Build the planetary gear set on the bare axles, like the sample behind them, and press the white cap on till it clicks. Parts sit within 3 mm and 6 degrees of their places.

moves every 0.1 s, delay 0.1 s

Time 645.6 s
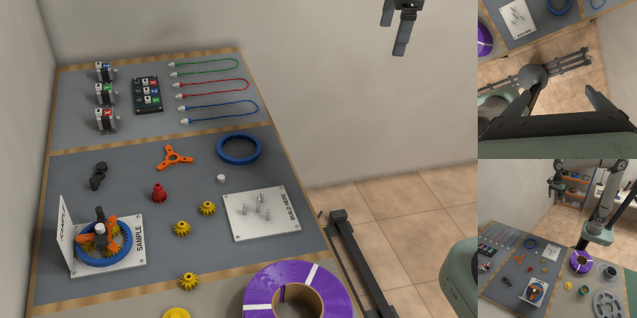C543 R575608455499600500504500600110e618537376

hold
B500495500
B500482500
B500467500
B500455500
B501450500
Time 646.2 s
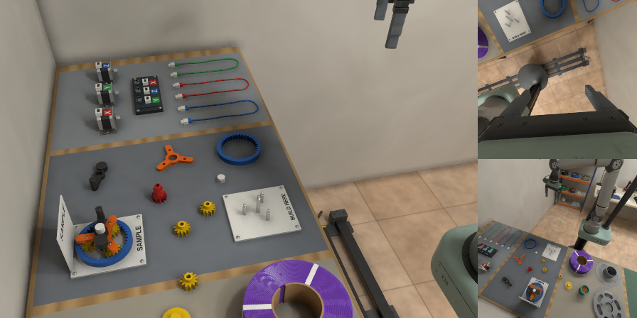C543 R572608465499600500504500600110e616537383

B501454500
B500464500
B500480500
hold
hold
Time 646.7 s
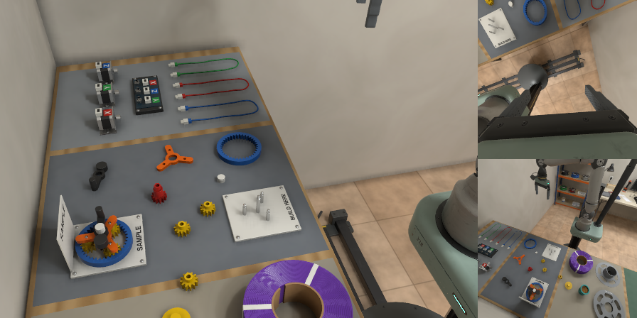C543 R568608484499600500504500600110e611537405

hold
hold
hold
R498509498
R494519495
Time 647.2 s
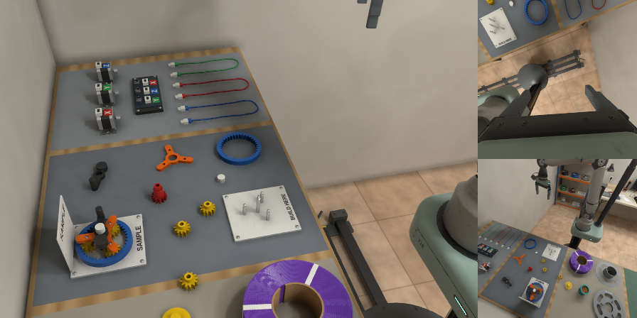C543 R568609483499600500504500600110e611537404

R484525487500499502500
R473527479500498504494
R466524473500497506500
R463519470500497507489
R463516469500497508500
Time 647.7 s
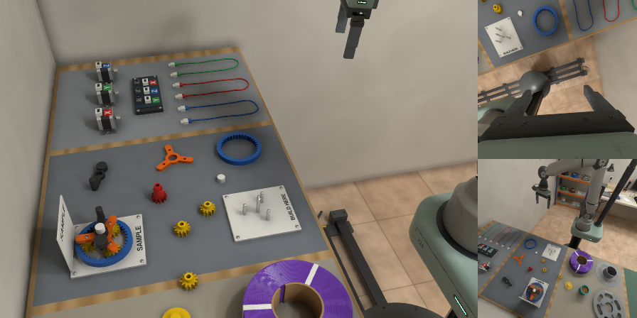C543 R555622473492600500501500600093e610537403

R461515469500496509489
R461514468500496509500
R461513468500496510488
R460513468499495511500
R460513468499495511489
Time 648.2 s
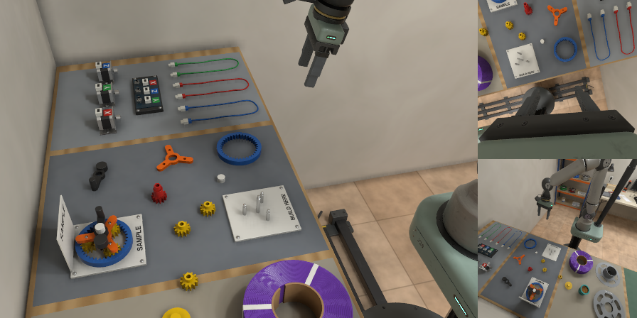C543 R533630455475597499493500600070e608537399

R461514468499496510500
R461514468498496510488
R461515469498495511500e493503517
R462515469499495510493e492505521
R462516470498496510500e487507523
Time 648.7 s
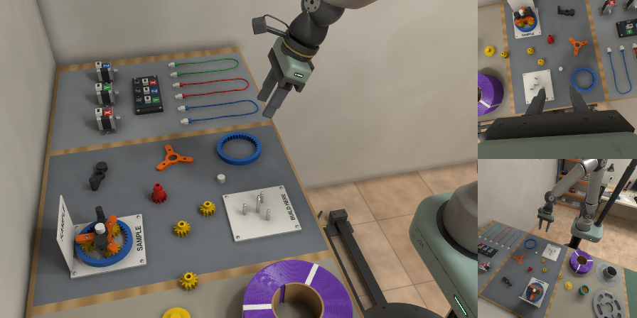C543 R511639437457590493484500599040e604538404

R462519469498496509500e482509525
R464522471498496508500
R465525472498497508500
R468530475499497507500
R474535479499498505500
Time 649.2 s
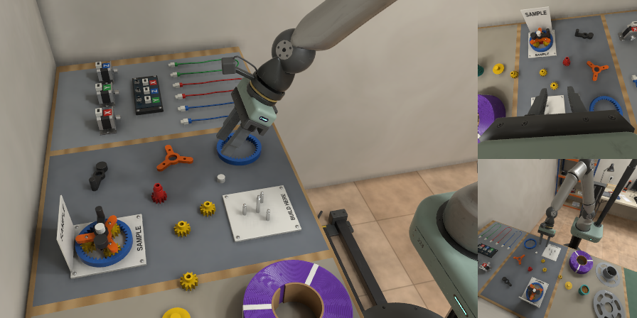C543 R490651421445582487477500597040e593543419

R482539486499499503500
R489540492500499502500
R495531496
R499520499
R501510500
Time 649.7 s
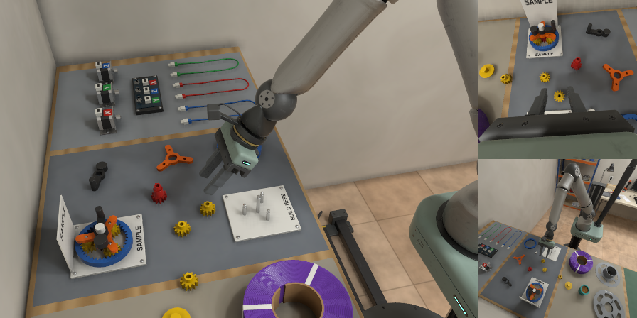C543 R483670415441580485475500597040e578555432

hold
R500500501
hold
hold
hold
R497504500500499500497
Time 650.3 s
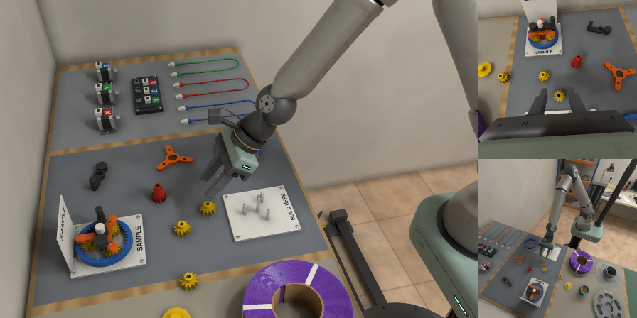C543 R483672415441580485475500597040e576557434

R495509501
R496515501
R499518500500500501492
R500520500
R500519500
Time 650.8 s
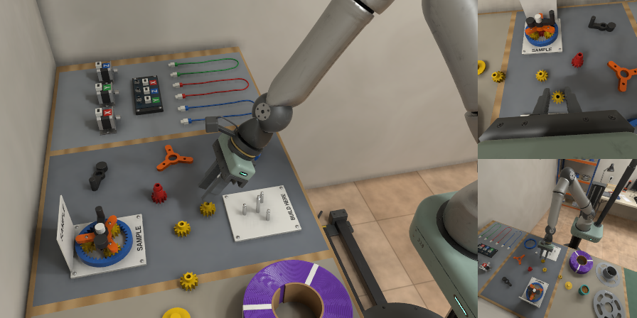C543 R482678415441579485474500597029e573562438

R500516500
R500512500
R500506500
R500501500500500500497
R500500500500500500497
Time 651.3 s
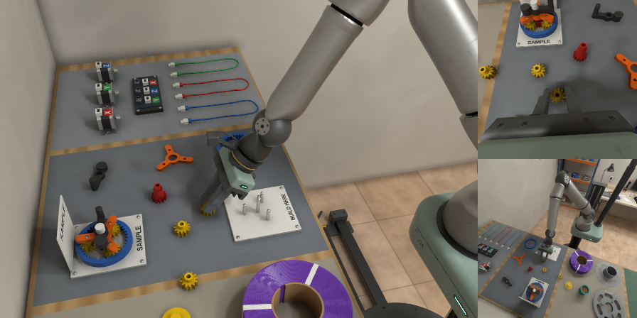C543 R481685415441579485474500597029e569568442

R500500500500500499474
hold
R500500500
hold
R501496500
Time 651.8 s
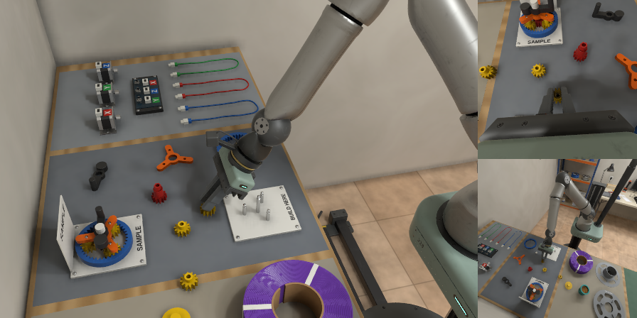C543 R481685415442580485474500597015e569567441

R503488500
R512481498
R526477496499501500500
R535477495499502500500
R537480494500502500500
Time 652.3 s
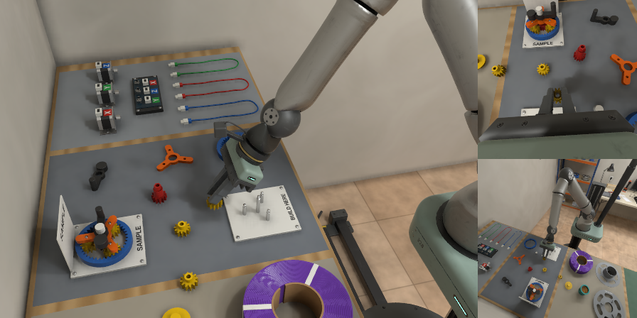C543 R487678414441580485475500597015e577560439

R530489494
R520502497
R509508499e501503505
R503506499
hold
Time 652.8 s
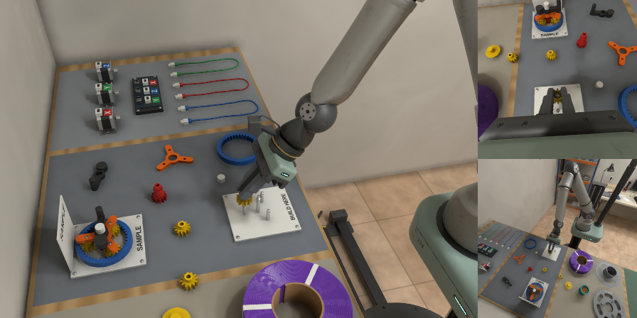C543 R501674412441580486477500597014e588555439

R500501500
hold
hold
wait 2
R502492500
R505484499500497501500
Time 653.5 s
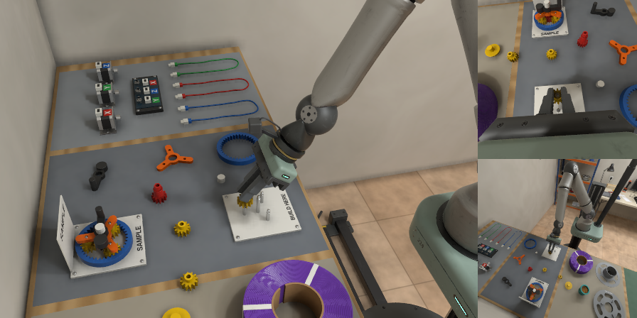C543 R502674412441580486477500597014e587555439

R513485495499492502500
R520490493499487502500
R524497492499485503500
R523505492499486503500
R514512495499491502500
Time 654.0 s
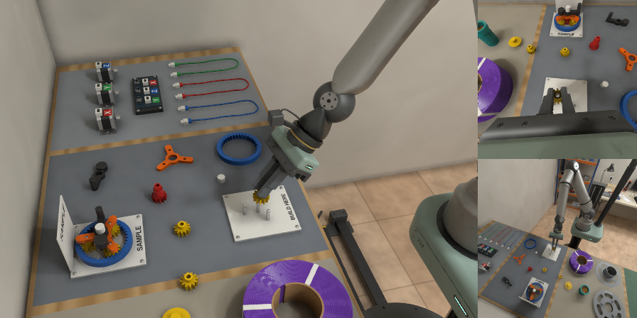C543 R511669409442577474458499591014e600555444

R506515497499495500500
R502512499
R501506500
hold
hold
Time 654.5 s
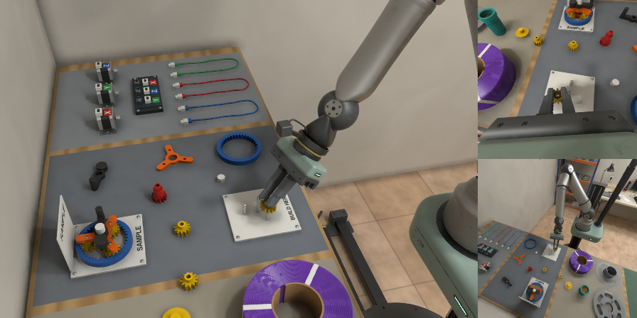C543 R514675408443576469452500588014e601562452

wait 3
R500501500
R501502500
R501505500
R500509500
R500511500
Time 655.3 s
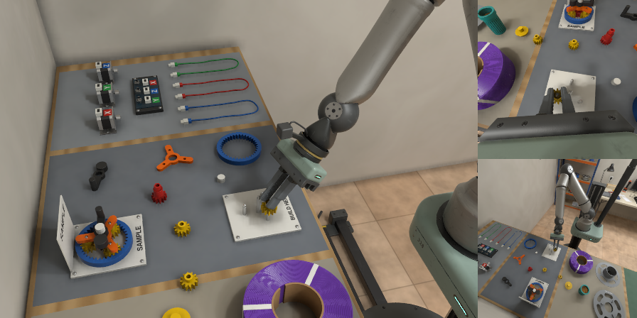C543 R514676407443576469452500588014e600563453

R500512500
R500514500
R500513500
R500508500
R500503500
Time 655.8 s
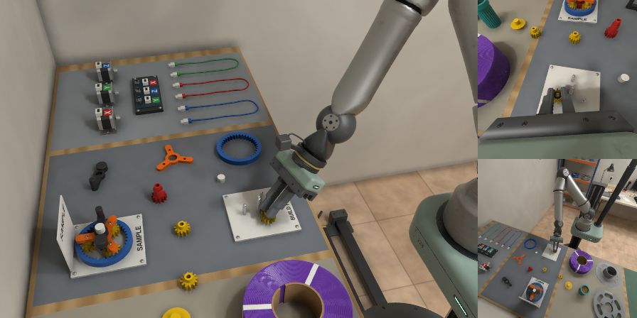C543 R514683407443576469452500588014e596568457

R500501500
hold
hold
R500500500500500500510
R500500500500500500509
hold
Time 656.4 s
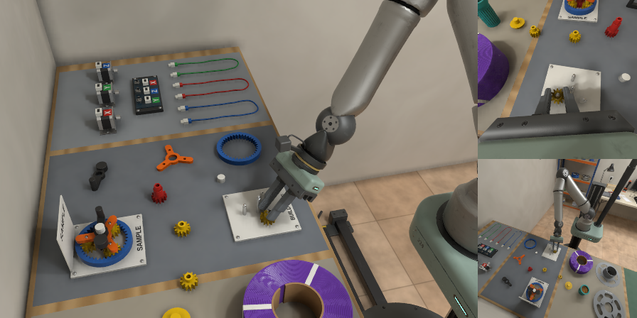C543 R514683407443576469452500588024e595569457

hold
R500496500
R500487500
R497478500
R490471498500501500500
R477473497501503499505
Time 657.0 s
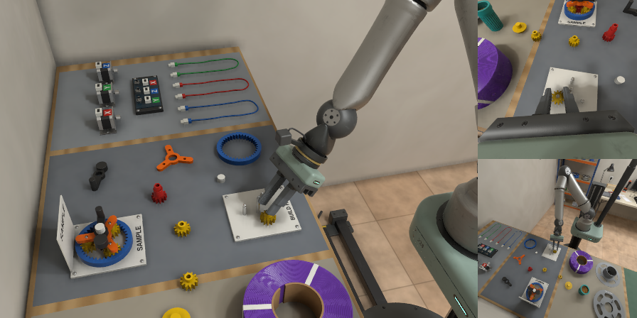C543 R514678407443576469452500588023e598564454

R462481495501504498500
R452490493501506497507
R449495492502507496500
R449499491502507497505
R449503492502507497500
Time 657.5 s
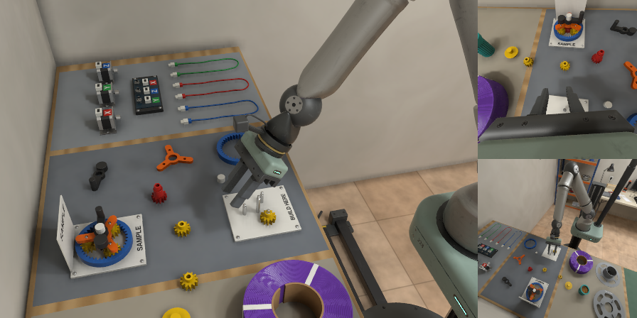C543 R493669405445580476460500592035e583555435

R454511494501507497500
R460519494501505498500
R473524497501503499500
R488522498
R498515500
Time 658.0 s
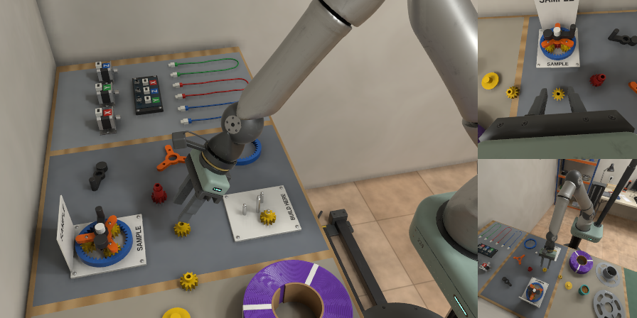C543 R469676401447583483470500595040e561560420

R501507501
hold
hold
hold
R501506500500500500493
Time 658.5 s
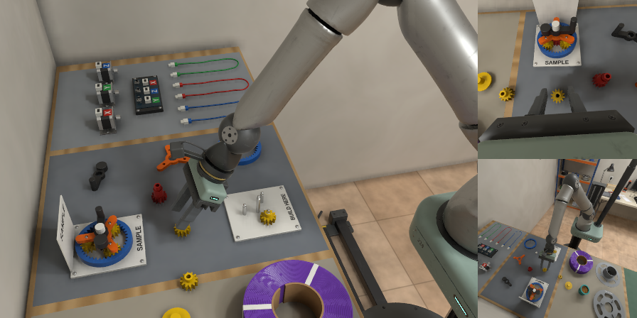C543 R469680401446583483470500595040e558563422

R501512500500500500487
R500512500
R500509499
hold
R500502500
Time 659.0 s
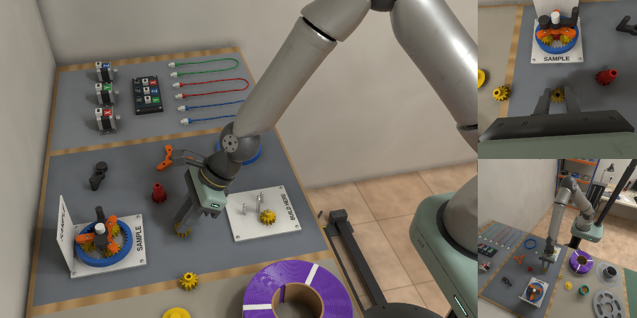C543 R469685401446583483470500595027e556566424

R500500500500500500473
R500500500
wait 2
R501499500
R503491501
R507483503500501500500
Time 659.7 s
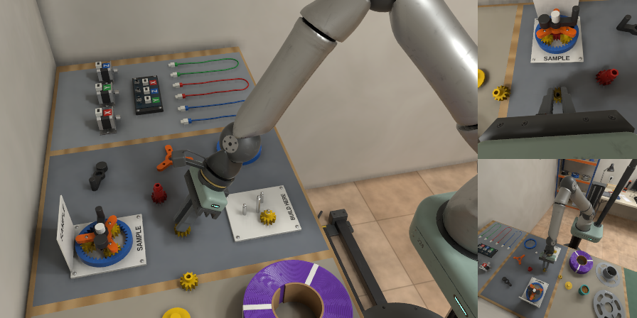C543 R469685401446583483470500595015e556566424

R521480507500502500500
R535480512500502500500
R542481515500503499500
R543484515500503499500
R543488514500503500500
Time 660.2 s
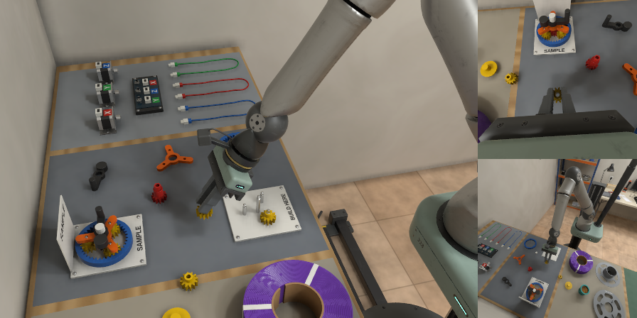C543 R483675406446583485474500597015e571556425

R540493514500502500500
R528502509500501500500
R515510505e505503510
R506510502
R501505501
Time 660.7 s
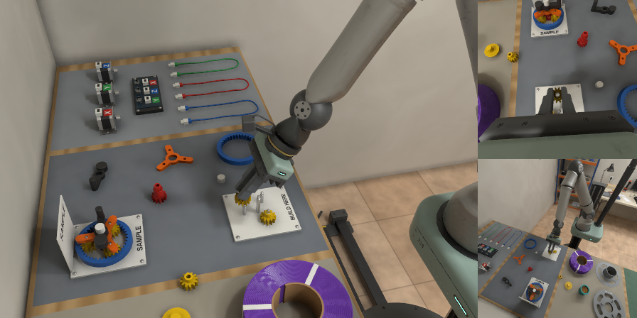C543 R501673412445583488477500597015e585552431

hold
R500501500
hold
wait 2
R501500500
R501501499
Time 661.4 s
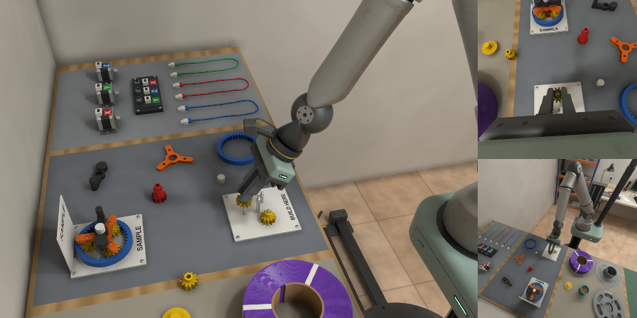C543 R502675412445583487477500597015e584552432

R501505499
R501509500
R500511500
R500513500
R500514500500500499500
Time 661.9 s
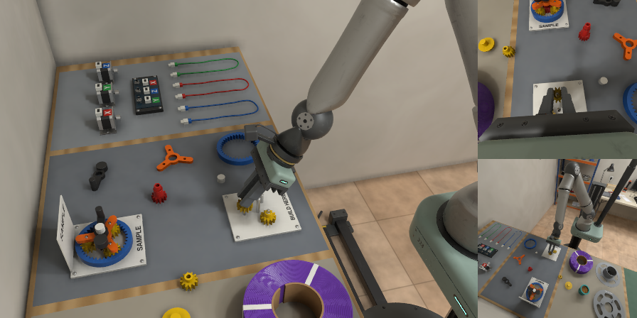C543 R502679412445583487477500597015e582555434

R500513500
R500508500
R500504500
hold
hold
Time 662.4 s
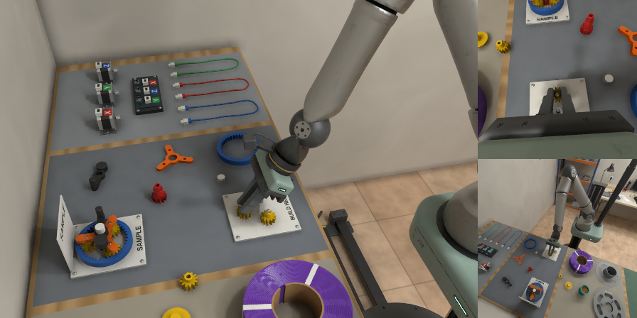C543 R502684412446583487477500597015e578558437

R500500500500499500500
R500500500499497500500
R500500500500496500500
R500500500500497500500
hold
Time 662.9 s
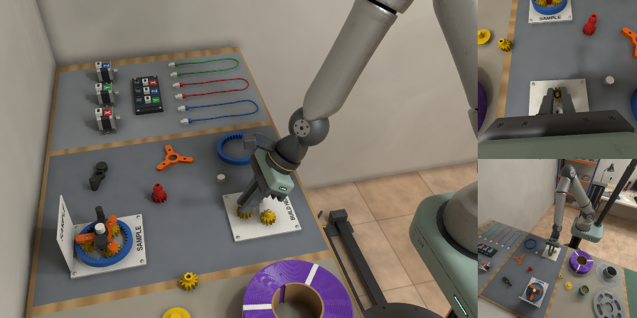C543 R502684412447583485473500596015e579559439

hold
hold
R500500500500500500510
R500500500500500500509
hold
hold
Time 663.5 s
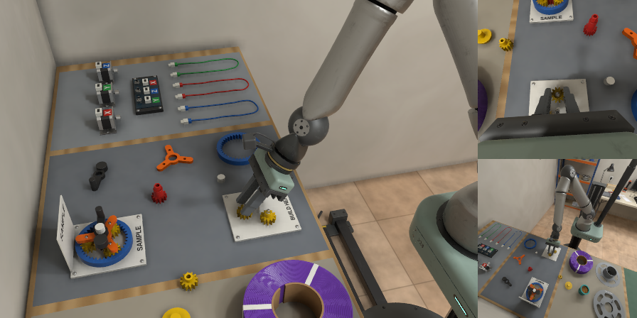C543 R502684412447583484473501596024e579559439

R499495499
R498485496
R491481485500500501503
R481485470
R473490459500501502510
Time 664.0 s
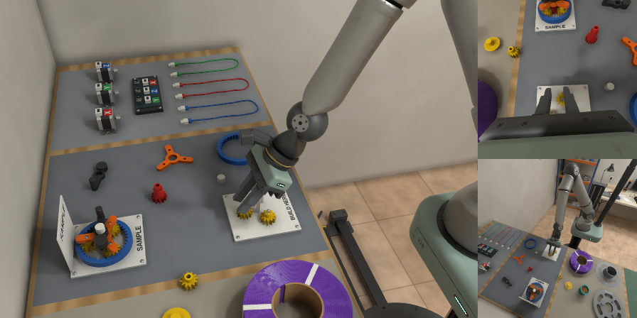C543 R499678407446583484473500596027e580556434

R472493454500502502500
R471496454499502502507
R471498454499501503500
R472500456500501502500
R473503457500501502500
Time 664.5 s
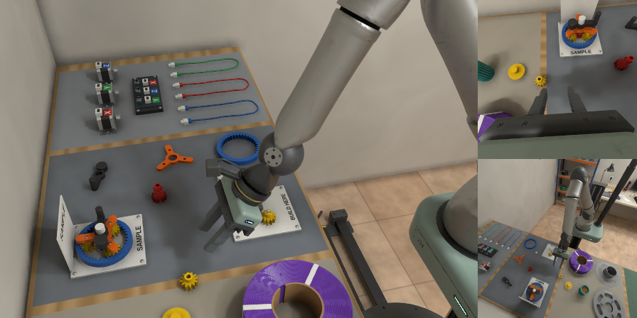C543 R483675382442580485475500597041e566554415

R480508467
R490513484
R496511494
R499506498
hold
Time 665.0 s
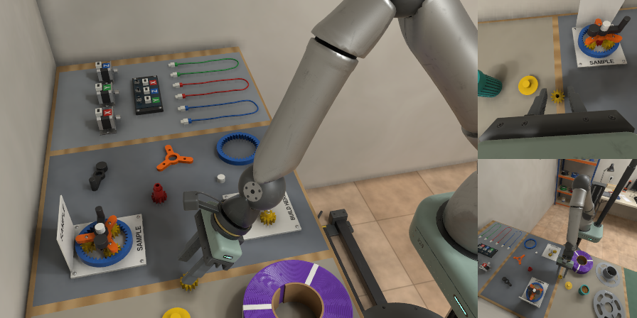C543 R475680370441580485476500597041e555559404

R500500500500501500500
hold
hold
hold
R500506500500500500492
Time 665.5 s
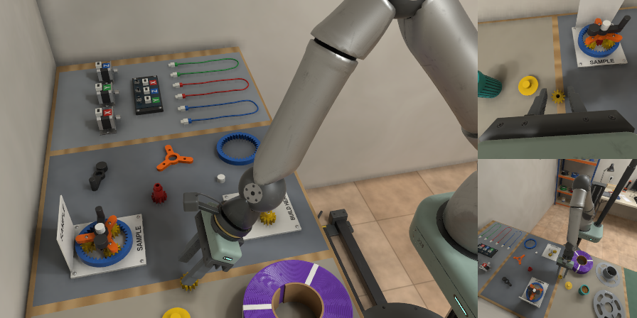C543 R475680370441580486477500597041e555559404

R501511499500500500487
R500512499e492508501
R500509500
R500505500
hold
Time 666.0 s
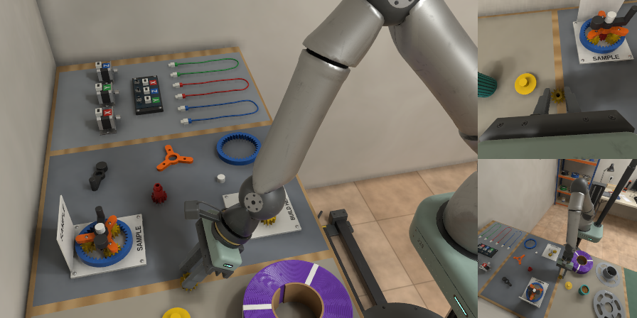C543 R475685370441580486477500597028e552563405

hold
R500500500500501500473
hold
hold
hold
R500495500
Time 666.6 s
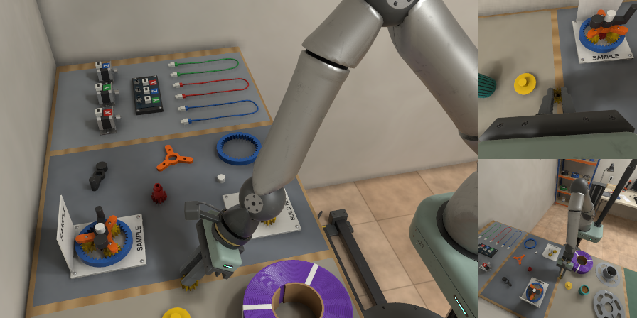C543 R475685370441580486477500597015e551563405

R501486501
R505476506
R510467515500501500500
R517468525500503500500
R523477533500505500500
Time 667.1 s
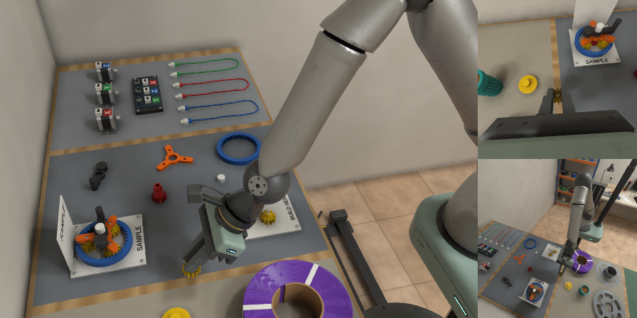C543 R477675373441579487478500598015e560555404

R526486538500506500500
R527491541500507500500
R528495542500507500500
R528498541500507500500
R528500542500507500500
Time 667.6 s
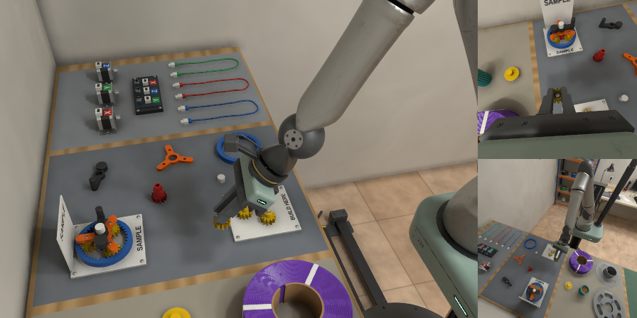C543 R492667394439579494490500599015e578547412

R529502542500507499500
R528505541500506499500
R526509538500505500500
R520513530500504500500
R511516517
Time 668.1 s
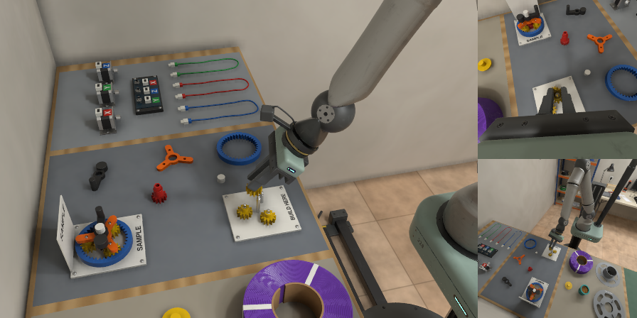C543 R508669417439579501502500600015e592546425

R505514506
R502508502
hold
R499501500
hold
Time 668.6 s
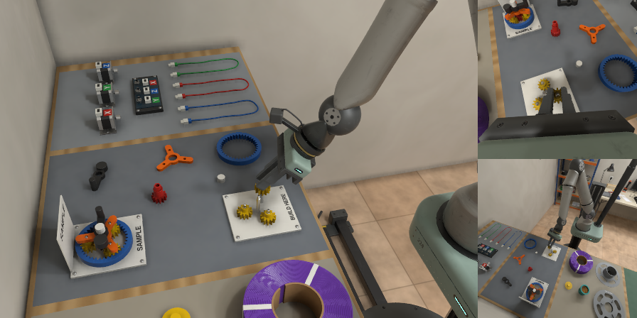C543 R511675421439580502503500600015e591550432

hold
hold
hold
R500501500500501500500e498499497
R500502500e496499497
R500505500500501500500
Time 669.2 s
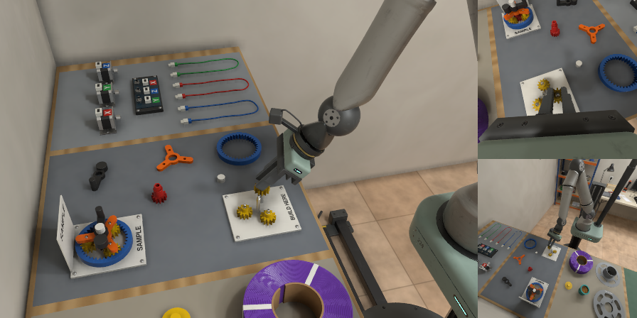C543 R511675421439580503504500600015e591550431

R501508500
R500512499
R500513500
R500514500
R500513500
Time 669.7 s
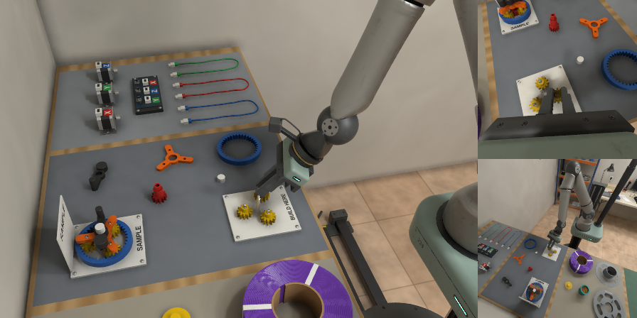C543 R511681421439580503505500600015e586553435

R500508500
R500503500
hold
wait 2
R500500500500500500510
R500500500500500500508
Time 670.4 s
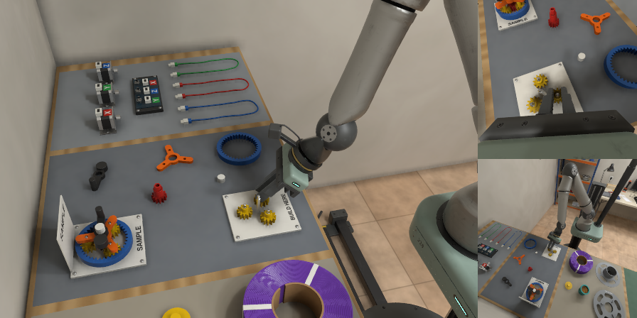C543 R511684421439580503505500600015e583557438

hold
hold
R500495500
R500487500
R498480500
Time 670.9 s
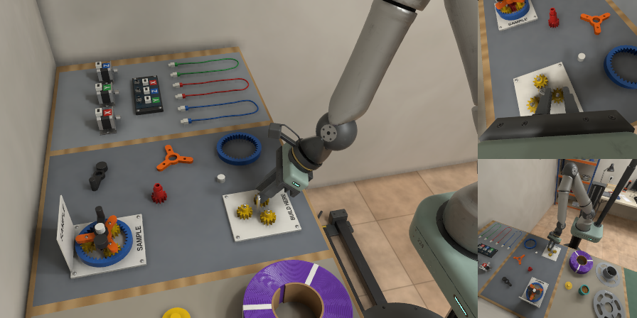C543 R511683421439580503505500600023e584556437

R493476501
R481479502500501500503
R465486502500504500500
R453491502500506501508
R450494503500507501500
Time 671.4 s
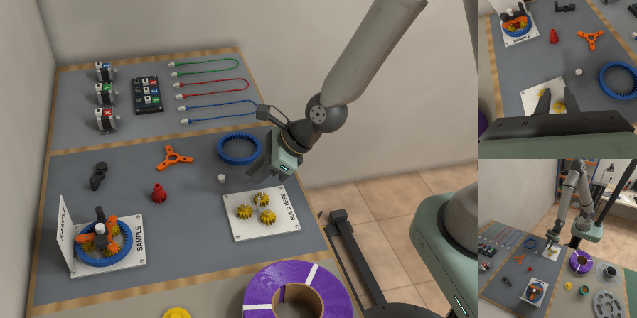C543 R502672422440580505508500600026e586549427

R451497504500507501507
R450499503500508501500
R451500504501508501504
R451501504501507500500
R452503504500507500500
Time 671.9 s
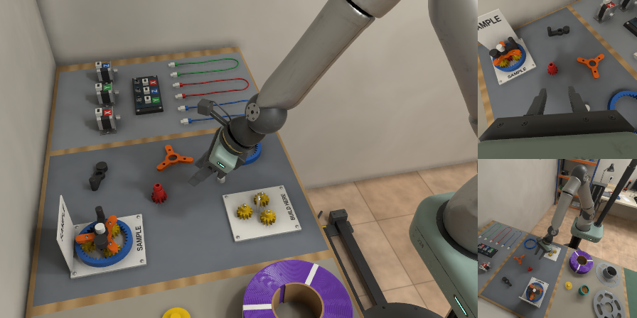C543 R474671424439578513522500598043e566554414

R455505502500506501500
R467509502
R483513502501501500500
R495511502
R499506500
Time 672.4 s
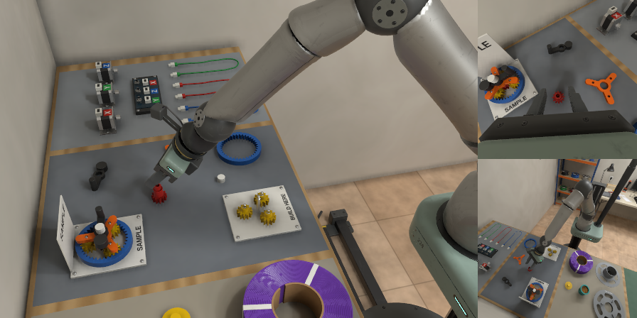C543 R454675425441578518529500596043e549563398

hold
hold
hold
hold
R501508500500500500494
R501515499500500500489
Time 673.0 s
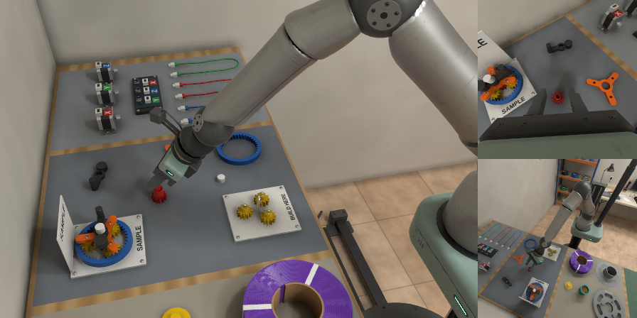C543 R454676425441578518530500596043e549564400

R501516500e495508514
R500512500e496507510
R500507500e498504506
Re499501503
hold
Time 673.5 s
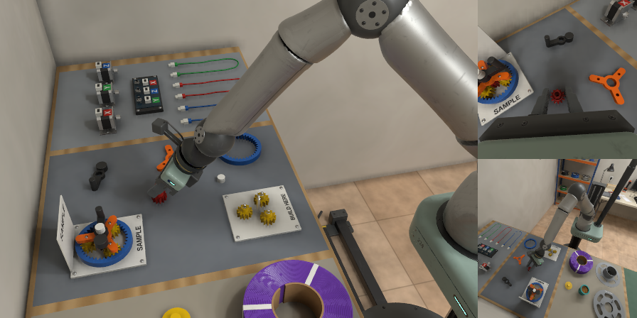C543 R454683425441578519530500595032e547568406

R500500500500500500468
hold
hold
hold
R500499500
R503492499
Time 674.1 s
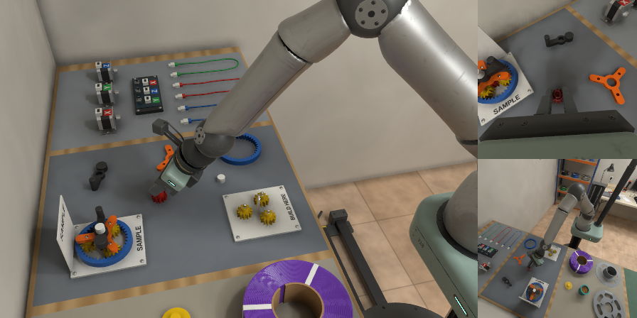C543 R454683425441578519530500595020e547568406

R509485498500499500500
R523482496500495500500
R536482493500491500500
R543482492500488500500
R545484490499486500500
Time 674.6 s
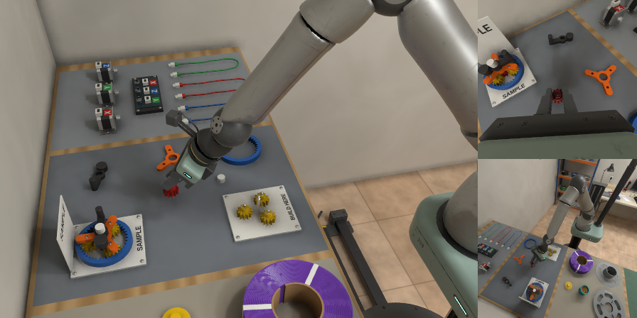C543 R464675423439578515523500597020e557560411

R546485490499485500500
R547485490500484500500
R547486490500484500500
R547488490499484500500
R546491491499486500500
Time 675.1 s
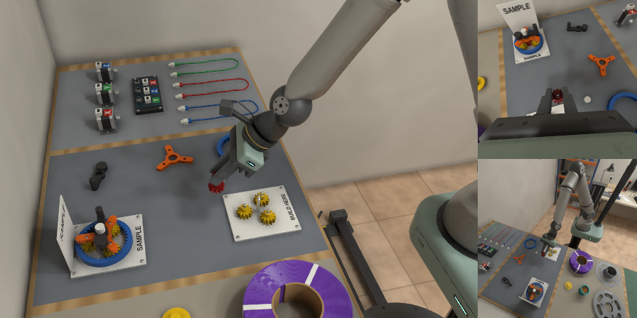C543 R489667418437578497495499600020e582551427

R543496491499489500500
R530503493500493500500
R517509497500497499500
R506509499
R502505500
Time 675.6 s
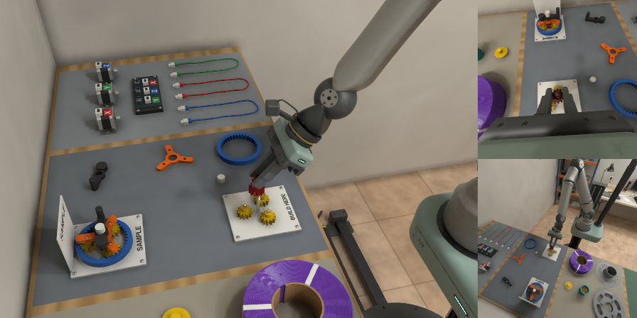C543 R508666414439578486478500597020e599550436

R500502500
hold
R500500500
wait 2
R500501500500499500500
R501502500
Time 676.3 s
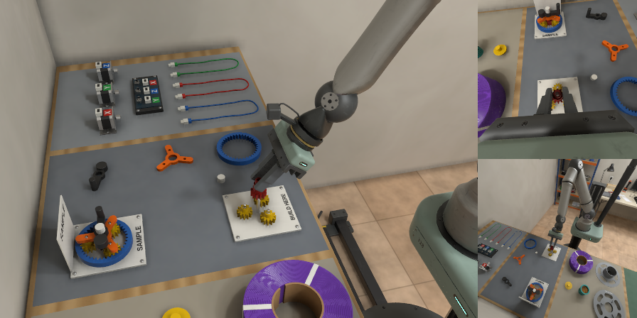C543 R509668414439578486477500597020e599551437

R501505500
R500508500
R500510500
R500512500
R500515500e489510508
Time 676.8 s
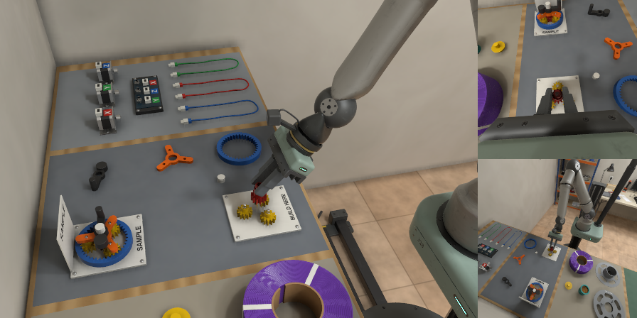C543 R509672413439578486477500597020e597553440

R500517500e487511509
R500514500e490509508
R500510500e493507506
R500509500e494507506
R500509500e493507507
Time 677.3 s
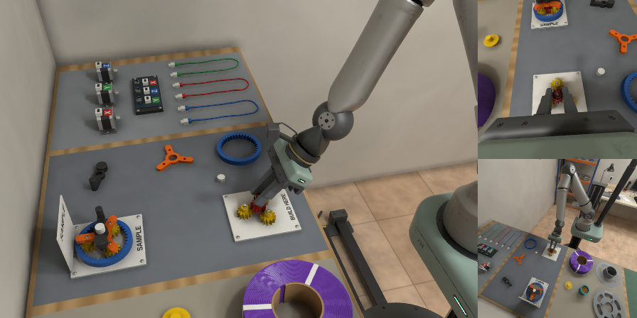C543 R509679413439578486477500597020e591559445

R500506500e495505505
R500503500e498502502
Re500501500
hold
hold
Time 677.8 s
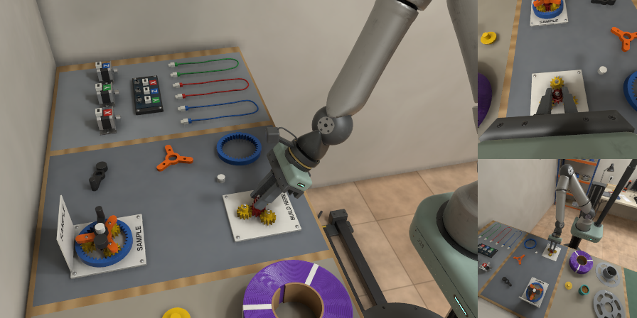C543 R509681413439578486477500597020e589561447

hold
R500501500500500500510
R500501500500500500508
hold
hold
R500495500
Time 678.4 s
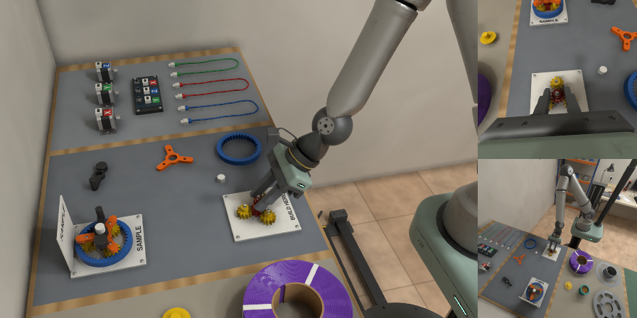C543 R509682414439578486477500597028e589561447

R500486500
R498478508500502500500
R494474521500506499500
R489477532500510498504
R486486539500514498500
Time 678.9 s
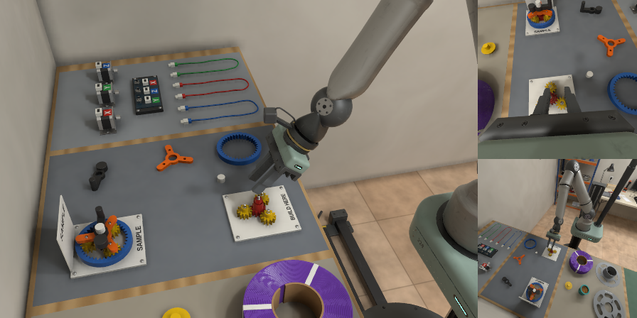C543 R507672420439579490483500599028e595554441

R486494543500516497504
R486499542500517497500
R486503541500517497500
R486509543500517497500
R488517539500514497500
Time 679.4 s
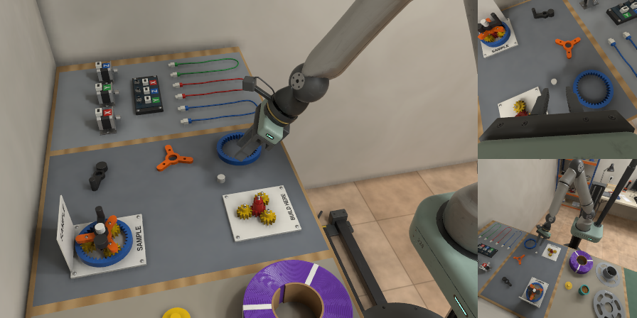C543 R499670443443582507514501599033e589551432

R491527530501510498500
R495528518501506499503
R498523507
R500514501
R500506500
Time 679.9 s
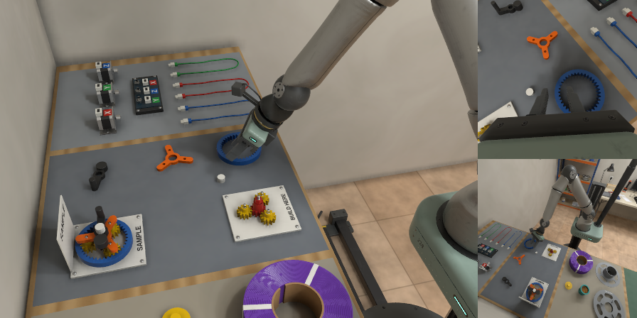C543 R496683455447584515527500596036e577558436

hold
hold
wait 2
R500507499500500500493e496503502
R501512499500500500488
R500512500
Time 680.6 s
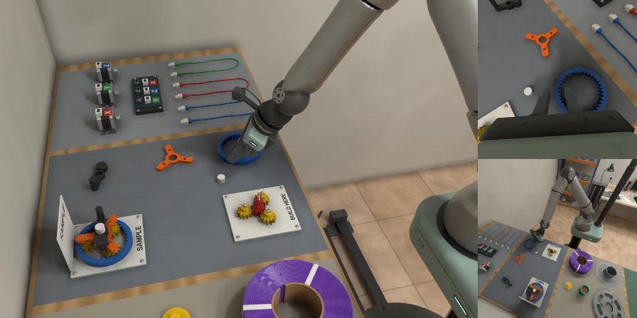C543 R496685454447584515527500596024e576560438

R501510500
R500506500
hold
hold
R500499500500500500476
hold
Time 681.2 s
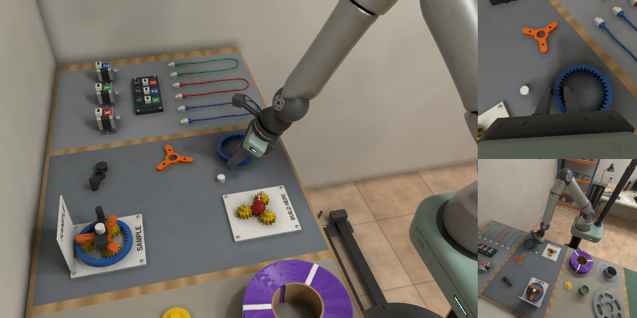C543 R496689454447583515527500596024e575563441

R500500500
hold
R500499500
R500490499
R501479496
R503469486
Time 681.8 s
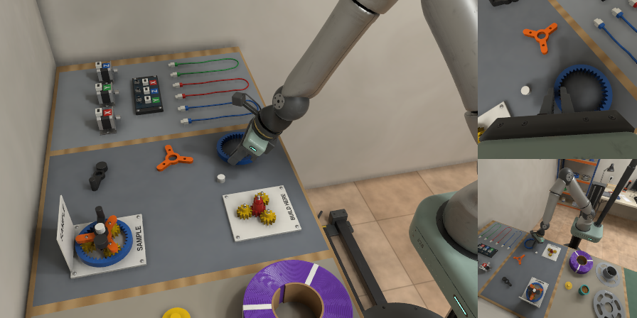C543 R496687454447583515527500596012e575562439

R505464475500501500500
R508471462
R509482453
R510491450
R510497449500501500500
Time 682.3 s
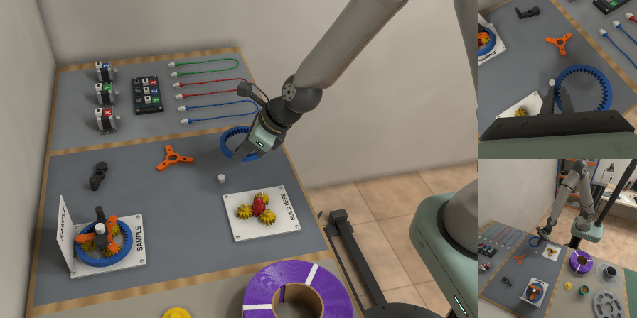C543 R499672438447583516528500596012e581548420

R510501448
R510505448e494495473
R510513452e487501482
R508520460
R504523475
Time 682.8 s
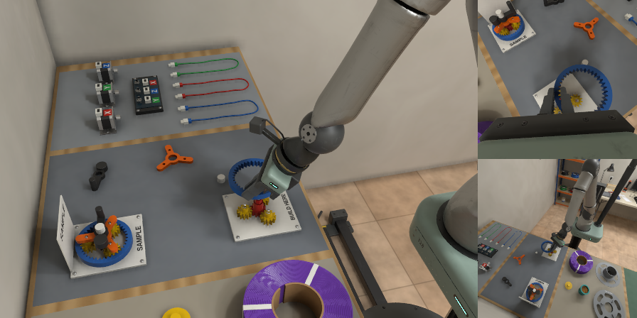C543 R505674409447583516529500596012e578545405

R502522489
R500514498
R500506500
hold
hold
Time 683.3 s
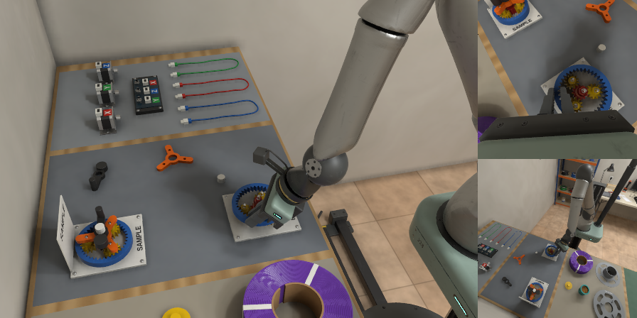C543 R506683402447583516529500596012e569550408

hold
R500500500500501500500
hold
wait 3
R500501500
R500503500
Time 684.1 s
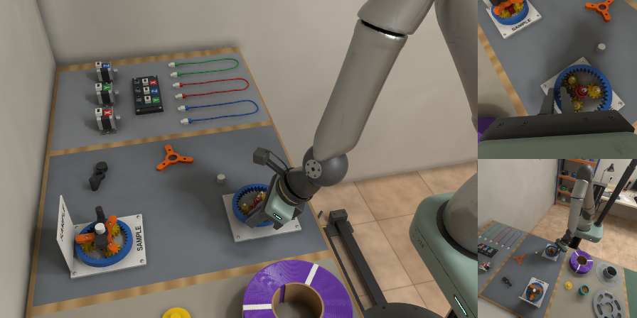C543 R506683402447583516530500595012e569551408

R500504500
R500505500
R500506500
R500506500
R500506500
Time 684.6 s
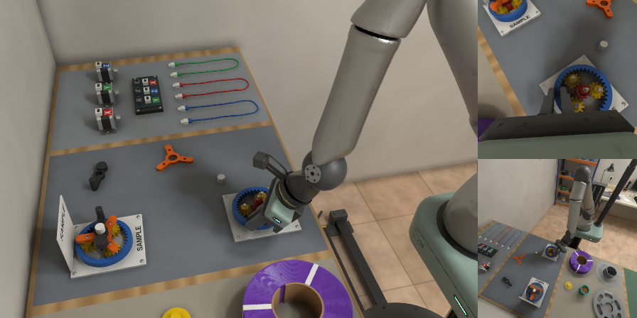C543 R506686402447583516530500595012e566552410

R500505500
hold
hold
R500501500500500500510
R500501500500500500509
hold
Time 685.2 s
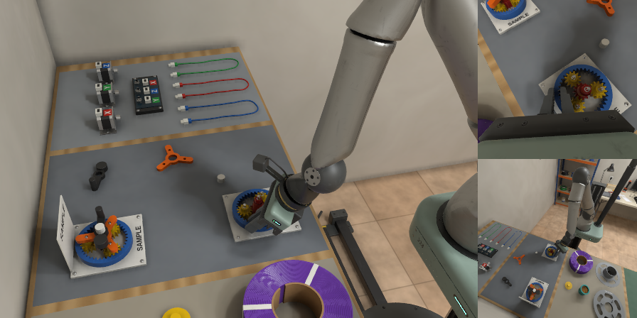C543 R506687402447583516530500595021e564554411

hold
R500498500
R500490500
R497481502500499500500
R486477512500494500500
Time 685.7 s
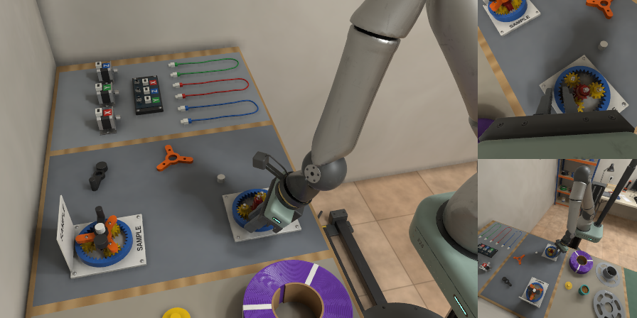C543 R506684403447583516529500596021e566553410

R475478522500489500503
R471485525500485500500
R471491524500482500506
R473496523499481500500
R475497522499482501503
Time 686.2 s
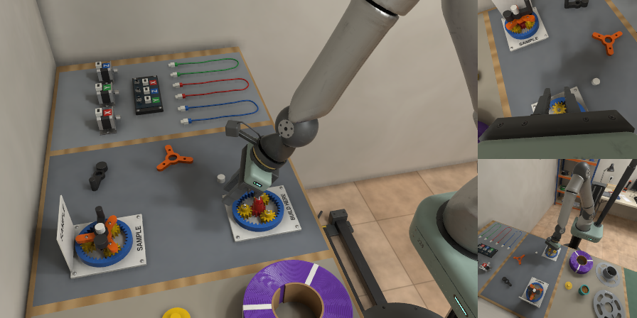C543 R492676414445584502504500600027e573550416

R476498521500482501500
R476499520500482501500
R477499520500482501500
R477499520500482501505
R477500519499482501500
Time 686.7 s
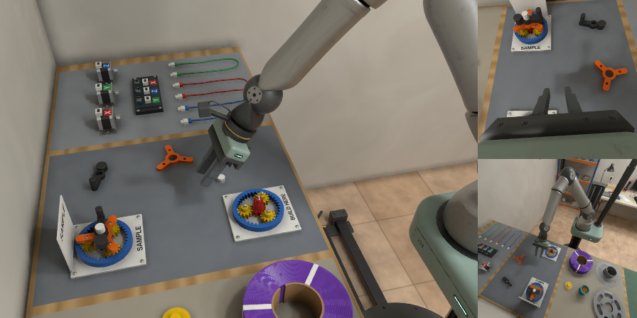C543 R479675426447583483469500595035e574560436

R477501519499482501503
R477501520500482501500
R476501521500482500500e488534523
R474503523500482500500e484539521
R473505525500482501500e479542516
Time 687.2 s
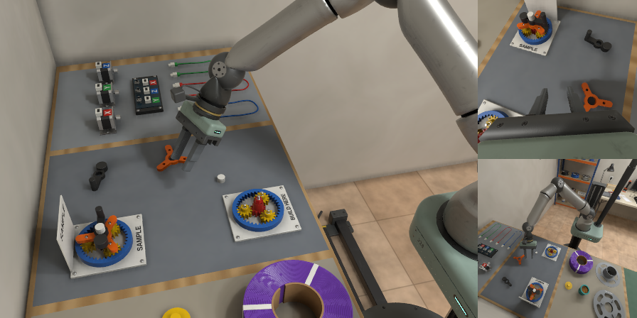C543 R466675438456583465437500578038e569577451

R471509525499484501500
R472513524499487500500
R482517516500493500500
R493516506
R499509502
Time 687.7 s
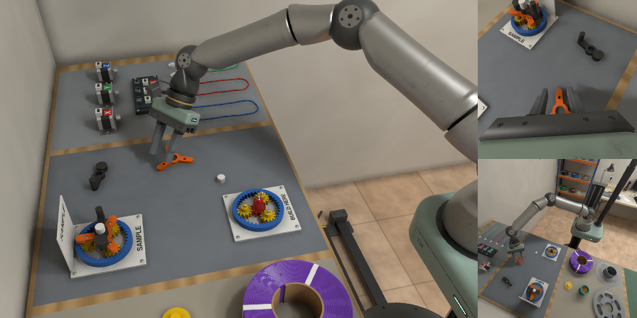C543 R453682449465582454421501561038e556600456

hold
R500500500
hold
hold
R500506500500500500494
R500511500500500500489
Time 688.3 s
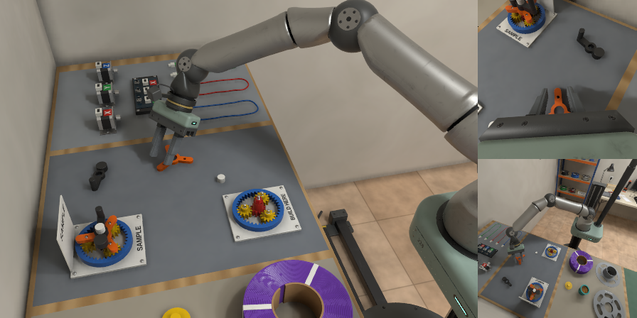C543 R453684449465582455421500562038e555602456

R499512500
R499509500
R500505499
hold
hold
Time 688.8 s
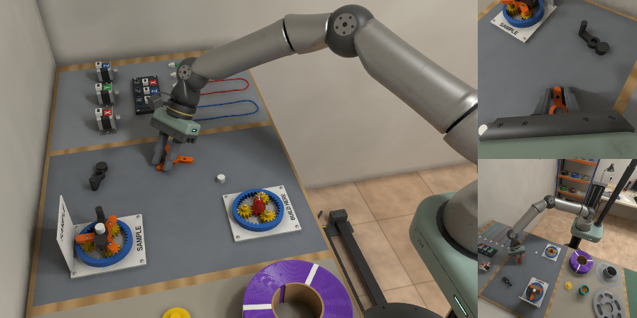C543 R453689449465582455421500562027e554604456

R500500501500500500473
hold
hold
hold
R500499500
R500490499
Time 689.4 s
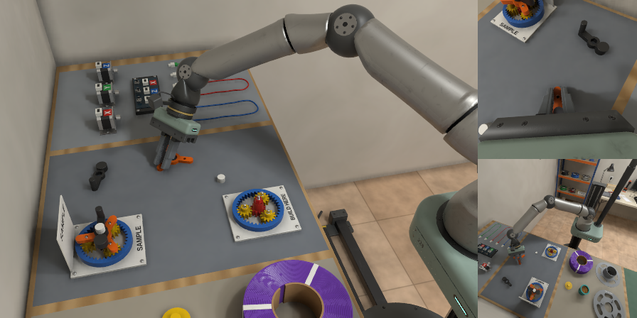C543 R453689449465582455421500562015e554604456

R502480498500501500500
R510470492500504500500
R519466485500507500500e526457499
R528471478500511500500
R534482473500514500500
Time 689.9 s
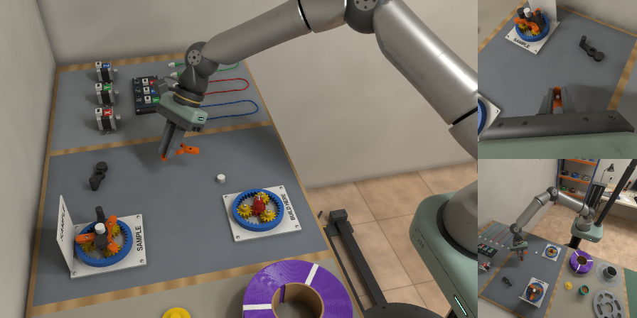C543 R459675444461582458427500568015e561591455

R537489471500515500500
R538494471499516500500
R538497471499517499500
R537499471500517499500
R538501471500517499500
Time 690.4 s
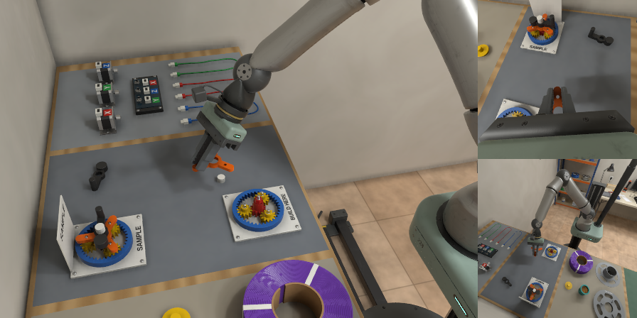C543 R479670428449582472452500588015e577566446

R539503471500516500500
R537506471500514500500
R533510473500511499500
R522515482500506499500
R511517491
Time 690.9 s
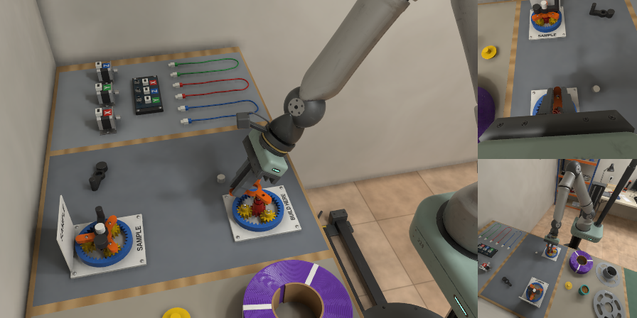C543 R499674413444582487477500597015e585553434

R504513497499500500500
R501506499
hold
hold
hold
hold
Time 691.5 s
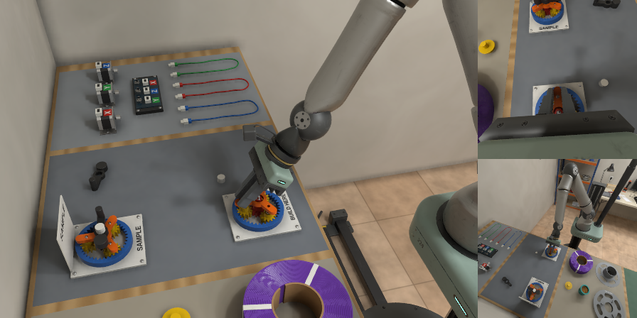C543 R501678412444582487477500597015e582556437

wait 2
R500501500
R500504500500499500500
R500506500
R500506500
R501505500
R500504500
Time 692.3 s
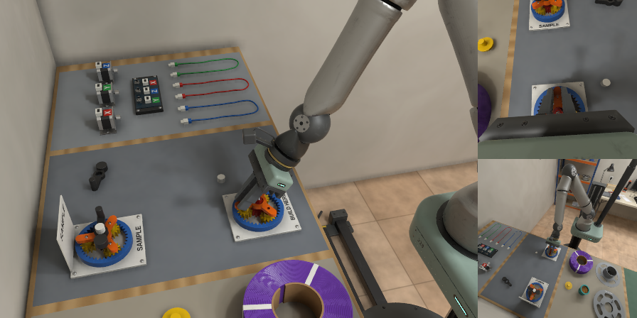C543 R501681411444582486476500597015e581558439

R500502501
hold
R500501500
hold
hold
R500501500500500500510
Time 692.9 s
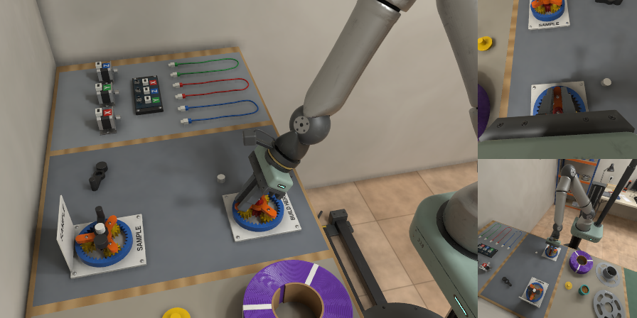C543 R501681412444582486476500597015e581559439

R500501500500500500508
hold
hold
R499495500
R497487501
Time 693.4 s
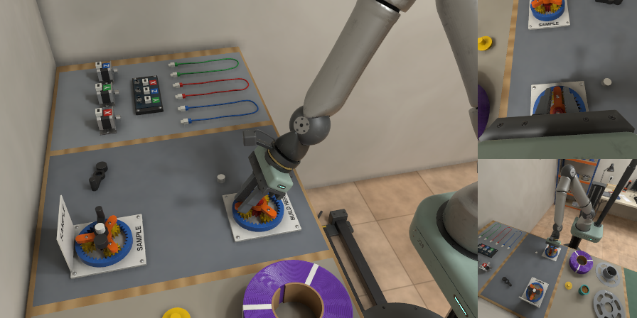C543 R501681412444582486476500597023e581559440

R486484504500502499500
R469487507500505499500
R456491509501507498503
R453495511501509498500
R452496511501510498506
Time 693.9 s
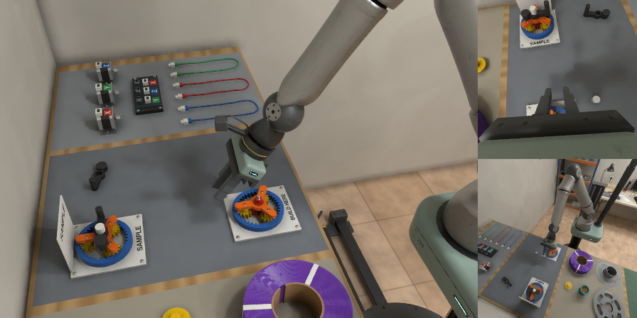C543 R486675415445583491485500599023e575555429

R452498513500511497500
R452498512500512497509e463511458
R453499512501513498500e464516460
R453500512501513498504
R452500512500513497500
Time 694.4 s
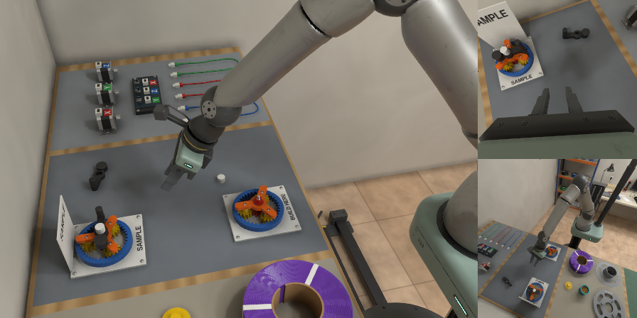C543 R459674422449586503507501600036e555560407

R452501513500513497500
R453502513500513498500e464541466
R453502513500512498500e464549468
R452502511500510498500e467555480
R458503510500508498503e474551497
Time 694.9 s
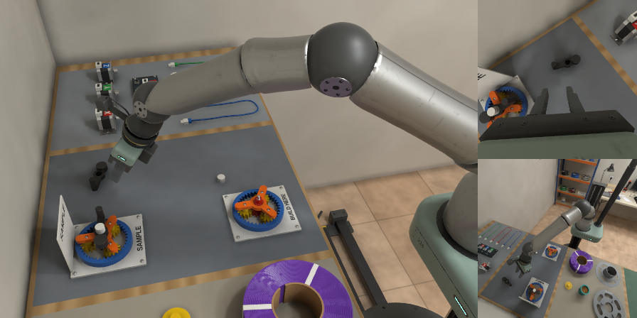C543 R432674429455589513530501595036e535581388

R469505510500506499500e480544504
R475505512500505500500e483547500
R478506506e485549497
R485510500e491536498
R494511500e495520499
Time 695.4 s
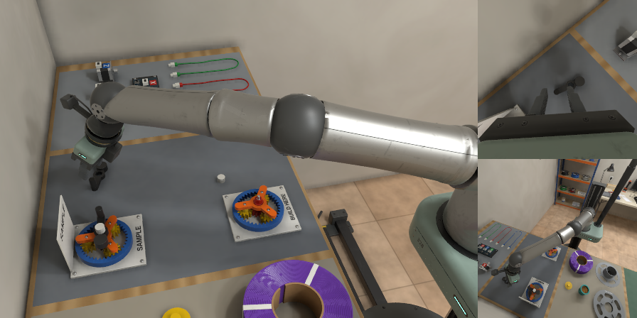C543 R416677433459590517538500592039e523608387

R498507502
R499502501
hold
hold
hold
R500508500500501500493
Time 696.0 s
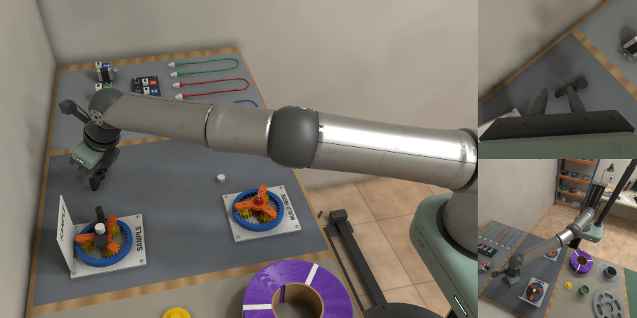C543 R415679433458589517538500592039e522614387

R500516500500501500486
R500517500
R500512501
R500507500
hold
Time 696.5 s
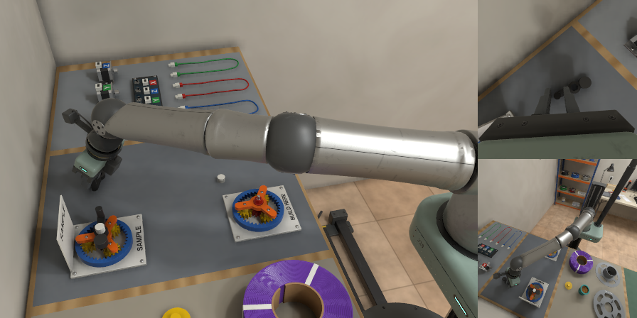C543 R415686433458589517539500592025e521617387

R501500500
R500500500500500500475
R500500500
hold
R500500500
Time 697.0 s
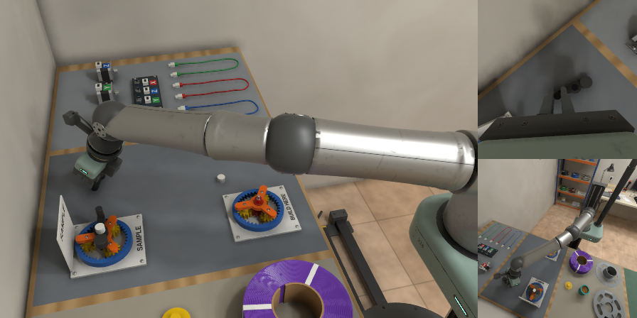C543 R415686433458589517539500592013e521617387

R500499500
R505492500500499500500
R510485499500498500500
R516486498500492500500
R520491498500486499500
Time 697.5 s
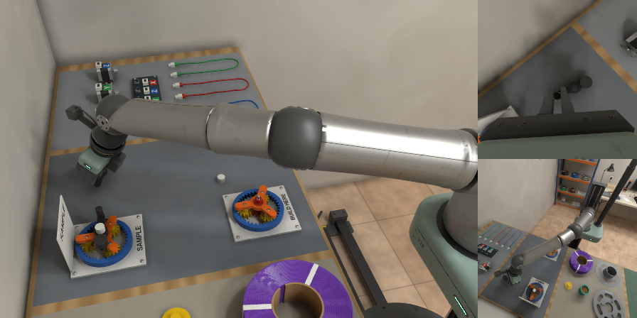C543 R419682433458589516536501593012e522612384

R521493497500483500500
R521495496500482500500
R520496497500481499500
R518496497500481499500
R517497497500482500500
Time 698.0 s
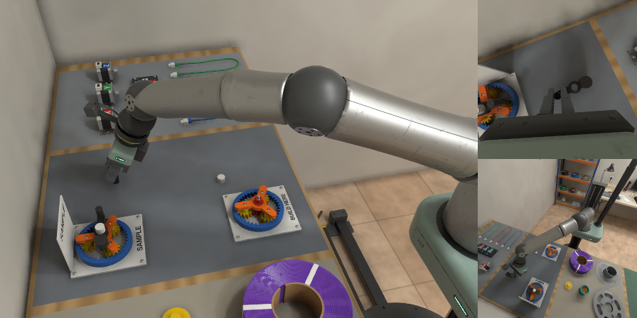C543 R430679431455589501503500600012e527595384

R517497497500482500500
R516497497500482500500
R516497498500482500500e505490511
R515497498500482500500
R515497497500481499500
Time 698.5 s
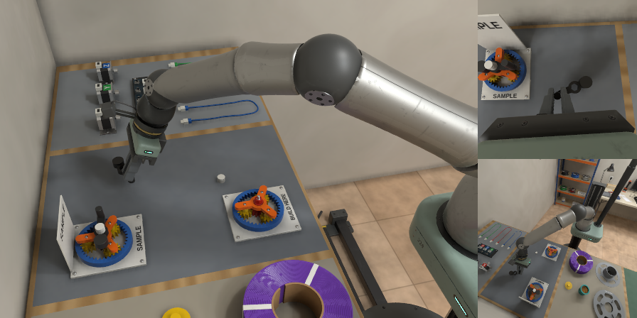C543 R439677429457589486468500595012e531586391

R516497498500481499500
R515498498500482500500
R515497498500482500500
R515498497500482500500
R515498498499482500500
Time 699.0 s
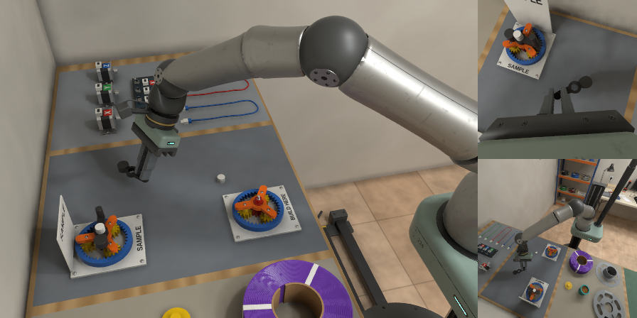C543 R448676428465589472437499577012e534583397

R514498498499482499500
R514497499500482500500
R514497498500482500500
R515497498500482500500
R515498498500482500500
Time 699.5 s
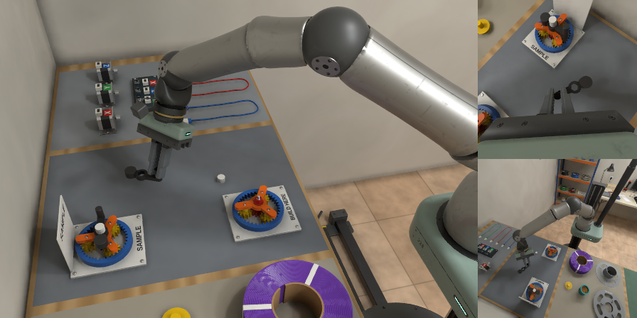C543 R456674427477589461414500551012e535582402

R515498498500482500500
R514498499500482499500
R514498499500482499500
R514499498500482500500
R515498498500482500500e499501499
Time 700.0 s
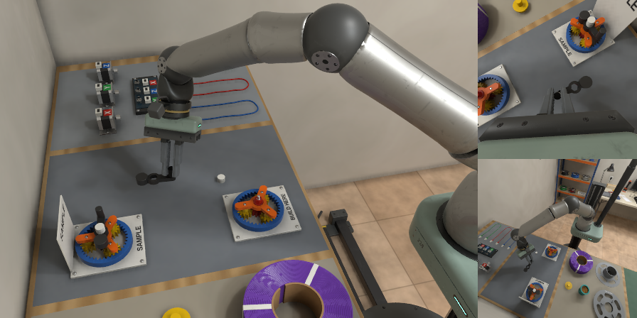C543 R464673426492589456402500518012e536582405

R515498499500482500500
R515498499500482500500
R515498499500482500500
R514498499500482499500
R515498499500482499500
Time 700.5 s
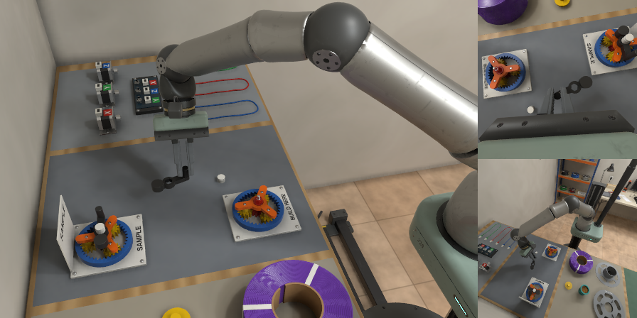C543 R472672425507589456402500482012e536581405

R515498500500482500500
R515498499500482500500
R515498499500482500500
R515498499500482500500
R516498499500482500500
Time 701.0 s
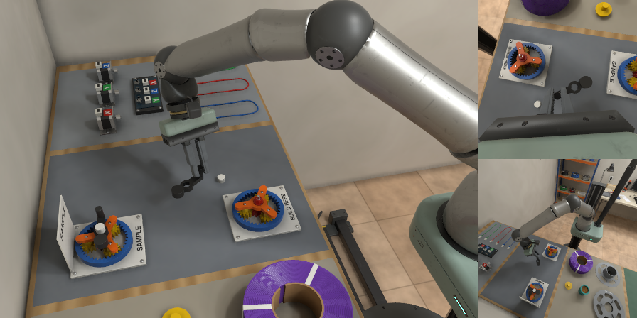C543 R481671425522589461414500449012e537580404

R516498500500482500500
R516498500500482499500
R516498500500482499500
R517498500500482500500
R517498500500482500500
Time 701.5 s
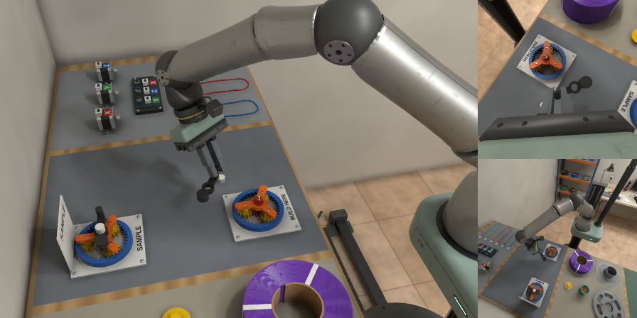C543 R490670424535589471437500423012e539576402

R517499499500482500500
R518499499500482500500
R520499500501482500500
R521499500501482500500
R521499499500482500500
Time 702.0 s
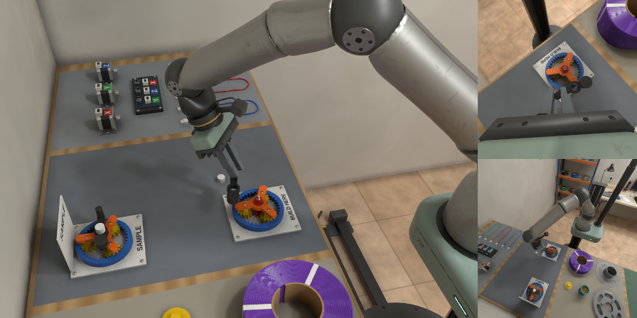C543 R501670424542590486468500405012e543570398

R521501499500484499500
R518506499500490499500
R514510499500496500500
R508509500
R502504500
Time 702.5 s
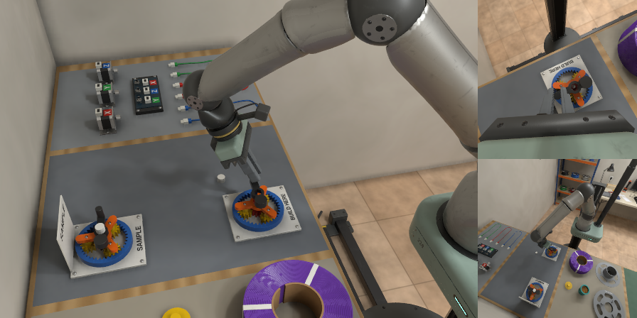C543 R510672424544589494487500401012e548564395

R500501500500500500500
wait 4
R500501500
R500502500500501500500
R500503499
R500504500
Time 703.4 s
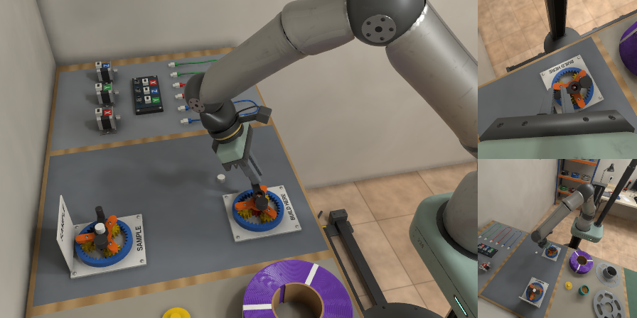C543 R510673423544589494487500401012e547565395

R500504500
R500504500
R500504500
R500504500e497503497
R500503500
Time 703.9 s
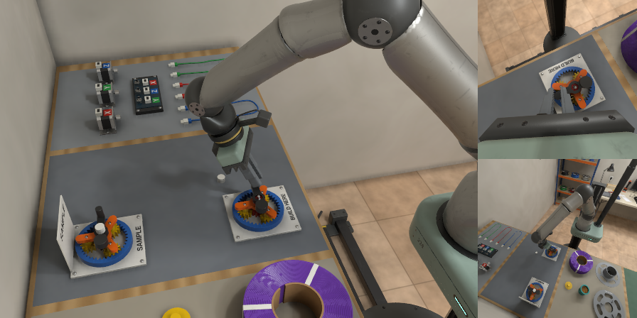C543 R510676423544589494486500401012e546566395

hold
R500501500
hold
hold
R500501500500500500510
R500501500500500500509
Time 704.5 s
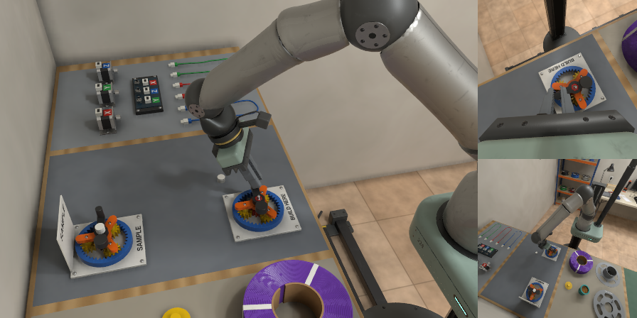C543 R510677423544589494486500401014e546567394

hold
hold
R500494500
R500485500
R499482501500503500500
R496485502500508500500
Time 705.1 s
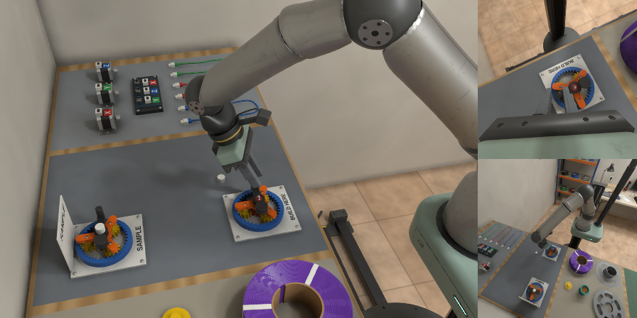C543 R510674423544589494486500401021e547565394

R495490503500513499500
R495496504500517499500
R494500504500518499500
R494501502499519499500
R495501502499519499503
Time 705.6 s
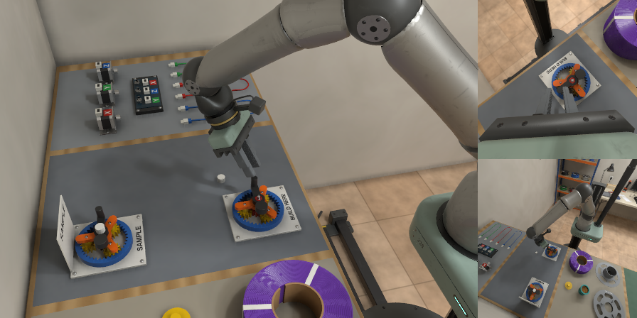C543 R508669425543589483462500408021e547566397

R495501503499518499500
R495502503499518499500
R496502503499519499500
R495501502499519499500
R495502502499518499500
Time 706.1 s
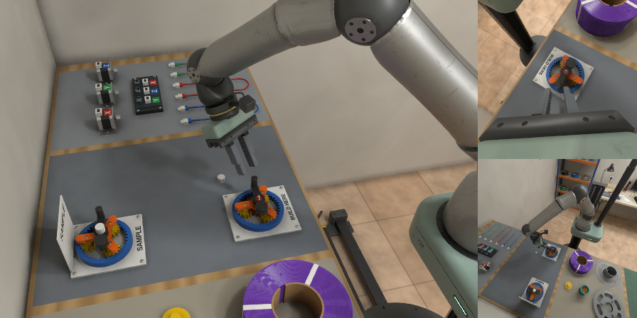C543 R505670426535588467431500428024e545568402

R495502503499518499504
R495502502499519500500
R495502502499519500505
R496502503499519500500
R495502502499518500506
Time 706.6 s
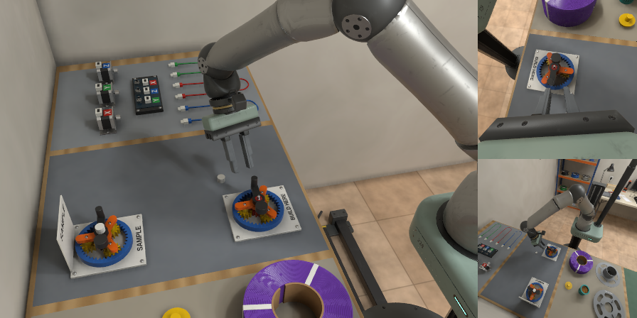C543 R502671428522586454410500457024e546569405

R495502502499518500500
R496502503499519499500
R496502503499519500500
R495502503499518500503
R495501503499518500500
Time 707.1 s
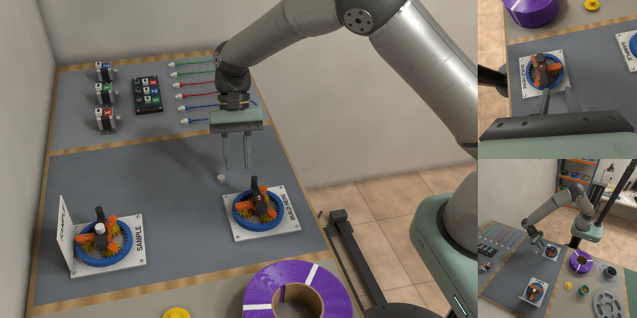C543 R500672429504585448400500492030e547568408

R495502503498518500500
R495502503499519501500e502497499
R496503503499519501500
R496502503499518501500
R495502504499518500504
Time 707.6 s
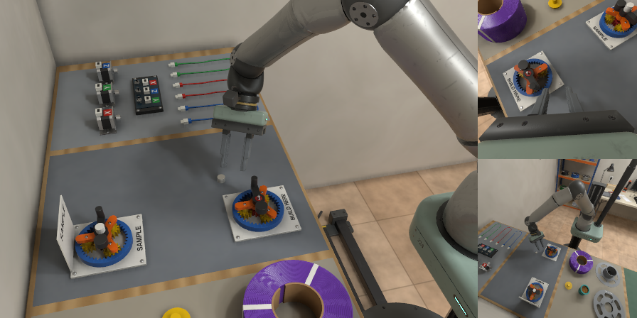C543 R497673431485584448404500528033e549565408

R495502504499519500500
R495503503499519501503
R496502504499518501500
R495502504499518501500
R495502504499519501500
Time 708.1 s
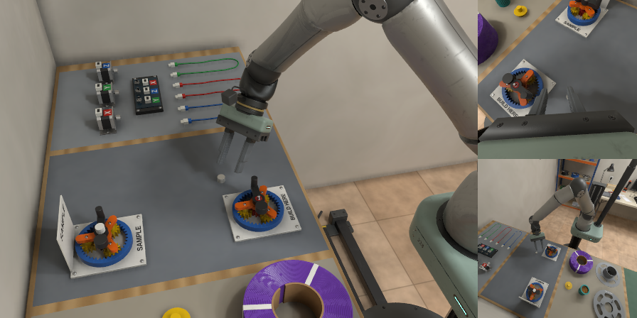C543 R494675433466583455420500560038e552563407

R496503504499519501500
R495503504500518501500
R495503504500518501500
R495503504499519501500
R495504505499519501500
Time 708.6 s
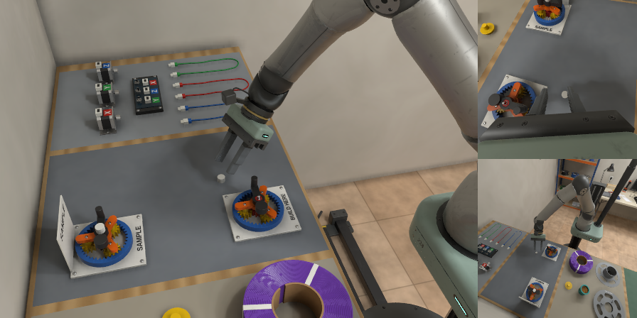C543 R491676435451581469447500585038e555560405

R495504506500518501500
R495504506500518501500
R495505505500517501500
R496509504500513501500e494504493
R497513503500507501500
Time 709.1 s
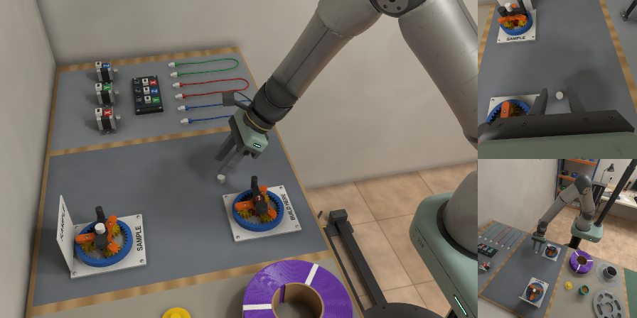C543 R489678438441580488480500598038e555559403

R498512501
hold
R500501500
hold
hold
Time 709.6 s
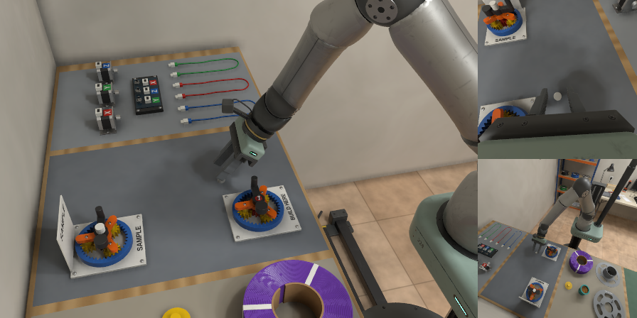C543 R488683439440579491486500599038e552561402

hold
R500506500500500500496
R500511500500500500491
R500512499
R500509499
R500505500
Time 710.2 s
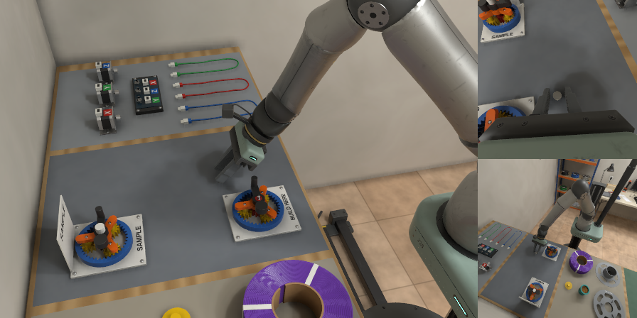C543 R488687439440579491486500599029e550564403

hold
hold
R500500500500500500471
hold
hold
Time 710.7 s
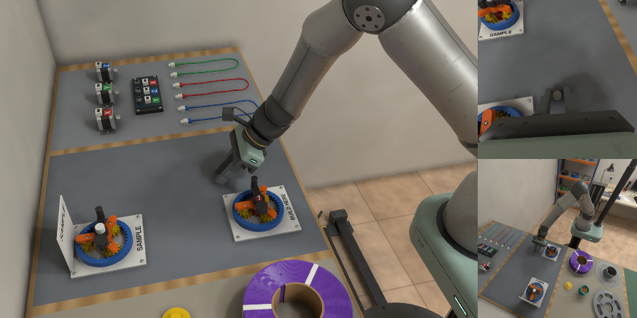C543 R488688439440579491486500599017e549565403

hold
R500498500
R501490500
R502479498500498500500
R505467493500493500500
R510461487500488499500
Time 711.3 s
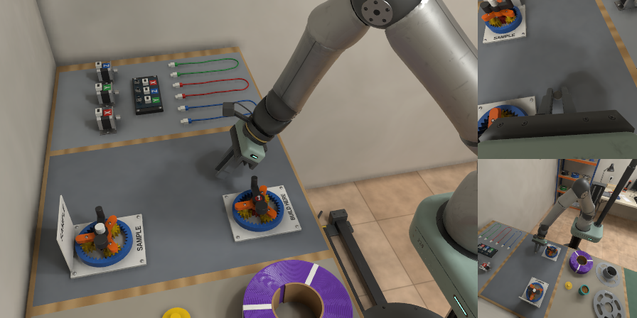C543 R488683439440579491485500599017e552561402

R515469482500485499500
R517481479500483500500
R517489478500482500500
R518494479500481500500
R517497479499481500500
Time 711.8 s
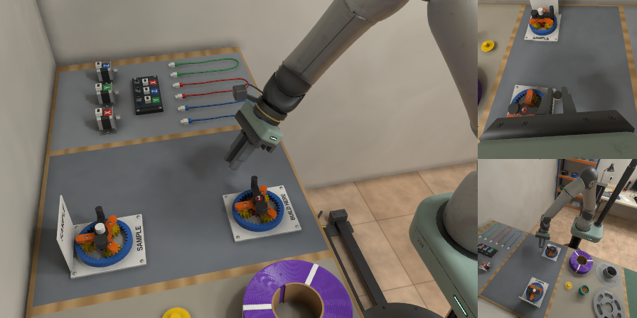C543 R496669429445580474457499590017e565551400

R518499478499482500500
R520500476500483500500
R520502476500484500500
R515509481500489499500
R509513488500494499500
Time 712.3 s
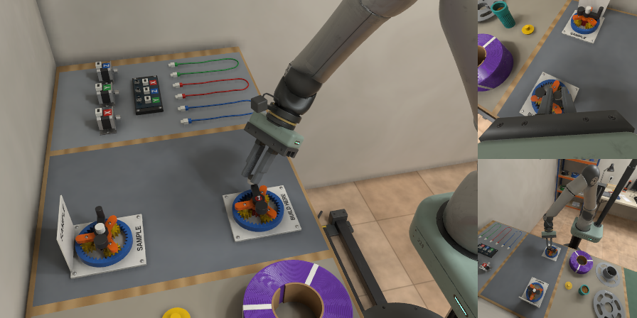C543 R507668416457580457429499571017e568549400

R505510494
R502505499
hold
hold
hold
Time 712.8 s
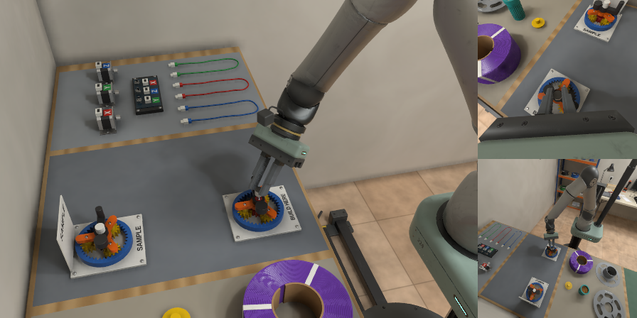C543 R509672413460580455426500567017e566551400

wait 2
R500501499
R499502499
R499504500
R500505500
R500506500
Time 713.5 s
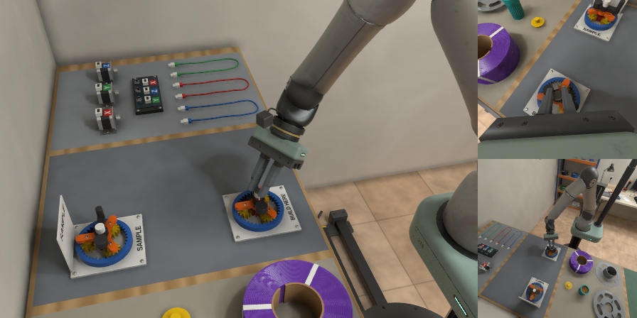C543 R509674413460580455426500567017e565551400

R500506500
R499507499
R499507499
R499510499500500500500
R498511498
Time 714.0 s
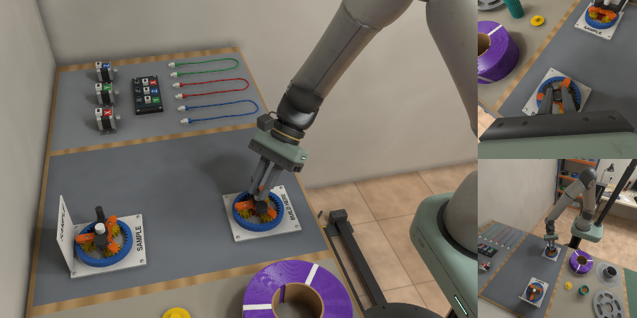C543 R509675412459579455426500567017e563552401

R498511498
hold
hold
R499506499
R500503500
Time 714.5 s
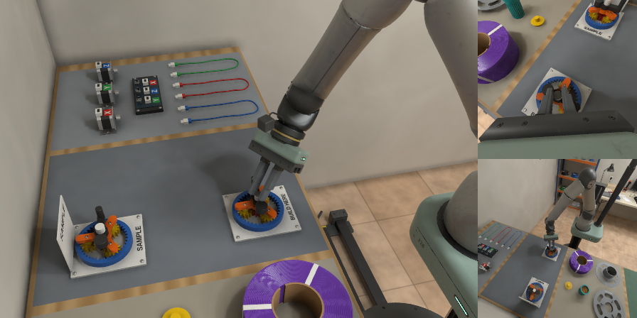C543 R509676412459579454426500567017e563553402

R500500501
R500498501
hold
hold
R500498501500500500510
R500498501500500500508
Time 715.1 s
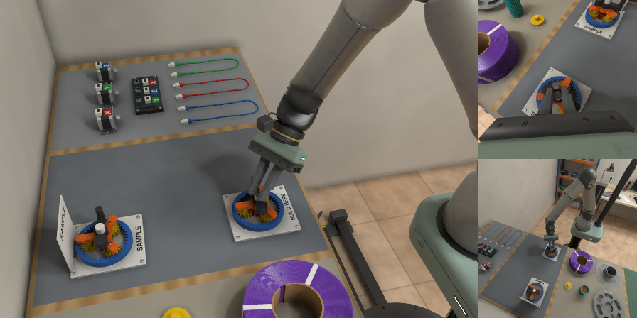C543 R509676412460580455426500567017e563553401

hold
hold
R500496499
R500488499
R501480501500500500510
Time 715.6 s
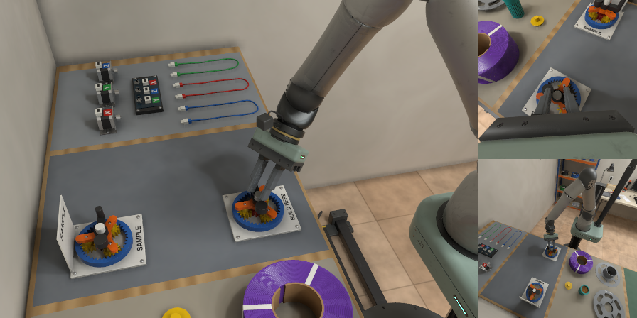C543 R509675413460580455426500567025e564552401

R502475502
R503470503500500500525
R505468505
R505472506500500500511
R504479504
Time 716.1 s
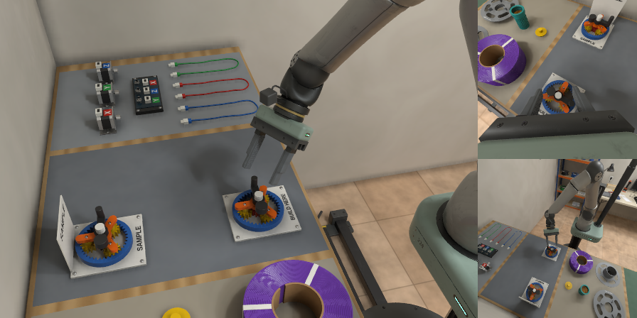C543 R511660414459580455426500567059e576545398

R502488502
R501495501
hold
hold
hold
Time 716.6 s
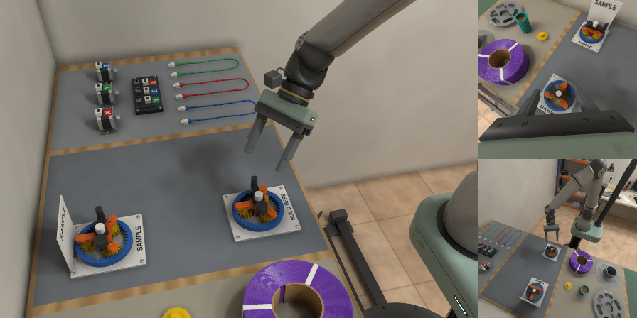C543 R512654415459580455426500567070e581543397

hold
hold
hold
hold
hold
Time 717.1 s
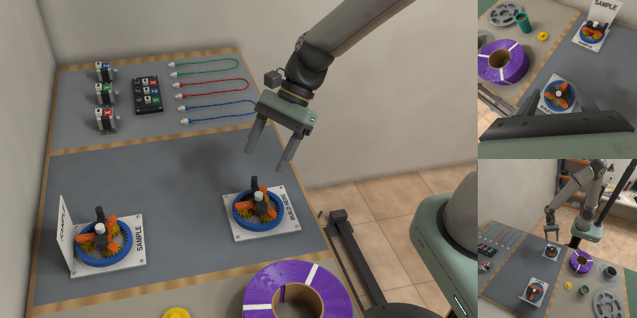C543 R512654415459580455426500567070e581543397

hold
hold
hold
hold
hold
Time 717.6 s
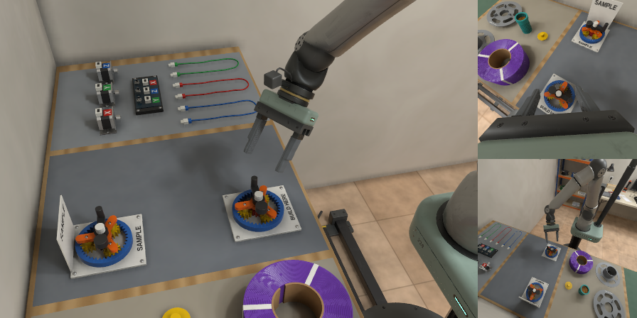C543 R512654415459580455426500567070e581543397

done
